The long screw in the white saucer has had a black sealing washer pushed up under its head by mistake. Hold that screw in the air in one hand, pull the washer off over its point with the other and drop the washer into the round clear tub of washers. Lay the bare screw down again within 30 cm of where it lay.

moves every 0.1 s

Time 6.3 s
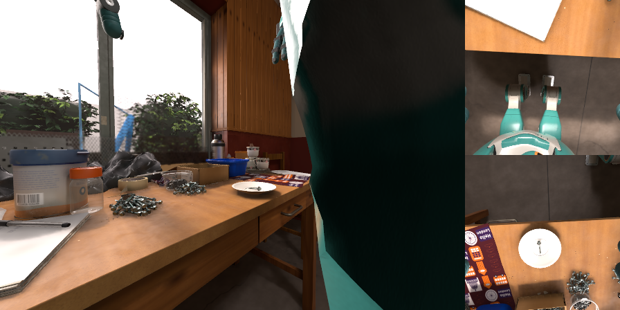C502 R540441362499600501431500427126t500425646i512574647m488574647e580413306 L452462283500600501568500574126t500575645i512426647m488426647e405422228

hold
R500497500 L500497500e499502502
R501491499e501492499 L501491500e498502506
R501483499e502484498 L501483499e498497507
R501477499501500501500e500477497 L501476499501500501500e500491506
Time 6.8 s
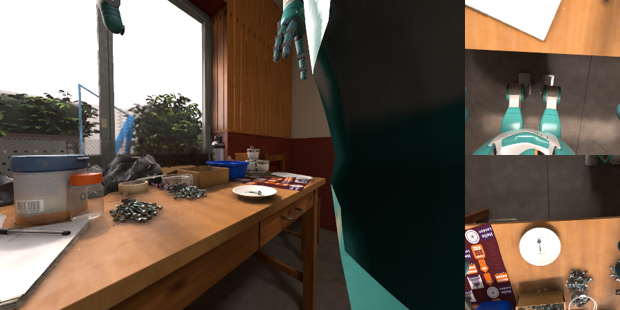C502 R538442359499600501431500427126t500425646i512574647m488574647e577416303 L450463280500600501568500574126t500575645i512426647m488426647e401428228

R501472499e497475496 L500472500e502488505
R501475499e497476497 L500476500e502487503
R500479500e498477498 L500479500e502485502
R500480500e499477498 L501480500e502485501
R500481500e499476498 L500481500e502485500
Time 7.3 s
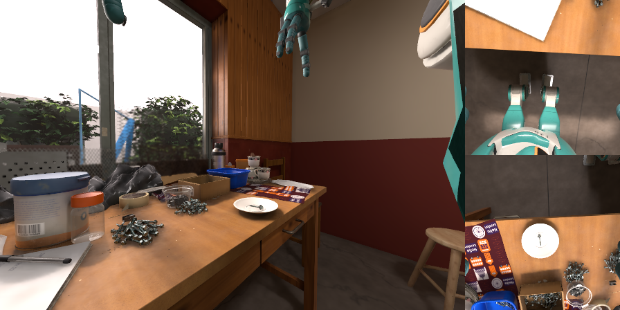C503 R542439360499600501432500427126t500425646i512574647m488574647e580413302 L454460281499600502567500574126t500575645i512426647m488426647e407430230

R500481501e499476498 L500481500e502485500
R499484501e499476498 L500484500e502487500
R498491501499500500500e501478499 L499491501499500499500e500491500
R498498502499500499500 L498498502e499499501
L499502501
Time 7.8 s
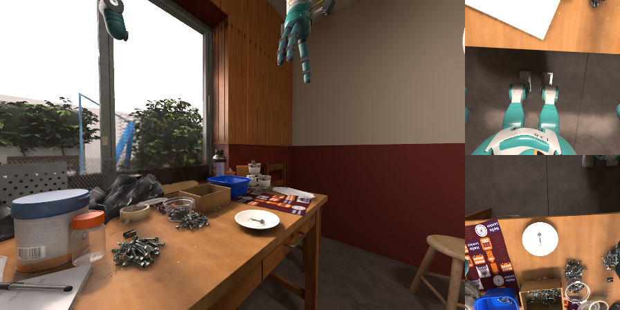C501 R547446358500600500431500427126t500425646i512574647m488574647e585414299 L459468279500600501568500574126t500575645i512426647m488426647e413437228

hold
hold
hold
L500499500
hold
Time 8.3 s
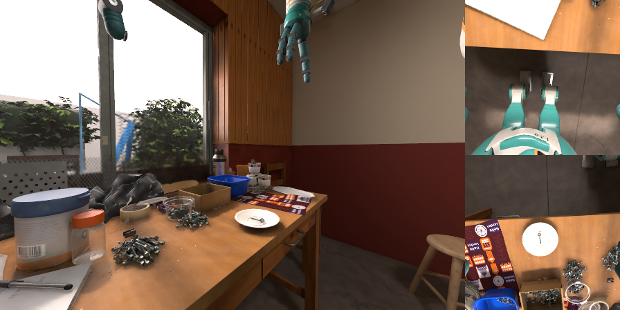C501 R547445358500600500431500427126t500425646i512574647m488574647e585414299 L459467279500600501568500574126t500575645i512426647m488426647e413437229

R500500500
hold
hold
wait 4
R500503500t500505500i500495500m500495500 L501499501502501501500t500495500i500505500m500505500
R500508500t500512500i500488500m500488500e508506504 L502498501505502502500t500488500i500512500m500512500e500492494
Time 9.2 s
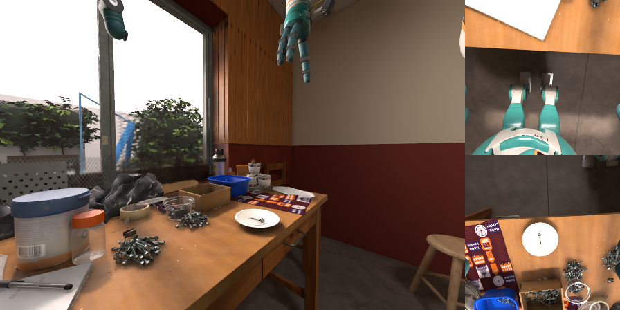C501 R547446358500600500431500427126t500426646i512572647m488572647e585414299 L459467279499600502568499573126t500574646i512427647m488427647e413437229

R500516501t500511500i500489500m500489500e514512509 L503497502508503504500t500488500i500512500m500512500e501484489
R500523502500499500500t500510499i500490499m500490499e517517512 L505496504510504506500t500490500i500511500m500511500e502481487
R500532503t500507499i500490499m500490499e519520512 L506495506511504506500t500493500i500511500m500511500e504481488
R500538503500499500500t500506500i500489500m500489500e516517508 L506494507512504506500t500495500i500511500m500511500e504485492
R500540503t500506500i500488500m500488500 L507493508512504507500t500495500i500511500m500511500
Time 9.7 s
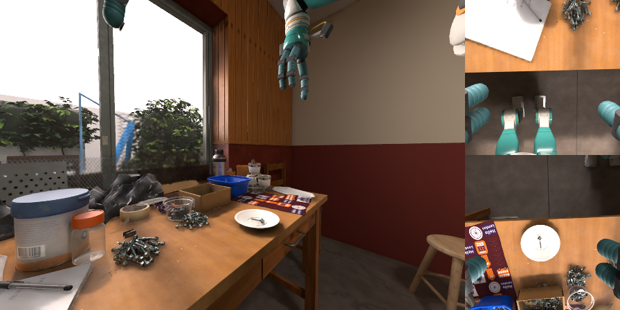C501 R547461360500600501432500427095t500442645i512554646m488554646e594422305 L462465282490597521573493568094t500558646i512447647m488447647e415429223

R500541502500499500500t500507500i500487496m500487496 L508493508512504507500t500494500i500511500m500511500
R501541503t500507500i500488492m500488492e509511504 L509492509512504506500t500492500i500511500m500511500
R501541503500499500500t500508500i500487485m500487485e510516508 L509492510512504506500t500491500i500511500m500511500
R499541503t500509498i500488488m500488488e508514508 L508493510511504506500t500491500i500512500m500512500
R498541504500499500500t500509494i500489493m500489493 L508493509511505506500t500491500i500512500m500512500
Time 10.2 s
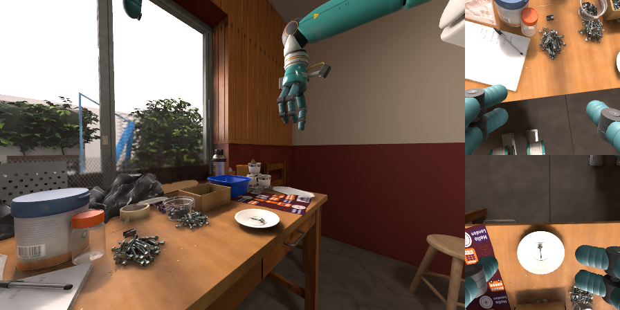C501 R547484361500600500433500426062t500453645i512532633m488532633e599429308 L466460288481588543579489560067t500547646i512463647m488463647e418425223

R497540506t500509490i500490497m500490497 L508493509512505506500t500492500i500512500m500512500
R495540507t500512486i500488499m500488499 L508493509512504506500t500491500i500513500m500513500
R492539510500499501500t500511490i500492500m500492500 L508493509512504507500t500489500i500506500m500506500
R489537512t500509494i500495500m500495500 L509493510512504507500t500488499i500505499m500505499e504499504
R487536514t500506498i500496500m500496500 L508493510511504506500t500487499e503501505
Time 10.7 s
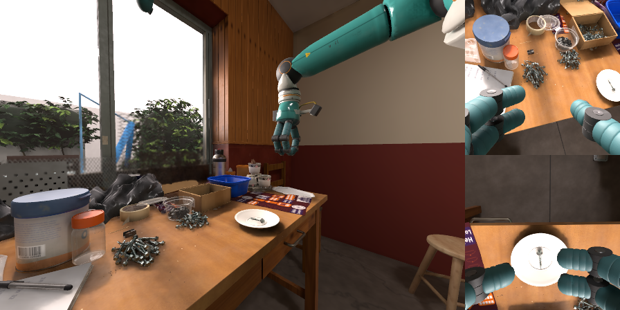C501 R544506366499600500434500425031t500471630i512519631m488519631e597435315 L471456294475573563586487550037t500532646i512477647m488477647e420423223

R484534516500499500500t500505500 L508493510511504506500t500497499i500504499m500504499
R481532518t500508500 L508493510512504506500t500491497i500510498m500510498
R479529520501499500500 L508494509512504506500t500498500i500499500m500499500
R477528521t500506500 L508494509512504507500t500491498i500504499m500504499
R476528521t500502500 L508493510512505507500t500500501i500496501m500496501
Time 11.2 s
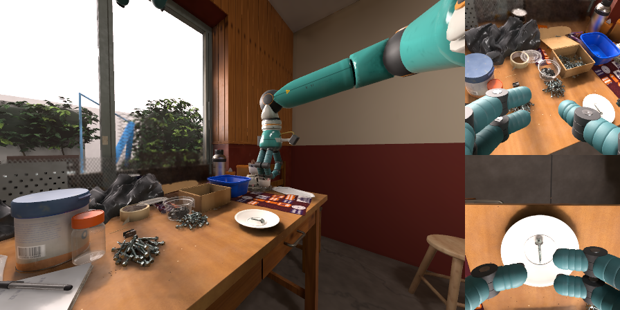C501 R533523377500600500435500424019t500480629i512516631m488516631e591455331 L475452299472554579591487540022t500522644i512482646m488482646e423422225

R478528520500499500500t500501499i500498499m500498499 L508493510511505506500t500498500i500501500m500501500
R479529518t500502500i500499500m500499500 L507494510511504506500t500502502i500497501m500497501
R482531516501499500500t500502499i500499499m500499499 L507493510512504506500t500501501
R485532513t500502500i500501500m500501500 L508494510512504506500
R489530510 L508494509512504507500
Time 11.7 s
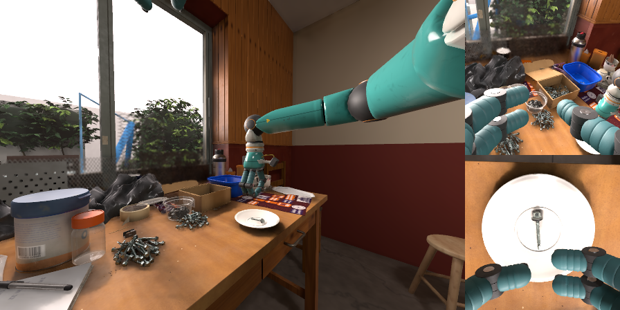C501 R523540386500600500436500423015t500483629i512515630m488515630e581475340 L479447305474532591595491530024t500522645i512480646m488480646e425422227

R492528507 L507494509512504507500
R495524504 L506495508512505506500
R498521502 L504497507511505506500
R500517501 L503498505510504506500
R500513500 L503498504510503505500
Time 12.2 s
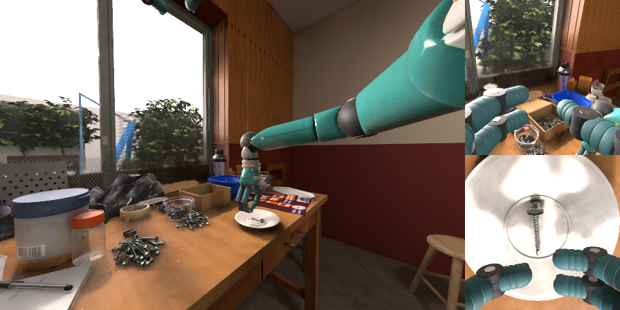C501 R520553388500600500436500423016t500483629i512516630m488516630e577483341 L482444310479509597598497521024t500522645i512480646m488480646e426423230

R500508500 L502499502507502504500
R500505500 L501499501504502502500
L500499501502501501500
hold
R500500500
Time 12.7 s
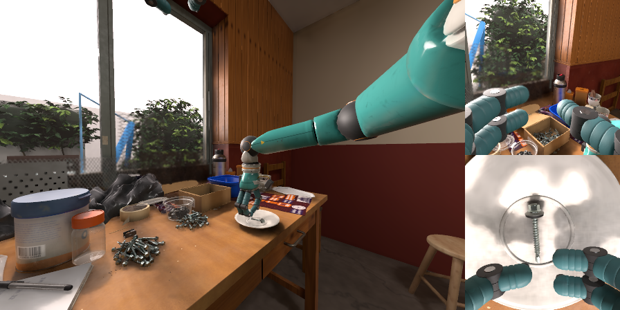C501 R520556388500600500436500423016t500483629i512516630m488516630e577484341 L483444310481500598598500519024t500522645i512480646m488480646e426425231

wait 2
R501501500
R503502499500499500500
R504503499
R503503500
R503503500
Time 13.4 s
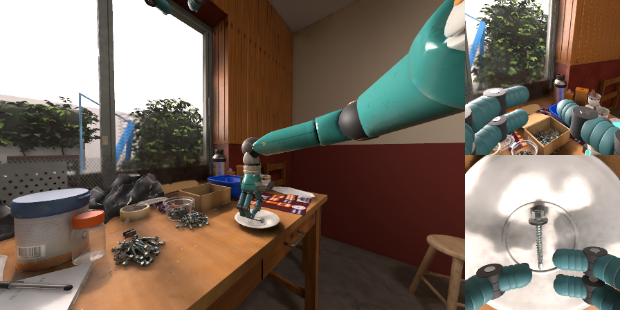C501 R522557388500600500437500422016t500483629i512516630m488516630e578484341 L483444310481500598598500519024t500522645i512480646m488480646e426425231

R503503500
R502504500
R501505500
R500505500
R500505500
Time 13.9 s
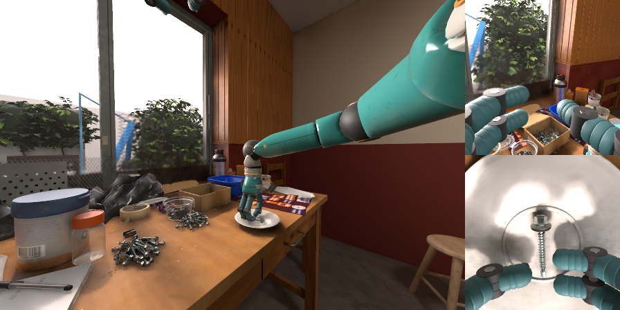C501 R522559388500600500437500422016t500483629i512516630m488516630e578484341 L483444310481500598598500519024t500522645i512480646m488480646e426425231

R500506500
R500506500
R500506500
R500500500
Rt500499501i500500501m500500501
hold
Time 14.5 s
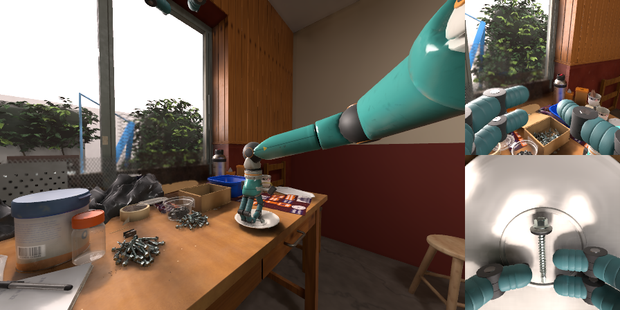C501 R523561388500600500437500422016t500483629i512516630m488516630e578485341 L483444311481500598598500519024t500522645i512480646m488480646e426425231

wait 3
Rt500501500i500499500m500499500
Rt500505500i500495500m500495500
hold
Rt500504500i500495500m500495500
Rt500503500i500495500m500495500
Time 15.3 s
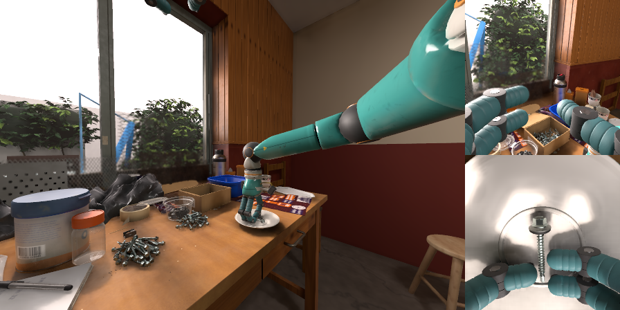C501 R523561388500600500437500422006t500488629i512511630m488511630e578485341 L483444310481500598598500519024t500522645i512480646m488480646e426425231

Rt500503500i500495500m500495500
Rt500503500i500495500m500495500
Rt500501500i500496500m500496500
Rt500501499i500500499m500500499
Rt500502497i500499498m500499498
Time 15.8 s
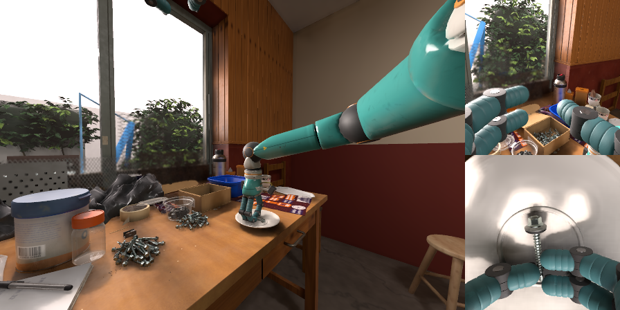C501 R523561388500600500437500422001t500489629i512507631m488507630e578485341 L483444310481500598598500519024t500522645i512480646m488480646e426425231

Rt500503498
Rt500503499i500497499m500497499
hold
hold
Ri500498499
Rm500498499
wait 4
R500498500
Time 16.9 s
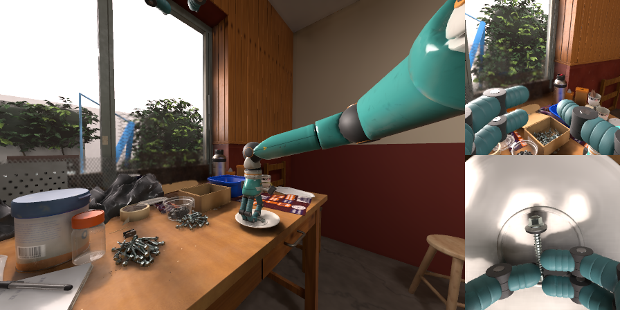C501 R523561388500600500437500422000t500490629i512507630m488507630e578485341 L483444310481500598598500519024t500522645i512480646m488480646e426425231

R500495500
R500492500
R500490500t500504498i500497499m500497498
R500486500499499501500
R500480500497499503500t500505497m500496498
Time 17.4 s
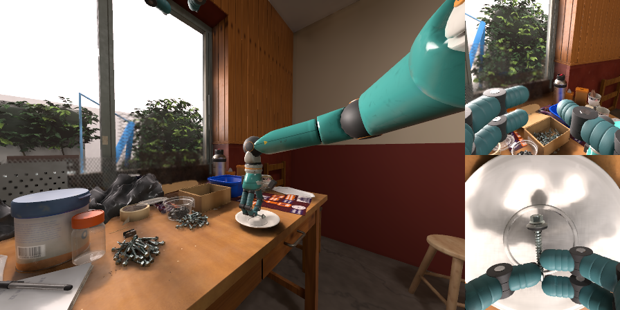C501 R523555388499600499438499422000t500490629i512506630m488507630e578483341 L483444310481500598598500519024t500522645i512480646m488480646e426425231

R498464499495500504500i500496498m500495498
R496450498494501504500
R491444495493500505500t500506496i500495497
R486446492493500506500t500507496m500494497
R481448489493500506500
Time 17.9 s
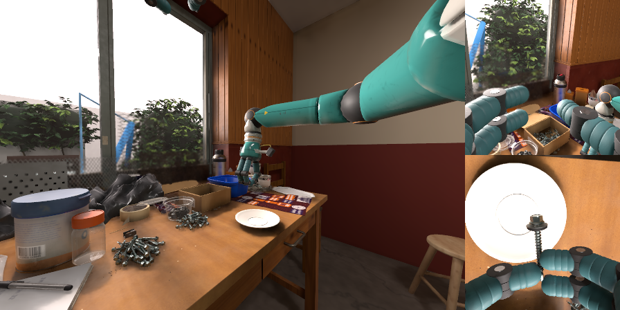C501 R517527385489599487438483423000t500490629i512506630m488506631e579474341 L483444310481500598598500519024t500522645i512480646m488480646e426425231

R478450486492500505500t500508495i500494496m500493496
R475452483492500505500
R473453482493500505500t500509494i500493496
R473454482493500505500
R472454482493500505500t500510493i500492495m500492495e478490505
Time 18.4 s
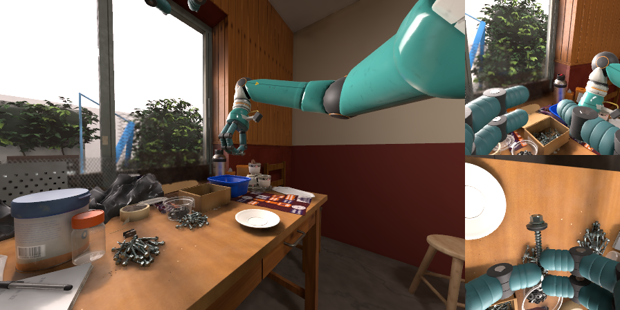C501 R503501375479594474441467427000t500490630i512506630m488506631e570471344 L483444310481500598598500519024t500522645i512480646m488480646e426425231

R472455482493500506500e479484504
R472455481493500506500e479480503
R473454481493500505500t500511492i500491495m500490494e479478501 L500500503
R472454482493500505500e477478500 L499500507
R472454482493500506500t500512492e476481500 L498499514
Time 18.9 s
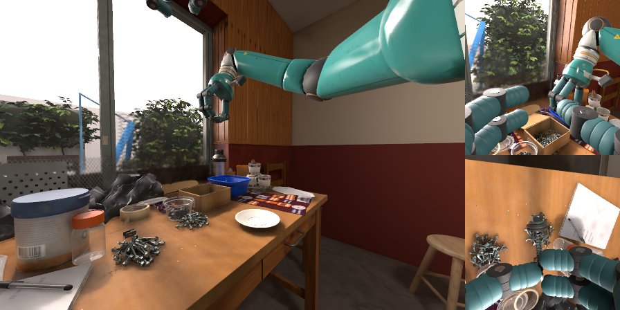C501 R487475365469587462445451432000t500490630i512506631m488506631e557460345 L483443313481500598598500519024t500522645i512480646m488480646e426425231

R472455481493500506500t500513491i500490494m500489494e475480498 L497499519e501502503
R472455481493500506500e474479496 L497500522e501506506
R473455481493500506500e473481495 L497499522
R475459479493500506500t500514490i500489493m500488492 L496499522
R479465478493500505500 L497499521
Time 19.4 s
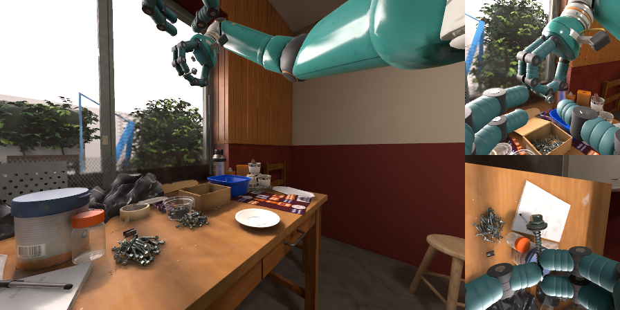C501 R472451353460578451452437439000t500490630i512506631m488506631e543449343 L481443325481501598598500519024t500522645i512480646m488480646e427428234

R486472479493500505500t500515489i500488492 L498499518
R492482480494500505500 L498499514
R498491484496500504500t500516488m500487491 L499499509
R501497489497500502500 L500500505
R501500494
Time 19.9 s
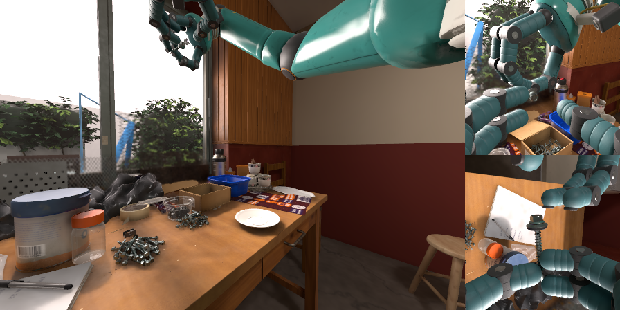C501 R469444344456571445456429445000t500491630i512506631m488506631e543448343 L480442330481501598598500519024t500522645i512480646m488480646e428429236

hold
hold
hold
L501500502
L503500504
L506501507
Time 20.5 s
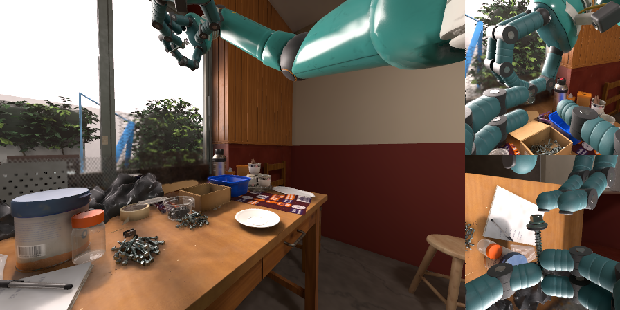C501 R469444344456571445456429445000t500491630i512506631m488506631e543449343 L481442332481501598598500519024t500522645i512480646m488480646e428430237

L508501509
L508501510
L507501509
L503501507
L499500504
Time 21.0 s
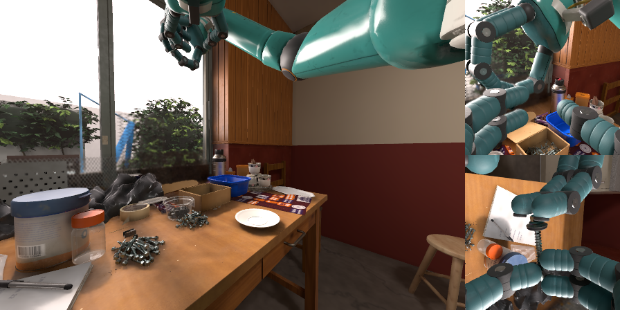C501 R469444344456571445456429445000t500491630i512506631m488506631e543449343 L484443336481500598598500519024t500522645i512480646m488480646e433431240

L497500503e500498499
L497500503
L497500502
L496501502
R500500500 L496500503
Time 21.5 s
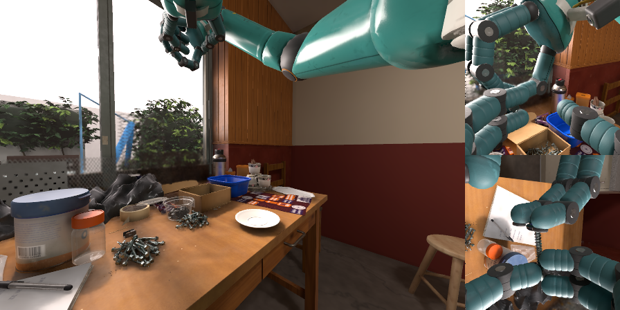C501 R469444344456571445456429445000t500491630i512506631m488506631e543449343 L482443337481500598598500519024t500522645i512481646m488481646e432431240

L497499503
L497500503i500498501m500498501
L496500503m500497501
L495500503i500497501m500496501
L495500503i500496501m500495501
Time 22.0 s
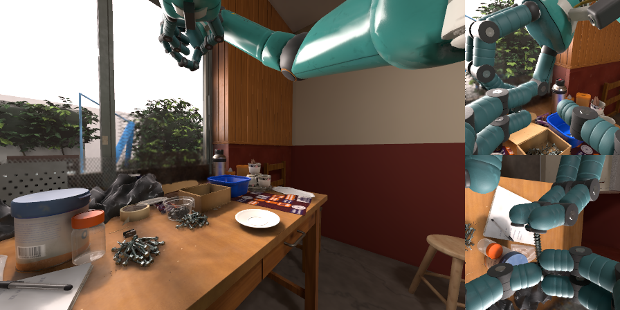C501 R469444345456571445456429445000t500491630i512506631m488506631e543449343 L482443338482501598598500518022t500522645i512483646m488483645e432431240

L495500503i500495501m500494502
Li500494502m500493502
Li500493502m500492502
Lm500491503
L496499503i500492502
L494499504i500492502m500490503
L494499503i500495501
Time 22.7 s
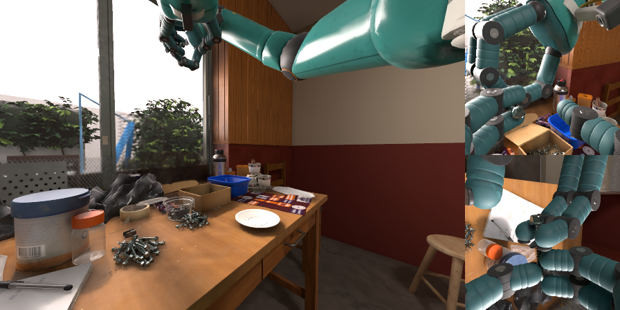C501 R469444344456571444456429445000t500491630i512506631m488506631e543449343 L480443339481500598598500519029t500522645i512476647m488475648e431432240

L497500502i500502500m500502499
Li500503499m500505498
Li500503499m500505498
Lm500503499
R500500500500501501500 L500500500
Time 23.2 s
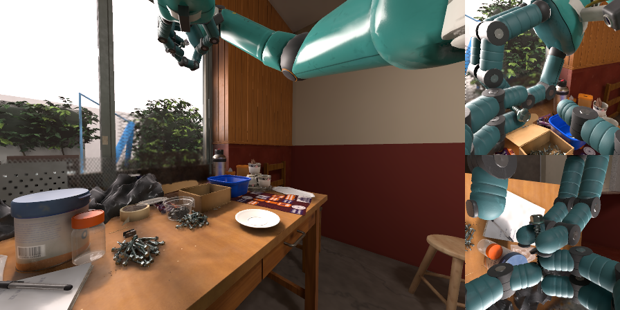C501 R469444344456571444456429445000t500491630i512506631m488506631e543449343 L479443340481500598598500519025t500522645i512479646m488479646e431432240

R501500501500504501500 L500500499
R502500503500508500500 L499500498
R504500504500513500500 L499500497
R505500504500518500500 L498500496
R507500504500520500500 L497499496
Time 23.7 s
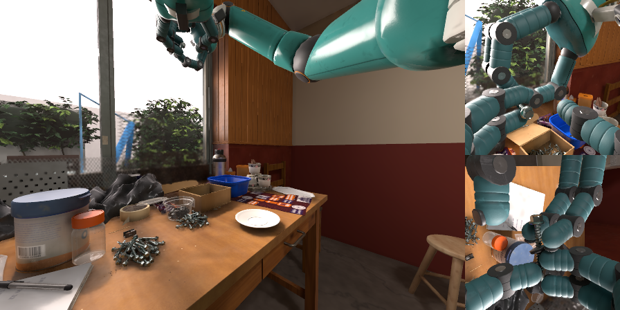C501 R471444346446570454446429455000t500491630i512506631m488506631e553450343 L479443338481501598598500519025t500522645i512479646m488479646e430432239

R507500504500520500500 L497499496
R507500504500520500500 L497499496
R507500503500520500500 L497498496
R507500502500518501500 L497497498
R506500502499516501500 L498497499
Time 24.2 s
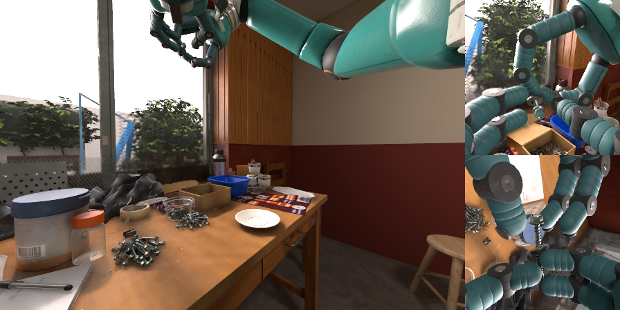C501 R474444348432570478434429477000t500491630i512506631m488506631e568449340 L477442336481500598598500519025t500522645i512479646m488479646e428431237

R505500502499512500500 L499498499
R503501501500507499500
R501500500500503500500
hold
hold
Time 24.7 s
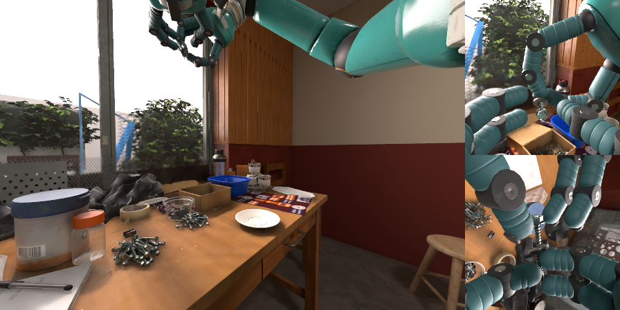C501 R476444349430570486431429487000t500491630i512506631m488506631e573449338 L477442336481500598598500519025t500522645i512479646m488479646e428431237

hold
L499501501t500495500i500505500m500504500
hold
L499501501t500495500m500504500
Lt500495500i500505500m500504500
Lt500495500i500505500m500504500
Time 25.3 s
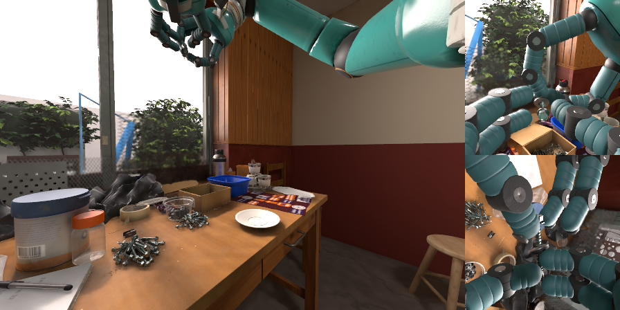C501 R476444349430570486431429486000t500491630i512506631m488506631e573449338 L477442337481500598598500519014t500516645i512485646m488484646e427431237

Lt500495500i500505500m500504500
Lt500495500i500505500m500504500
Lt500501500i500505500m500504500
Lt500501500i500505500m500504500
Li500505500m500499500
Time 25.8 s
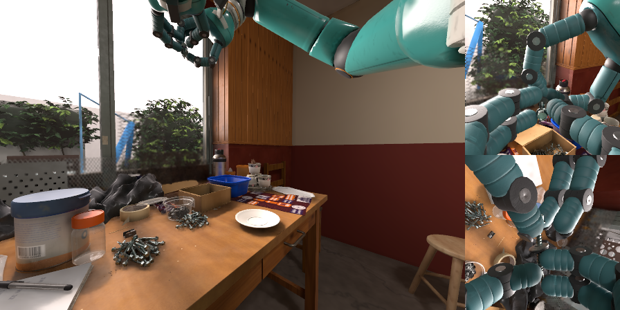C501 R476444349430570486431429486000t500491630i512506631m488506631e572449338 L477442337481500598598500519005t500513646i512492647m488489647e427431237

Lt500497499i500501499m500501499
Lt500493497i500502498m500504498
Lt500494498m500504499
hold
Lm500504499
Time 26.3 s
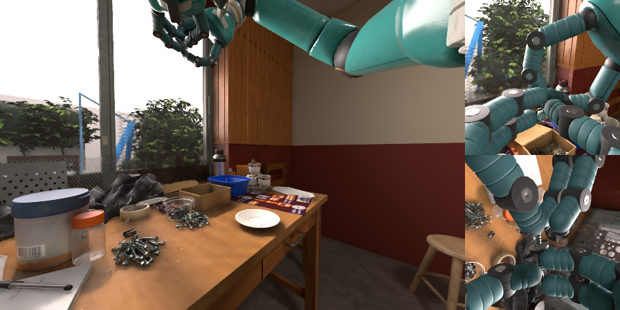C501 R476444349430570486431429487000t500491630i512506631m488506631e572449338 L477442337481501598598500519001t500510645i512495645m488489646e427431237

Lm500505498
hold
Lt500495498
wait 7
Lt500492497i500503499m500508497
Lt500490495i500505498m500509496
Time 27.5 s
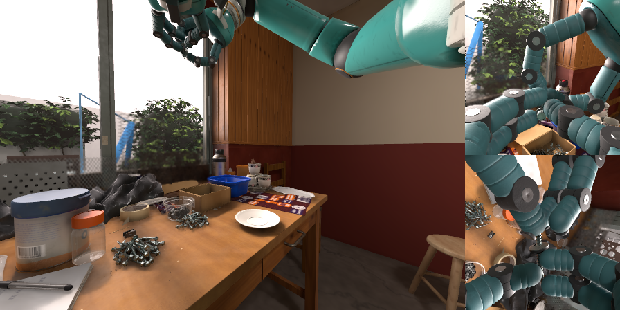C501 R476444349430570486431429487000t500491630i512506631m488506631e572449339 L477442337481500598598500519000t500510645i512497644m488489646e427431237

hold
Lt500490496m500510496
Lt500490496i500503499m500511496
hold
Lt500489495
Li500503499m500512495
hold
Lt500488495m500513495
Rt500512491i500490494m500490493
Rt500504497i500496498m500496498
Rt500499500i500501500m500501500 Li500504498
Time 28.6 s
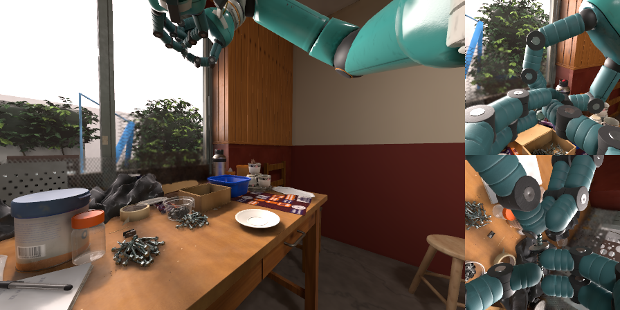C501 R476444349430570486431429487000t500490630i512506631m488506631e572449339 L477442337481501598598500519000t500508645i512500644m488489646e427431237

Rt500498500i500502500m500502500
Rt500496500i500504500m500504500 Lt500491496i500502499m500512495
Rt500495500i500505500m500505500 Lt500495498i500499501m500510497
Rt500489501i500512500m500512500 Lm500510496
Rt500489500i500513500m500514500
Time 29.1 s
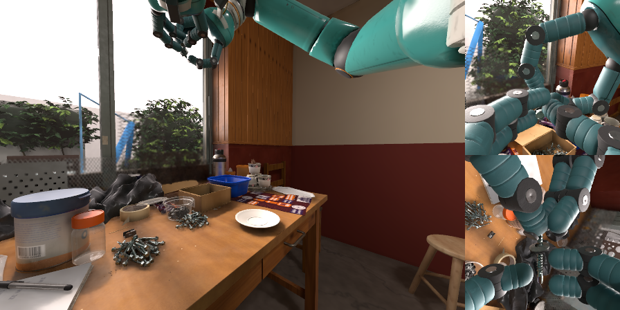C501 R476444349430570486431429486016t500482630i512515631m488515631e573449338 L476442337481500598598500519000t500509645i512498645m488489647e427431237

hold
Ri500505499
Rm500502500
hold
hold
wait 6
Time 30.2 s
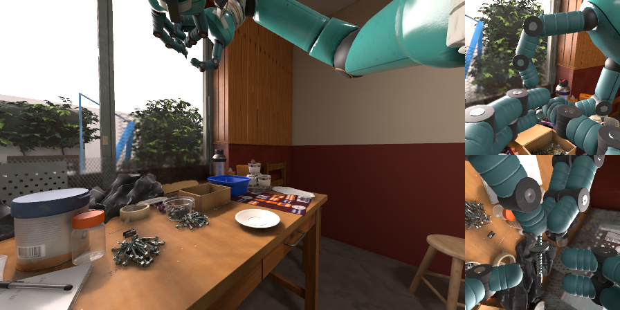C501 R476444349430570486431429486030t500476630i512522630m488523631e573449339 L477442337481501598598500519000t500509645i512498645m488489647e427431237

R500500500497498499500 L500500500501501500500
R500500500494496499500 L499500500501503500500
R500501500489494498500 L498500500500505500500
R501501499485493497500 L497500500500508500500
R502501498484494498500 L496500500500511500500
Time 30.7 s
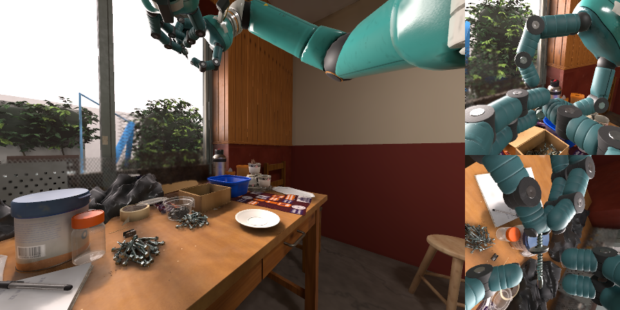C501 R476444348434567466430429493030t500476630i512522630m488523631e568450340 L476442337491500600600500509000t500509645i512498645m488489647e423433235

R502501497484496499500 L496500499500513500500e480504485
R502501497483498500500 L496499499500515499500e478506483
R502501497483499501500 L495499500500516500500e477511484
R502501497483499502500 L494500501500517500500e477518487
R501501497483499503500 L495500501500517500500e479522490
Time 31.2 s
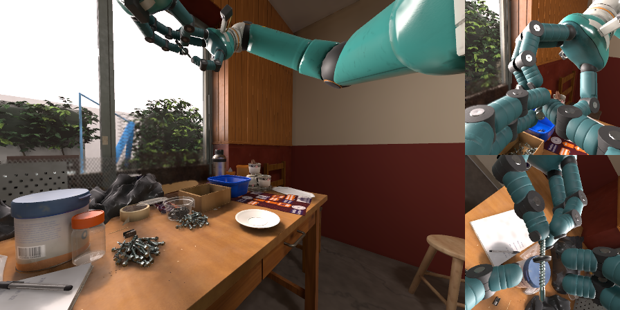C501 R477445346435552444432428514030t500476630i512522630m488523631e567453342 L474442337520500598598500480000t500509645i512498645m488489647e411438227

R501502497484499504500 L495500501500517500500e480523490
R501502497484499504500 L495500502500517500500e486518493
R500501497484500506500 L495499502500517500500e491510494
R500502497485499507500 L495500502500517500500e494504494
R500502496485498508500 L496500502500516499500
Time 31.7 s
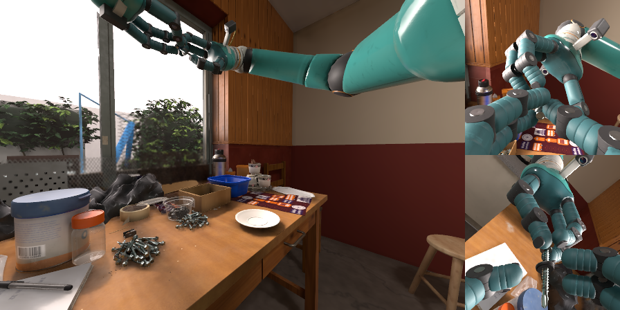C501 R477445344432526432439428534030t500476630i512522630m488523631e571458342 L472442337550501587587500450000t500509645i512498645m488489647e405446223

R499502497485497508500 L496499502501514499500
R499501499487496508500 L497500502500511500500
R499500499489495508500 L498500501500509500500
R499501499492496506500 L499499501500506500500e506490501
R499501499495497504500 L499500501500504500500
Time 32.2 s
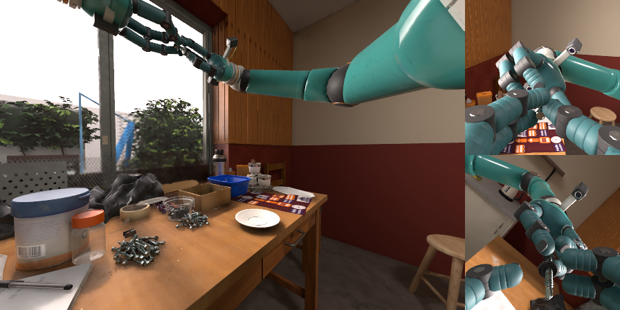C501 R477445343435502424446429544030t500476630i512522630m488523631e571464343 L471442338564500577577500436000t500509645i512498645m488489647e407441224

hold
hold
hold
hold
R499499500
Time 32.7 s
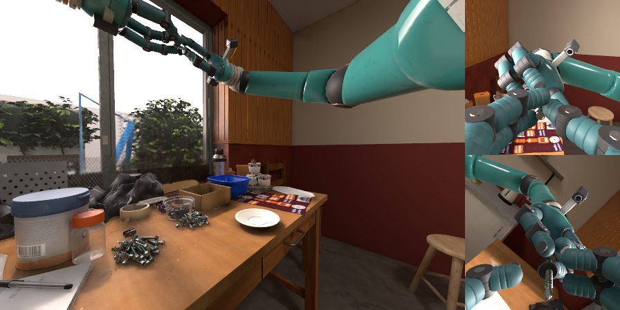C501 R477444343436500423446428545030t500476630i512522630m488523631e570465343 L471441338565500576576500435000t500509645i512498645m488489647e408440224

R498498499
hold
hold
hold
Rt500506500i500495501m500495500
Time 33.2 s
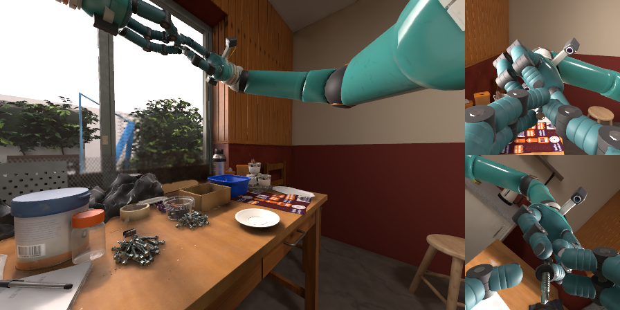C501 R476444342436500423446428545030t500476630i512522630m488523631e570465343 L471442338565500576576500435000t500509645i512498645m488489647e408440224

hold
Rt500505500i500495500m500495500
Rt500503500i500494500m500495500
Rt500502500i500494500m500495500
Rt500503500i500495500m500495500
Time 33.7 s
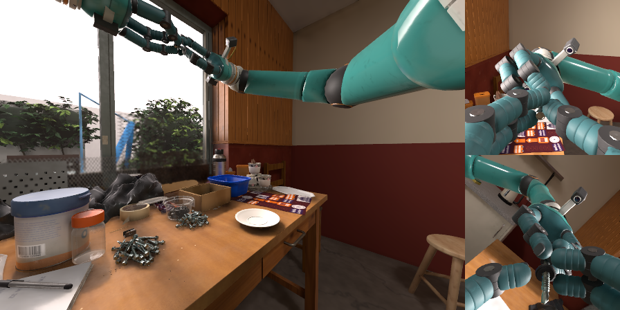C501 R476444342436500423446428545015t500483630i512514631m488515631e570465343 L471442338565500576576500435000t500509645i512498645m488489647e408440224

Rt500503500i500495500m500495500
Rt500504500m500495500 Lt500495498i500501499m500511495
Rt500504500
Rt500500499i500499499m500499499
Rt500501498i500498498m500498498
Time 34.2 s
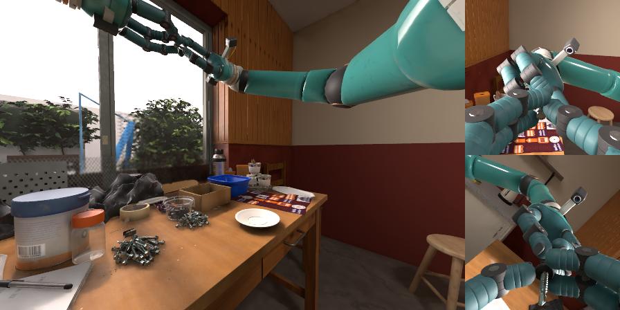C501 R476444342436500423446428545008t500486630i512510631m488511631e570465343 L471441338565500576576500435000t500509646i512499644m488490646e408440224

Rt500503497i500496498m500497498
Rt500505497m500496498
Rt500504498
Rm500496499
Rt500502500m500497499
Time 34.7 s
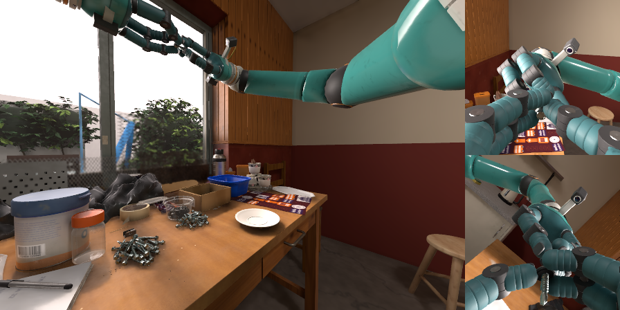C501 R476444342436500423446428545004t500488628i512508630m488509630e570465343 L471441338565500576576500435000t500510646i512499644m488490646e408440224

hold
Ri500498500
hold
Rm500498499
Rt500502499
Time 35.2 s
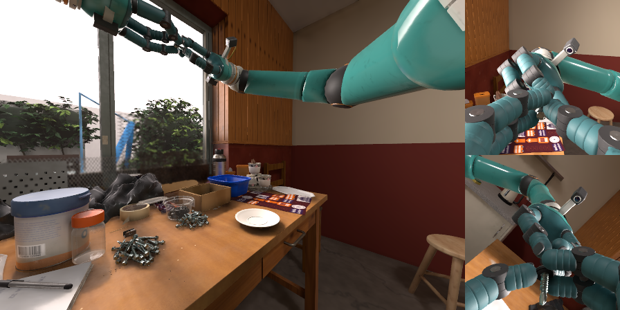C501 R476444342436500423446428545004t500487629i512508630m488509630e570465343 L471441338565500576576500435000t500510646i512499644m488490646e408440224

Rt500501500i500499500
hold
hold
R501500502
R503500504m500499500
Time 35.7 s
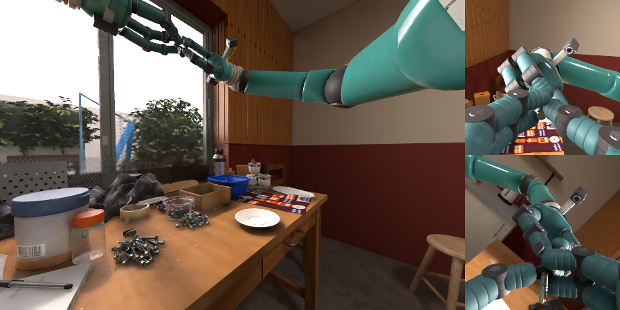C501 R477444343436500423446428545005t500487630i512508631m488509630e570465343 L471441338565500576576500435000t500510646i512499644m488490646e408440224

R504500505
R505500505t500501499
R503500503
R501500501
hold
hold
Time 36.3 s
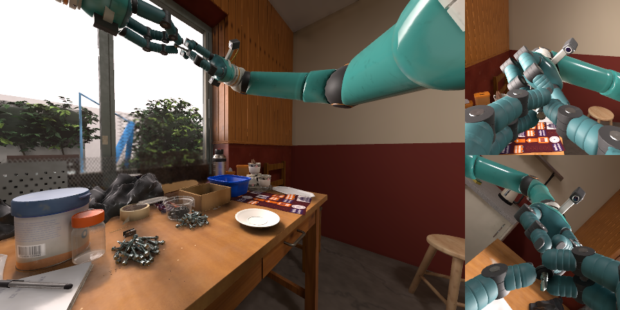C501 R478444345436500423446428545005t500487630i512508631m488509631e570465343 L471441338565500576576500435000t500510646i512499644m488490646e408440224

Ri500499500m500499500
Rt500500501i500499500m500499500
Rt500498500i500502500m500502500
Rt500497500i500503500m500503500
Rt500496500i500505500m500505500
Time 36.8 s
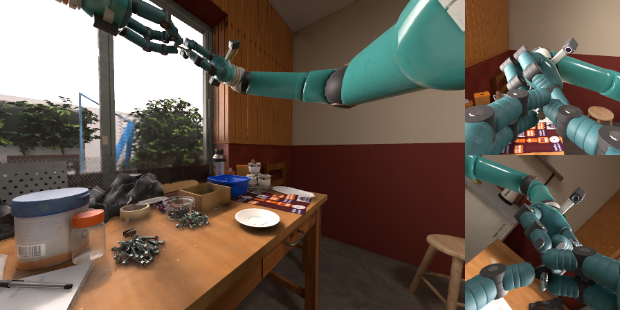C501 R478444345436500423446428545008t500485630i512509631m488511631e570465343 L471441338565500576576500435000t500510646i512499644m488490646e408440224

Rt500497500i500507500m500506500
Rt500499500m500504500
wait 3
Rm500500499
hold
R499500499
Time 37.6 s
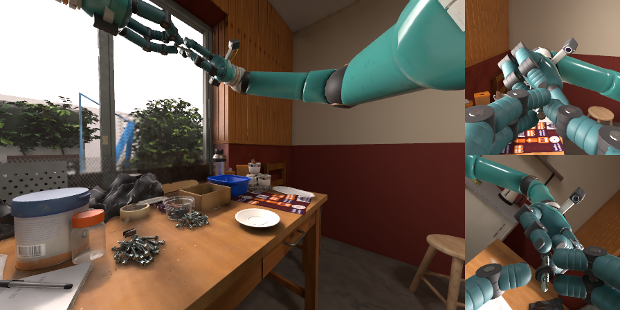C501 R478444345436500423446428545016t500482630i512516631m488516630e570465343 L471441338565500576576500435000t500510646i512499644m488490646e408440224

R497500497
R497500497
hold
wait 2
Rt500506499i500495499m500495500
hold
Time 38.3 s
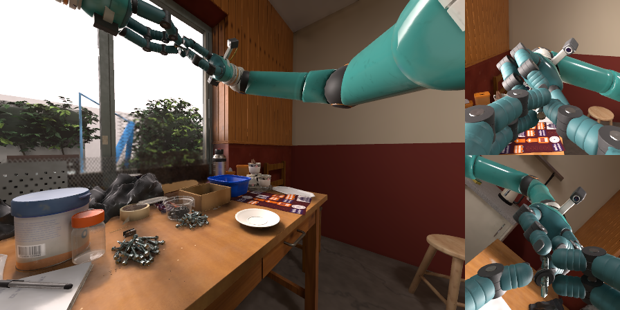C501 R477444344436500423446428545011t500485630i512514631m488514630e570465343 L471441338565500576576500435000t500510646i512499644m488490646e408440224

Rt500505500i500495500m500495500
Rt500499500i500499500m500499500
Rt500501499i500498499m500498499
Rt500499500i500499500m500499500
Rt500502499i500498499m500498499
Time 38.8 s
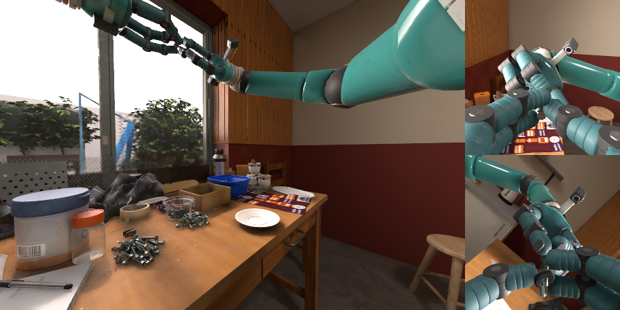C501 R477444344436500423446428545006t500488629i512510630m488510630e570465343 L471441338565500576576500435000t500510646i512499644m488490646e408440224

Rt500502501i500499501m500499501
Rt500501500i500499500m500499500
Ri500501501m500501501
Rt500502499i500498499m500499499
Rt500503498i500497499m500497499
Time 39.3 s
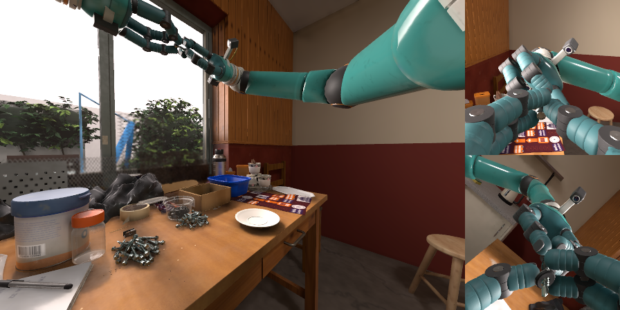C501 R477444344436500423446428545002t500490629i512509630m488509630e570465343 L471441338565500576576500435000t500510646i512499644m488490646e408440224

hold
Rt500501500m500498500
hold
hold
Rt500499500i500501500m500501500
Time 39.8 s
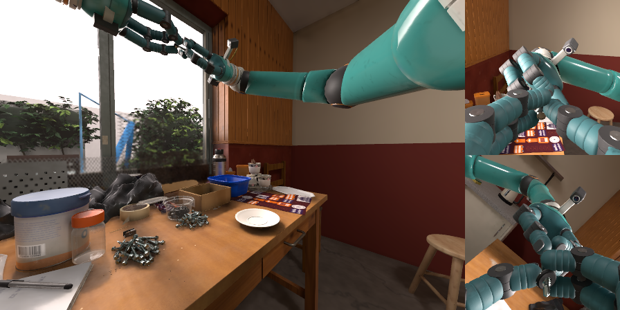C501 R477444344436500423446428545000t500491628i512507630m488507630e570465343 L471441338565500576576500435000t500510646i512499644m488490646e408440224

hold
Rt500499501i500502501
hold
Rt500499501m500502501
L500501500501500499500
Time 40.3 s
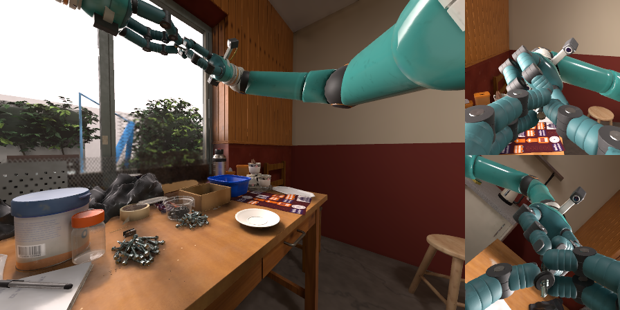C501 R477444344436500423446428545002t500490629i512509630m488509630e570465343 L471441338565500576576500435000t500510646i512499644m488490646e408440224

R500501500502500498500i500501500 L500502500503500498500
hold
hold
hold
R500501500503500498500 L501502500503500498500
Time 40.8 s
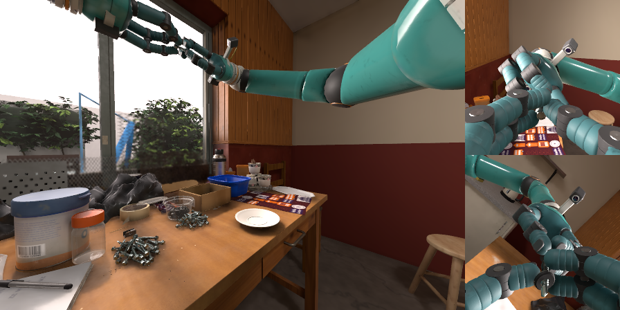C501 R477444344436504423445429543003t500490629i512510630m488510631e570464343 L471442338565496576576501435000t500510646i512499644m488490646e406444224

R500502500506500495500 L501505499506500495500
R499502500507500494500 L500507499506500494500t500493497
R500501500508500494500 L500505499507500493500t500494497m500510496e494537506
R501503500510500493500 L501506499509501492500e496549508
R500504500511500491500 L500509500511500490500e500563510
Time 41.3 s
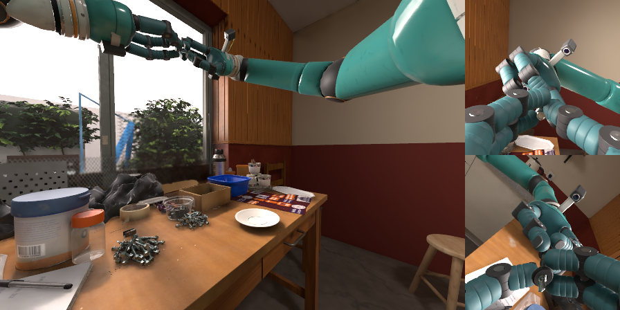C501 R477446344437523426436430532003t500489629i512510630m488510631e567461343 L471445338563478574576500435000t500510645i512499644m488490646e402464228

R499505500512500489500 L499511501513500489500t500493498e507565511
R500504501513500490500 L500510501513500489500t500494498e513558510
R501504501513500490500 L501510501513500489500e517552509
R501504500512500490500 L501510502513500489500
R500504500512500490500 L501510502513499490500
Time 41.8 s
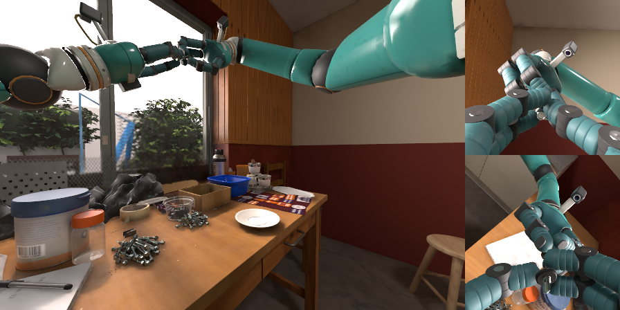C501 R478449344445551434423439517003t500489629i512510630m488510631e562456343 L471451338556448565576501435000t500510646i512499644m488490646e409495233

R500505500513500490500 L501510502512499490500
R500504500513500490500 L502510502512500489500
R500504500513500490500 L503510502513500489500
R500505500513500489500 L503510503513500489500e526514514
R500504500512500490500e493485496 L502509503511500490500
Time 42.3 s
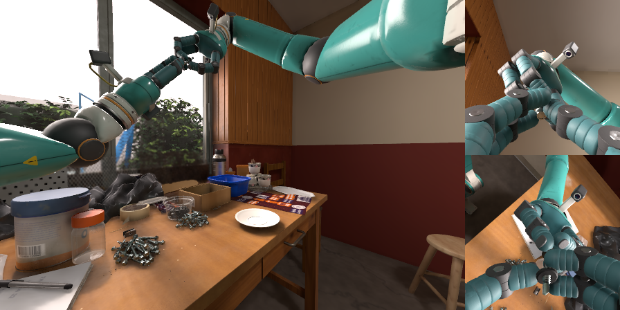C501 R478452345458575450412453504003t500489629i512510630m488510631e556450343 L472456339543425550576501436000t500510646i512499644m488490646e423509239

R500503500509500493500e497486496 L502507502508500493500
R501501500505500496500 L502504501506500495500
R500502500502500498500 L501502501
hold
hold
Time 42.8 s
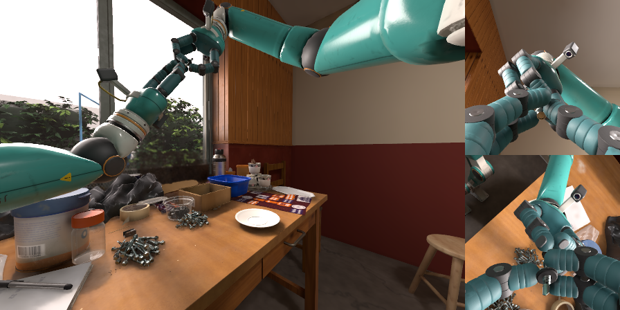C501 R478453345462581455409458501003t500489629i512510630m488510631e555447342 L472457340538419545577501436000t500510646i512499644m488490646e430511242

hold
R501498501501500499500
R502497502502500498500e500493497
R502495502503500497500e498489496
R503494503505500497500e496490497
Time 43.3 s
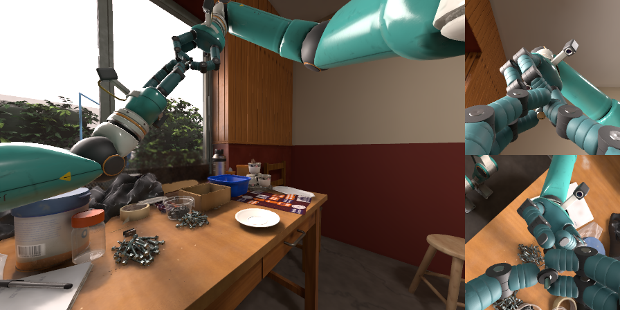C501 R479451346465584458408461499003t500489629i512510630m488510631e555444341 L472457340538419545577501436000t500510646i512499644m488490646e430511242

R503495503506500496500e495490497
R503495503506500495500e495489496
R503494503505500495500e494490496
R503494503505500496500e495491496
R503495503504500497500e497490496
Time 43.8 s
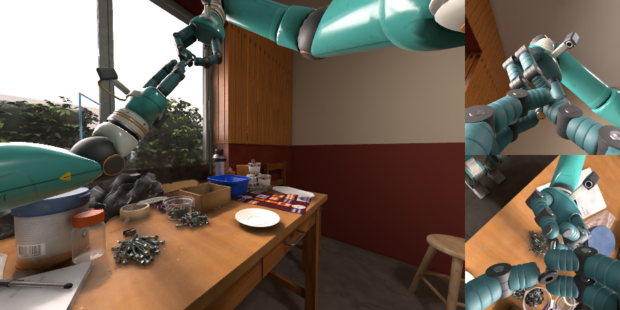C501 R481449348472590467405469495003t500489629i512510630m488510631e552438339 L472457340538419545577501436000t500510646i512499644m488490646e430511242

R503494503504500497500
R503493504503500497500 L500500500
R503493504503500498500
R504493504502500499500e499491496
R504493504501500499500e500490495
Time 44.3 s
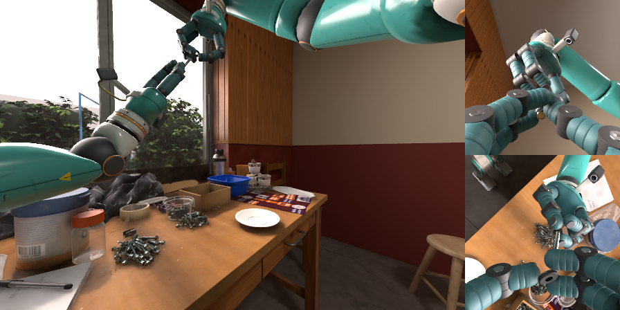C501 R483445350476593471404473494003t500489629i512510630m488510631e550434337 L472457340538419545577501436000t500510646i512499644m488490646e430511242

R503495502e500494497
hold
hold
hold
R500500500
R499500501501500500500
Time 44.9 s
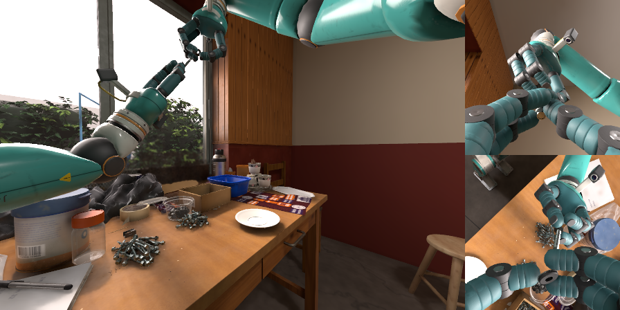C501 R483444350476593472404473494003t500489629i512510630m488510631e550433336 L472457340538419545577501436000t500510646i512499644m488490646e430511242

R498500503503501500500
R496500507507502501500e503495497
R492500513512504503500e504492496
R488500519516505503500e502494496
R484504526518505503500e498497498 L500502499497500503500
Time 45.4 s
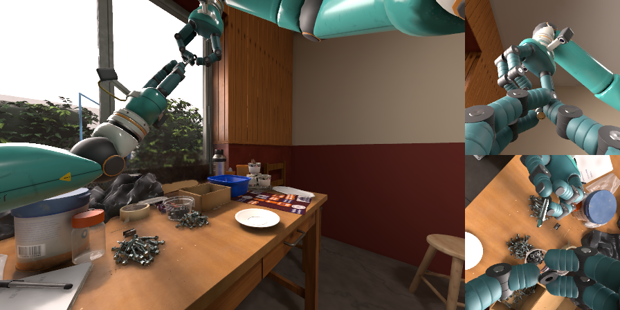C501 R479444358472596492404471494003t500489629i512510630m488510631e551430335 L472457340539420545576501436000t500510646i512499644m488490646e430511242

R480509532518505504500 L499506499493500506500
R479517534517505504500 L499512498488500510500
R480525533515505503500 L500517497484500514500
R481532530511503502500 L500524496482501516500t500492497
R483536527507502502500 L501530495482501516500
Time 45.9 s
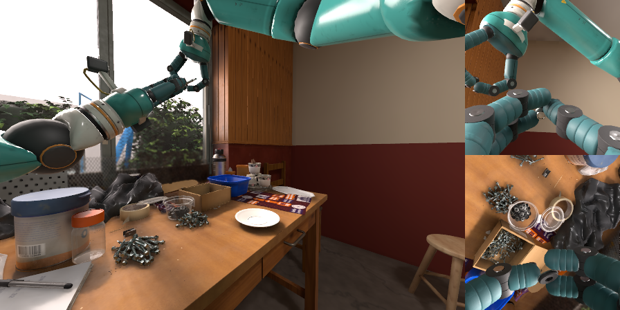C501 R468457376468593520405468494003t500489629i512510630m488510631e549434337 L472467339555445564576501435000t500509646i512499644m488490646e416507234

R486540523 L501535495482500516500t500491496i500502499m500512495
R488542521 L502537495482500516500t500494497i500501500m500510496
R488543519 L502538496482500515500t500492496i500502499m500511495
R488543519 L503538498482501516500t500494497i500501500m500510496
R488543519e490514505 L504538500482501516500
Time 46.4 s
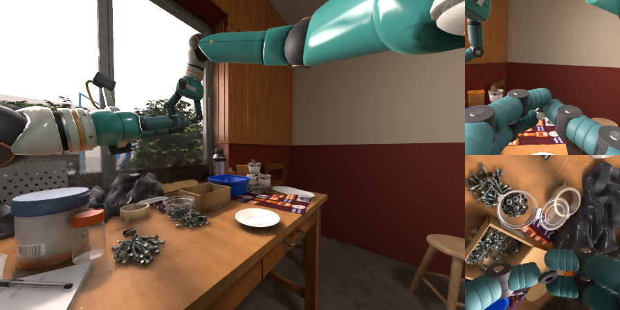C501 R461480388468592521405468494003t500489629i512510630m488510631e545443341 L474489337565487575576501435000t500509645i512499644m488490646e404493227

R488543519e489514504 L504538501482500516500t500493497
R489544517 L506539502481500516500t500494498
R490544517 L506538504481500516500
R490545516 L507538506482500516500
R492545513 L508538508482500516500
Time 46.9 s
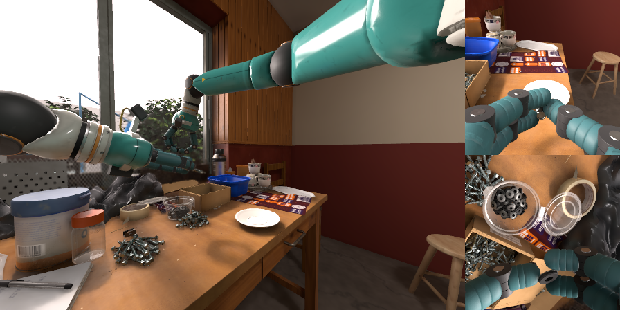C501 R455505397468592522405468494003t500489629i512510630m488510631e537452343 L477511339562531572576501435000t500510646i512499644m488490646e407468234

R493546511 L509538509481501516500
R494547509 L509537510481500516500
R496545507 L509537511483499515500
R498542504 L509537511485500514500
R499536502 L508534510489500510500
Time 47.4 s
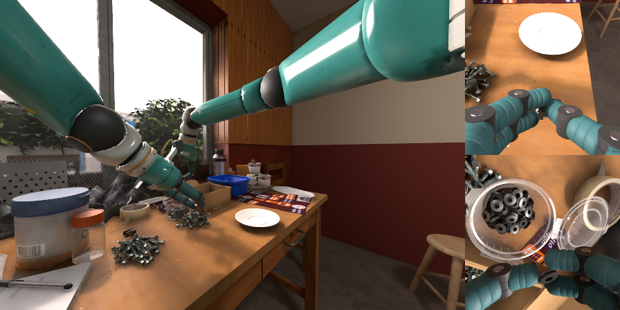C501 R453529401468592522405468494003t500489629i512510630m488510631e532465345 L482532345549566556575501434000t500510646i512499644m488490646e441447252

R500531501 L508531509493499507500
R499525500 L506526507
R499520500 L505521506
R500513500 L503514504500500500500
R500508500499500500500 L502508502
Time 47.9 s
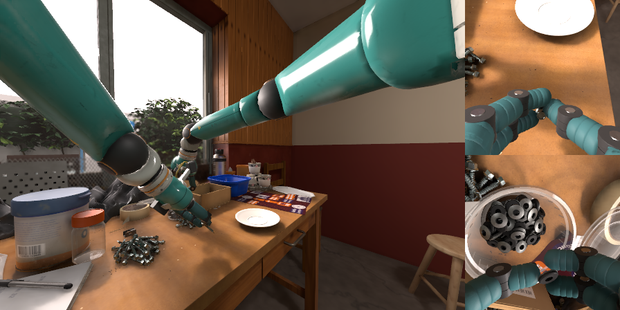C501 R453541401468592522405468494003t500489629i512510630m488510631e531471345 L485543348546571554576501435000t500510646i512499644m488490646e452456258

R500503500 L501504501
hold
hold
hold
Rt500491500i500508500m500508500
Rt500486500i500513500m500513500
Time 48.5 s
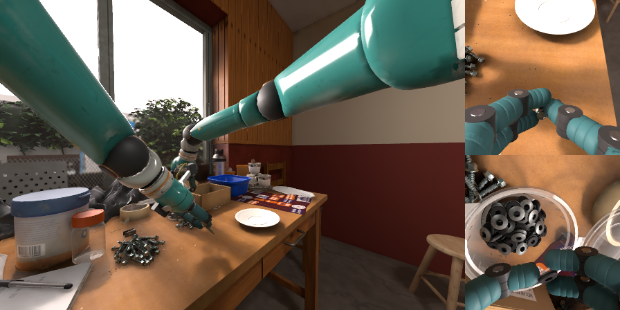C501 R453541401468592521405468494007t500487630i512511630m488511631e530472345 L485544348546571554576501435000t500510646i512499644m488490646e452457258

hold
Rt500494500
hold
hold
hold
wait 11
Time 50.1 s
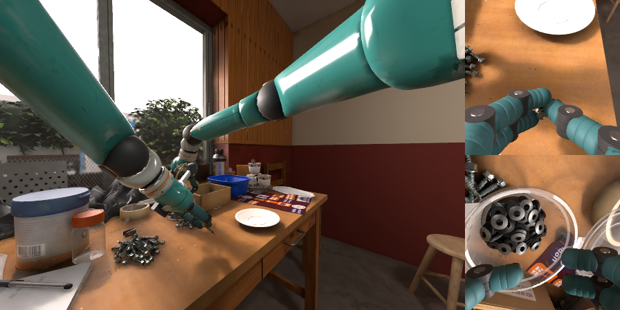C501 R453541401468592521405468494030t500476630i512523630m488523631e530472345 L485544348546571554576501435000t500510646i512499644m488490646e452457258

R500494500 L500504499
R501485499 L500508499
R504472498 L500510499
R508462495 L500510499
R513459492e521473500 L500510499
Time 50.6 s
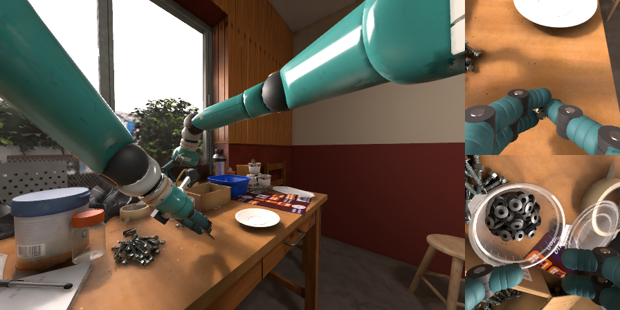C501 R455530400467592521405468494029t500476630i512523630m488523631e534465345 L485548348546571554576501435000t500510646i512499644m488490646e451460259

R518462489 L499511498
R518470489500500500500 L498510497
R515477490 L497509496
R510485493 L496509496
R506491496 L496508497
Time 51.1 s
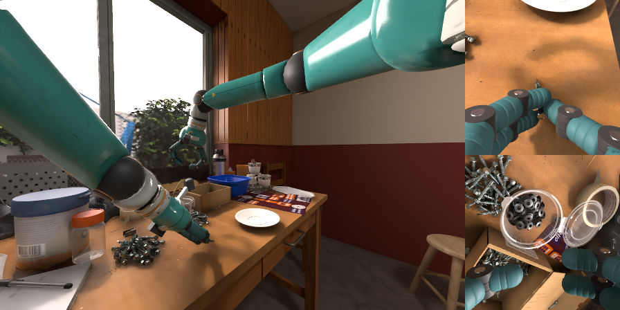C501 R463514395467592522406468494030t500476630i512523630m488523631e546456345 L484553346546571554576501435000t500510646i512499644m488490646e449463259

hold
L499501499
hold
R500500500 L500500500
hold
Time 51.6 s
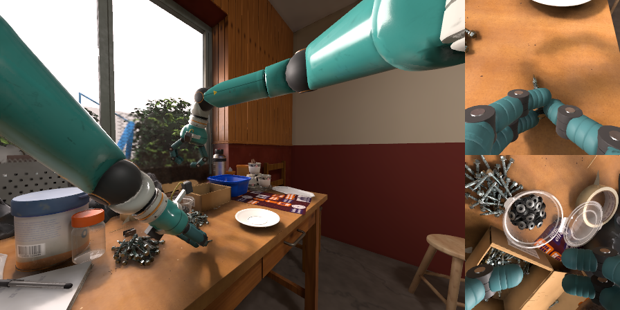C501 R463513394467592522406468494030t500476630i512523630m488523631e547455345 L483554346546571554576501435000t500510646i512499644m488490646e448464258

L500502500
L500504500
L500505499
L500505499t500492497
L500505499
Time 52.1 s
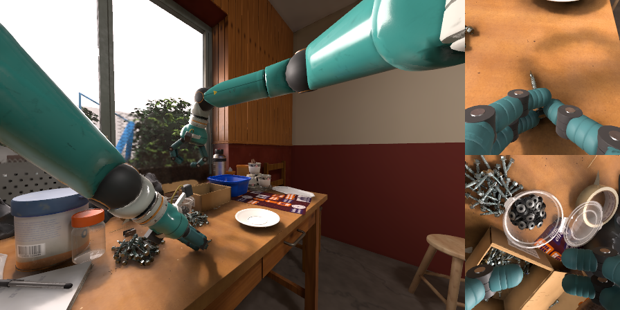C501 R463513394467592521406468494030t500476630i512523630m488523631e547455345 L483556345546571554576501435000t500509646i512499644m488490646e448465259

L500500500t500491496
Li500502499m500510496
Lt500491496
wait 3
Lt500493497m500508497
Lt500498499i500501500m500503499
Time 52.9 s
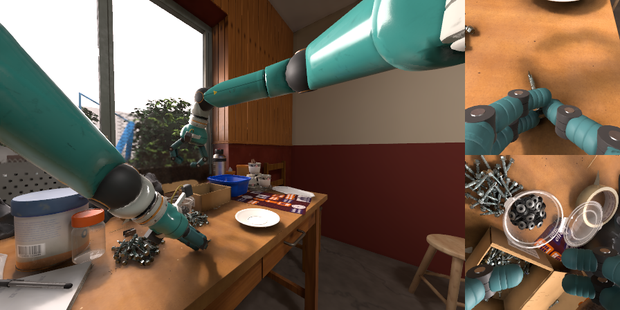C501 R463513394467592521406468494030t500476630i512523630m488523631e547455345 L483556345546571554576501435000t500509646i512499644m488490646e448465259

L500499500t500501500i500499500m500499500
Lt500502500i500497500m500498500
Lt500503500i500496500m500497500
Lt500504500i500495501m500496500
Lt500511500i500484502m500488500
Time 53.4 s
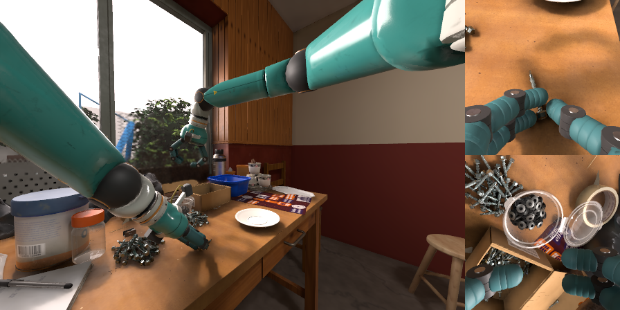C501 R463513394467592521406468494030t500476630i512523630m488523631e547455345 L483555345546571554576501435004t500513646i512496644m488487646e448465259

Lt500514500i500480502m500487500
Li500483501m500491500
hold
hold
Lm500499500
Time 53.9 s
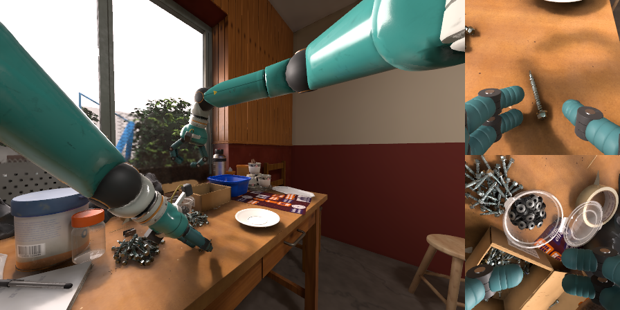C501 R463513394467592522406468494030t500476630i512523630m488523631e547455345 L483555345546571554576501435034t500527646i512475646m488475647e448465259

Li500499500
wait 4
L497496497
L494490493
L490480489
L488471486
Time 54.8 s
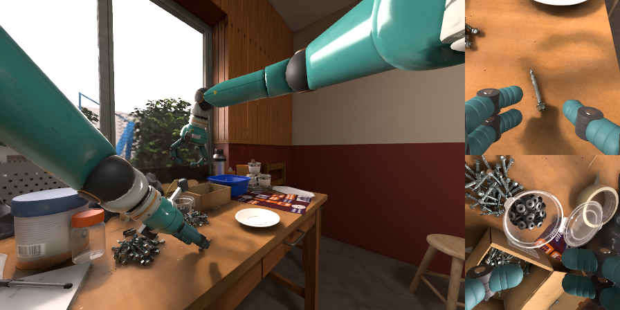C501 R463513394467592521406468494030t500476630i512523630m488523631e547455345 L480551343546571554576501435035t500527646i512475646m488474647e444460257

L488465487
L490465488
L492469491
L494476493
L496484495
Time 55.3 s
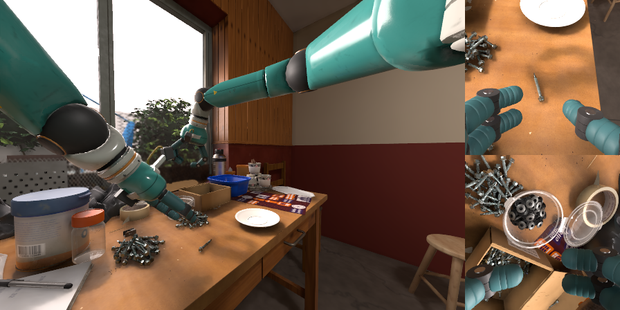C501 R463513394467592521406468494030t500476630i512523630m488523631e547455345 L475533337546571554576501435035t500527646i512475646m488474647e440443250

L497491497
L499496499
hold
hold
hold
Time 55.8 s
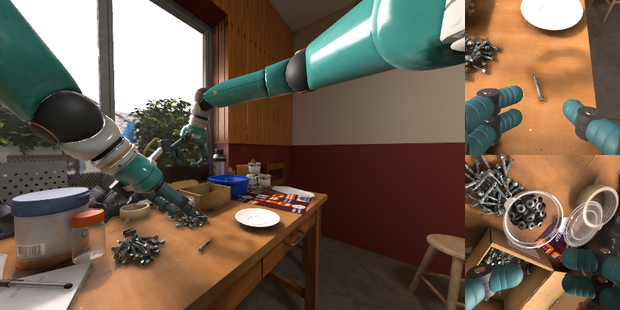C501 R463513394467592521406468494030t500476630i512523630m488523631e547455345 L475531336546571554576501435035t500527646i512475646m488474647e440440249

hold
hold
hold
hold
hold
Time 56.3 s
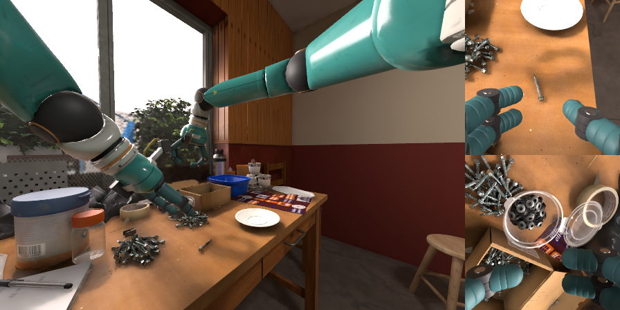C501 R463513394467592521406468494030t500476630i512523630m488523631e547455345 L475531336546571554576501435035t500527646i512475646m488474647e440440249

done
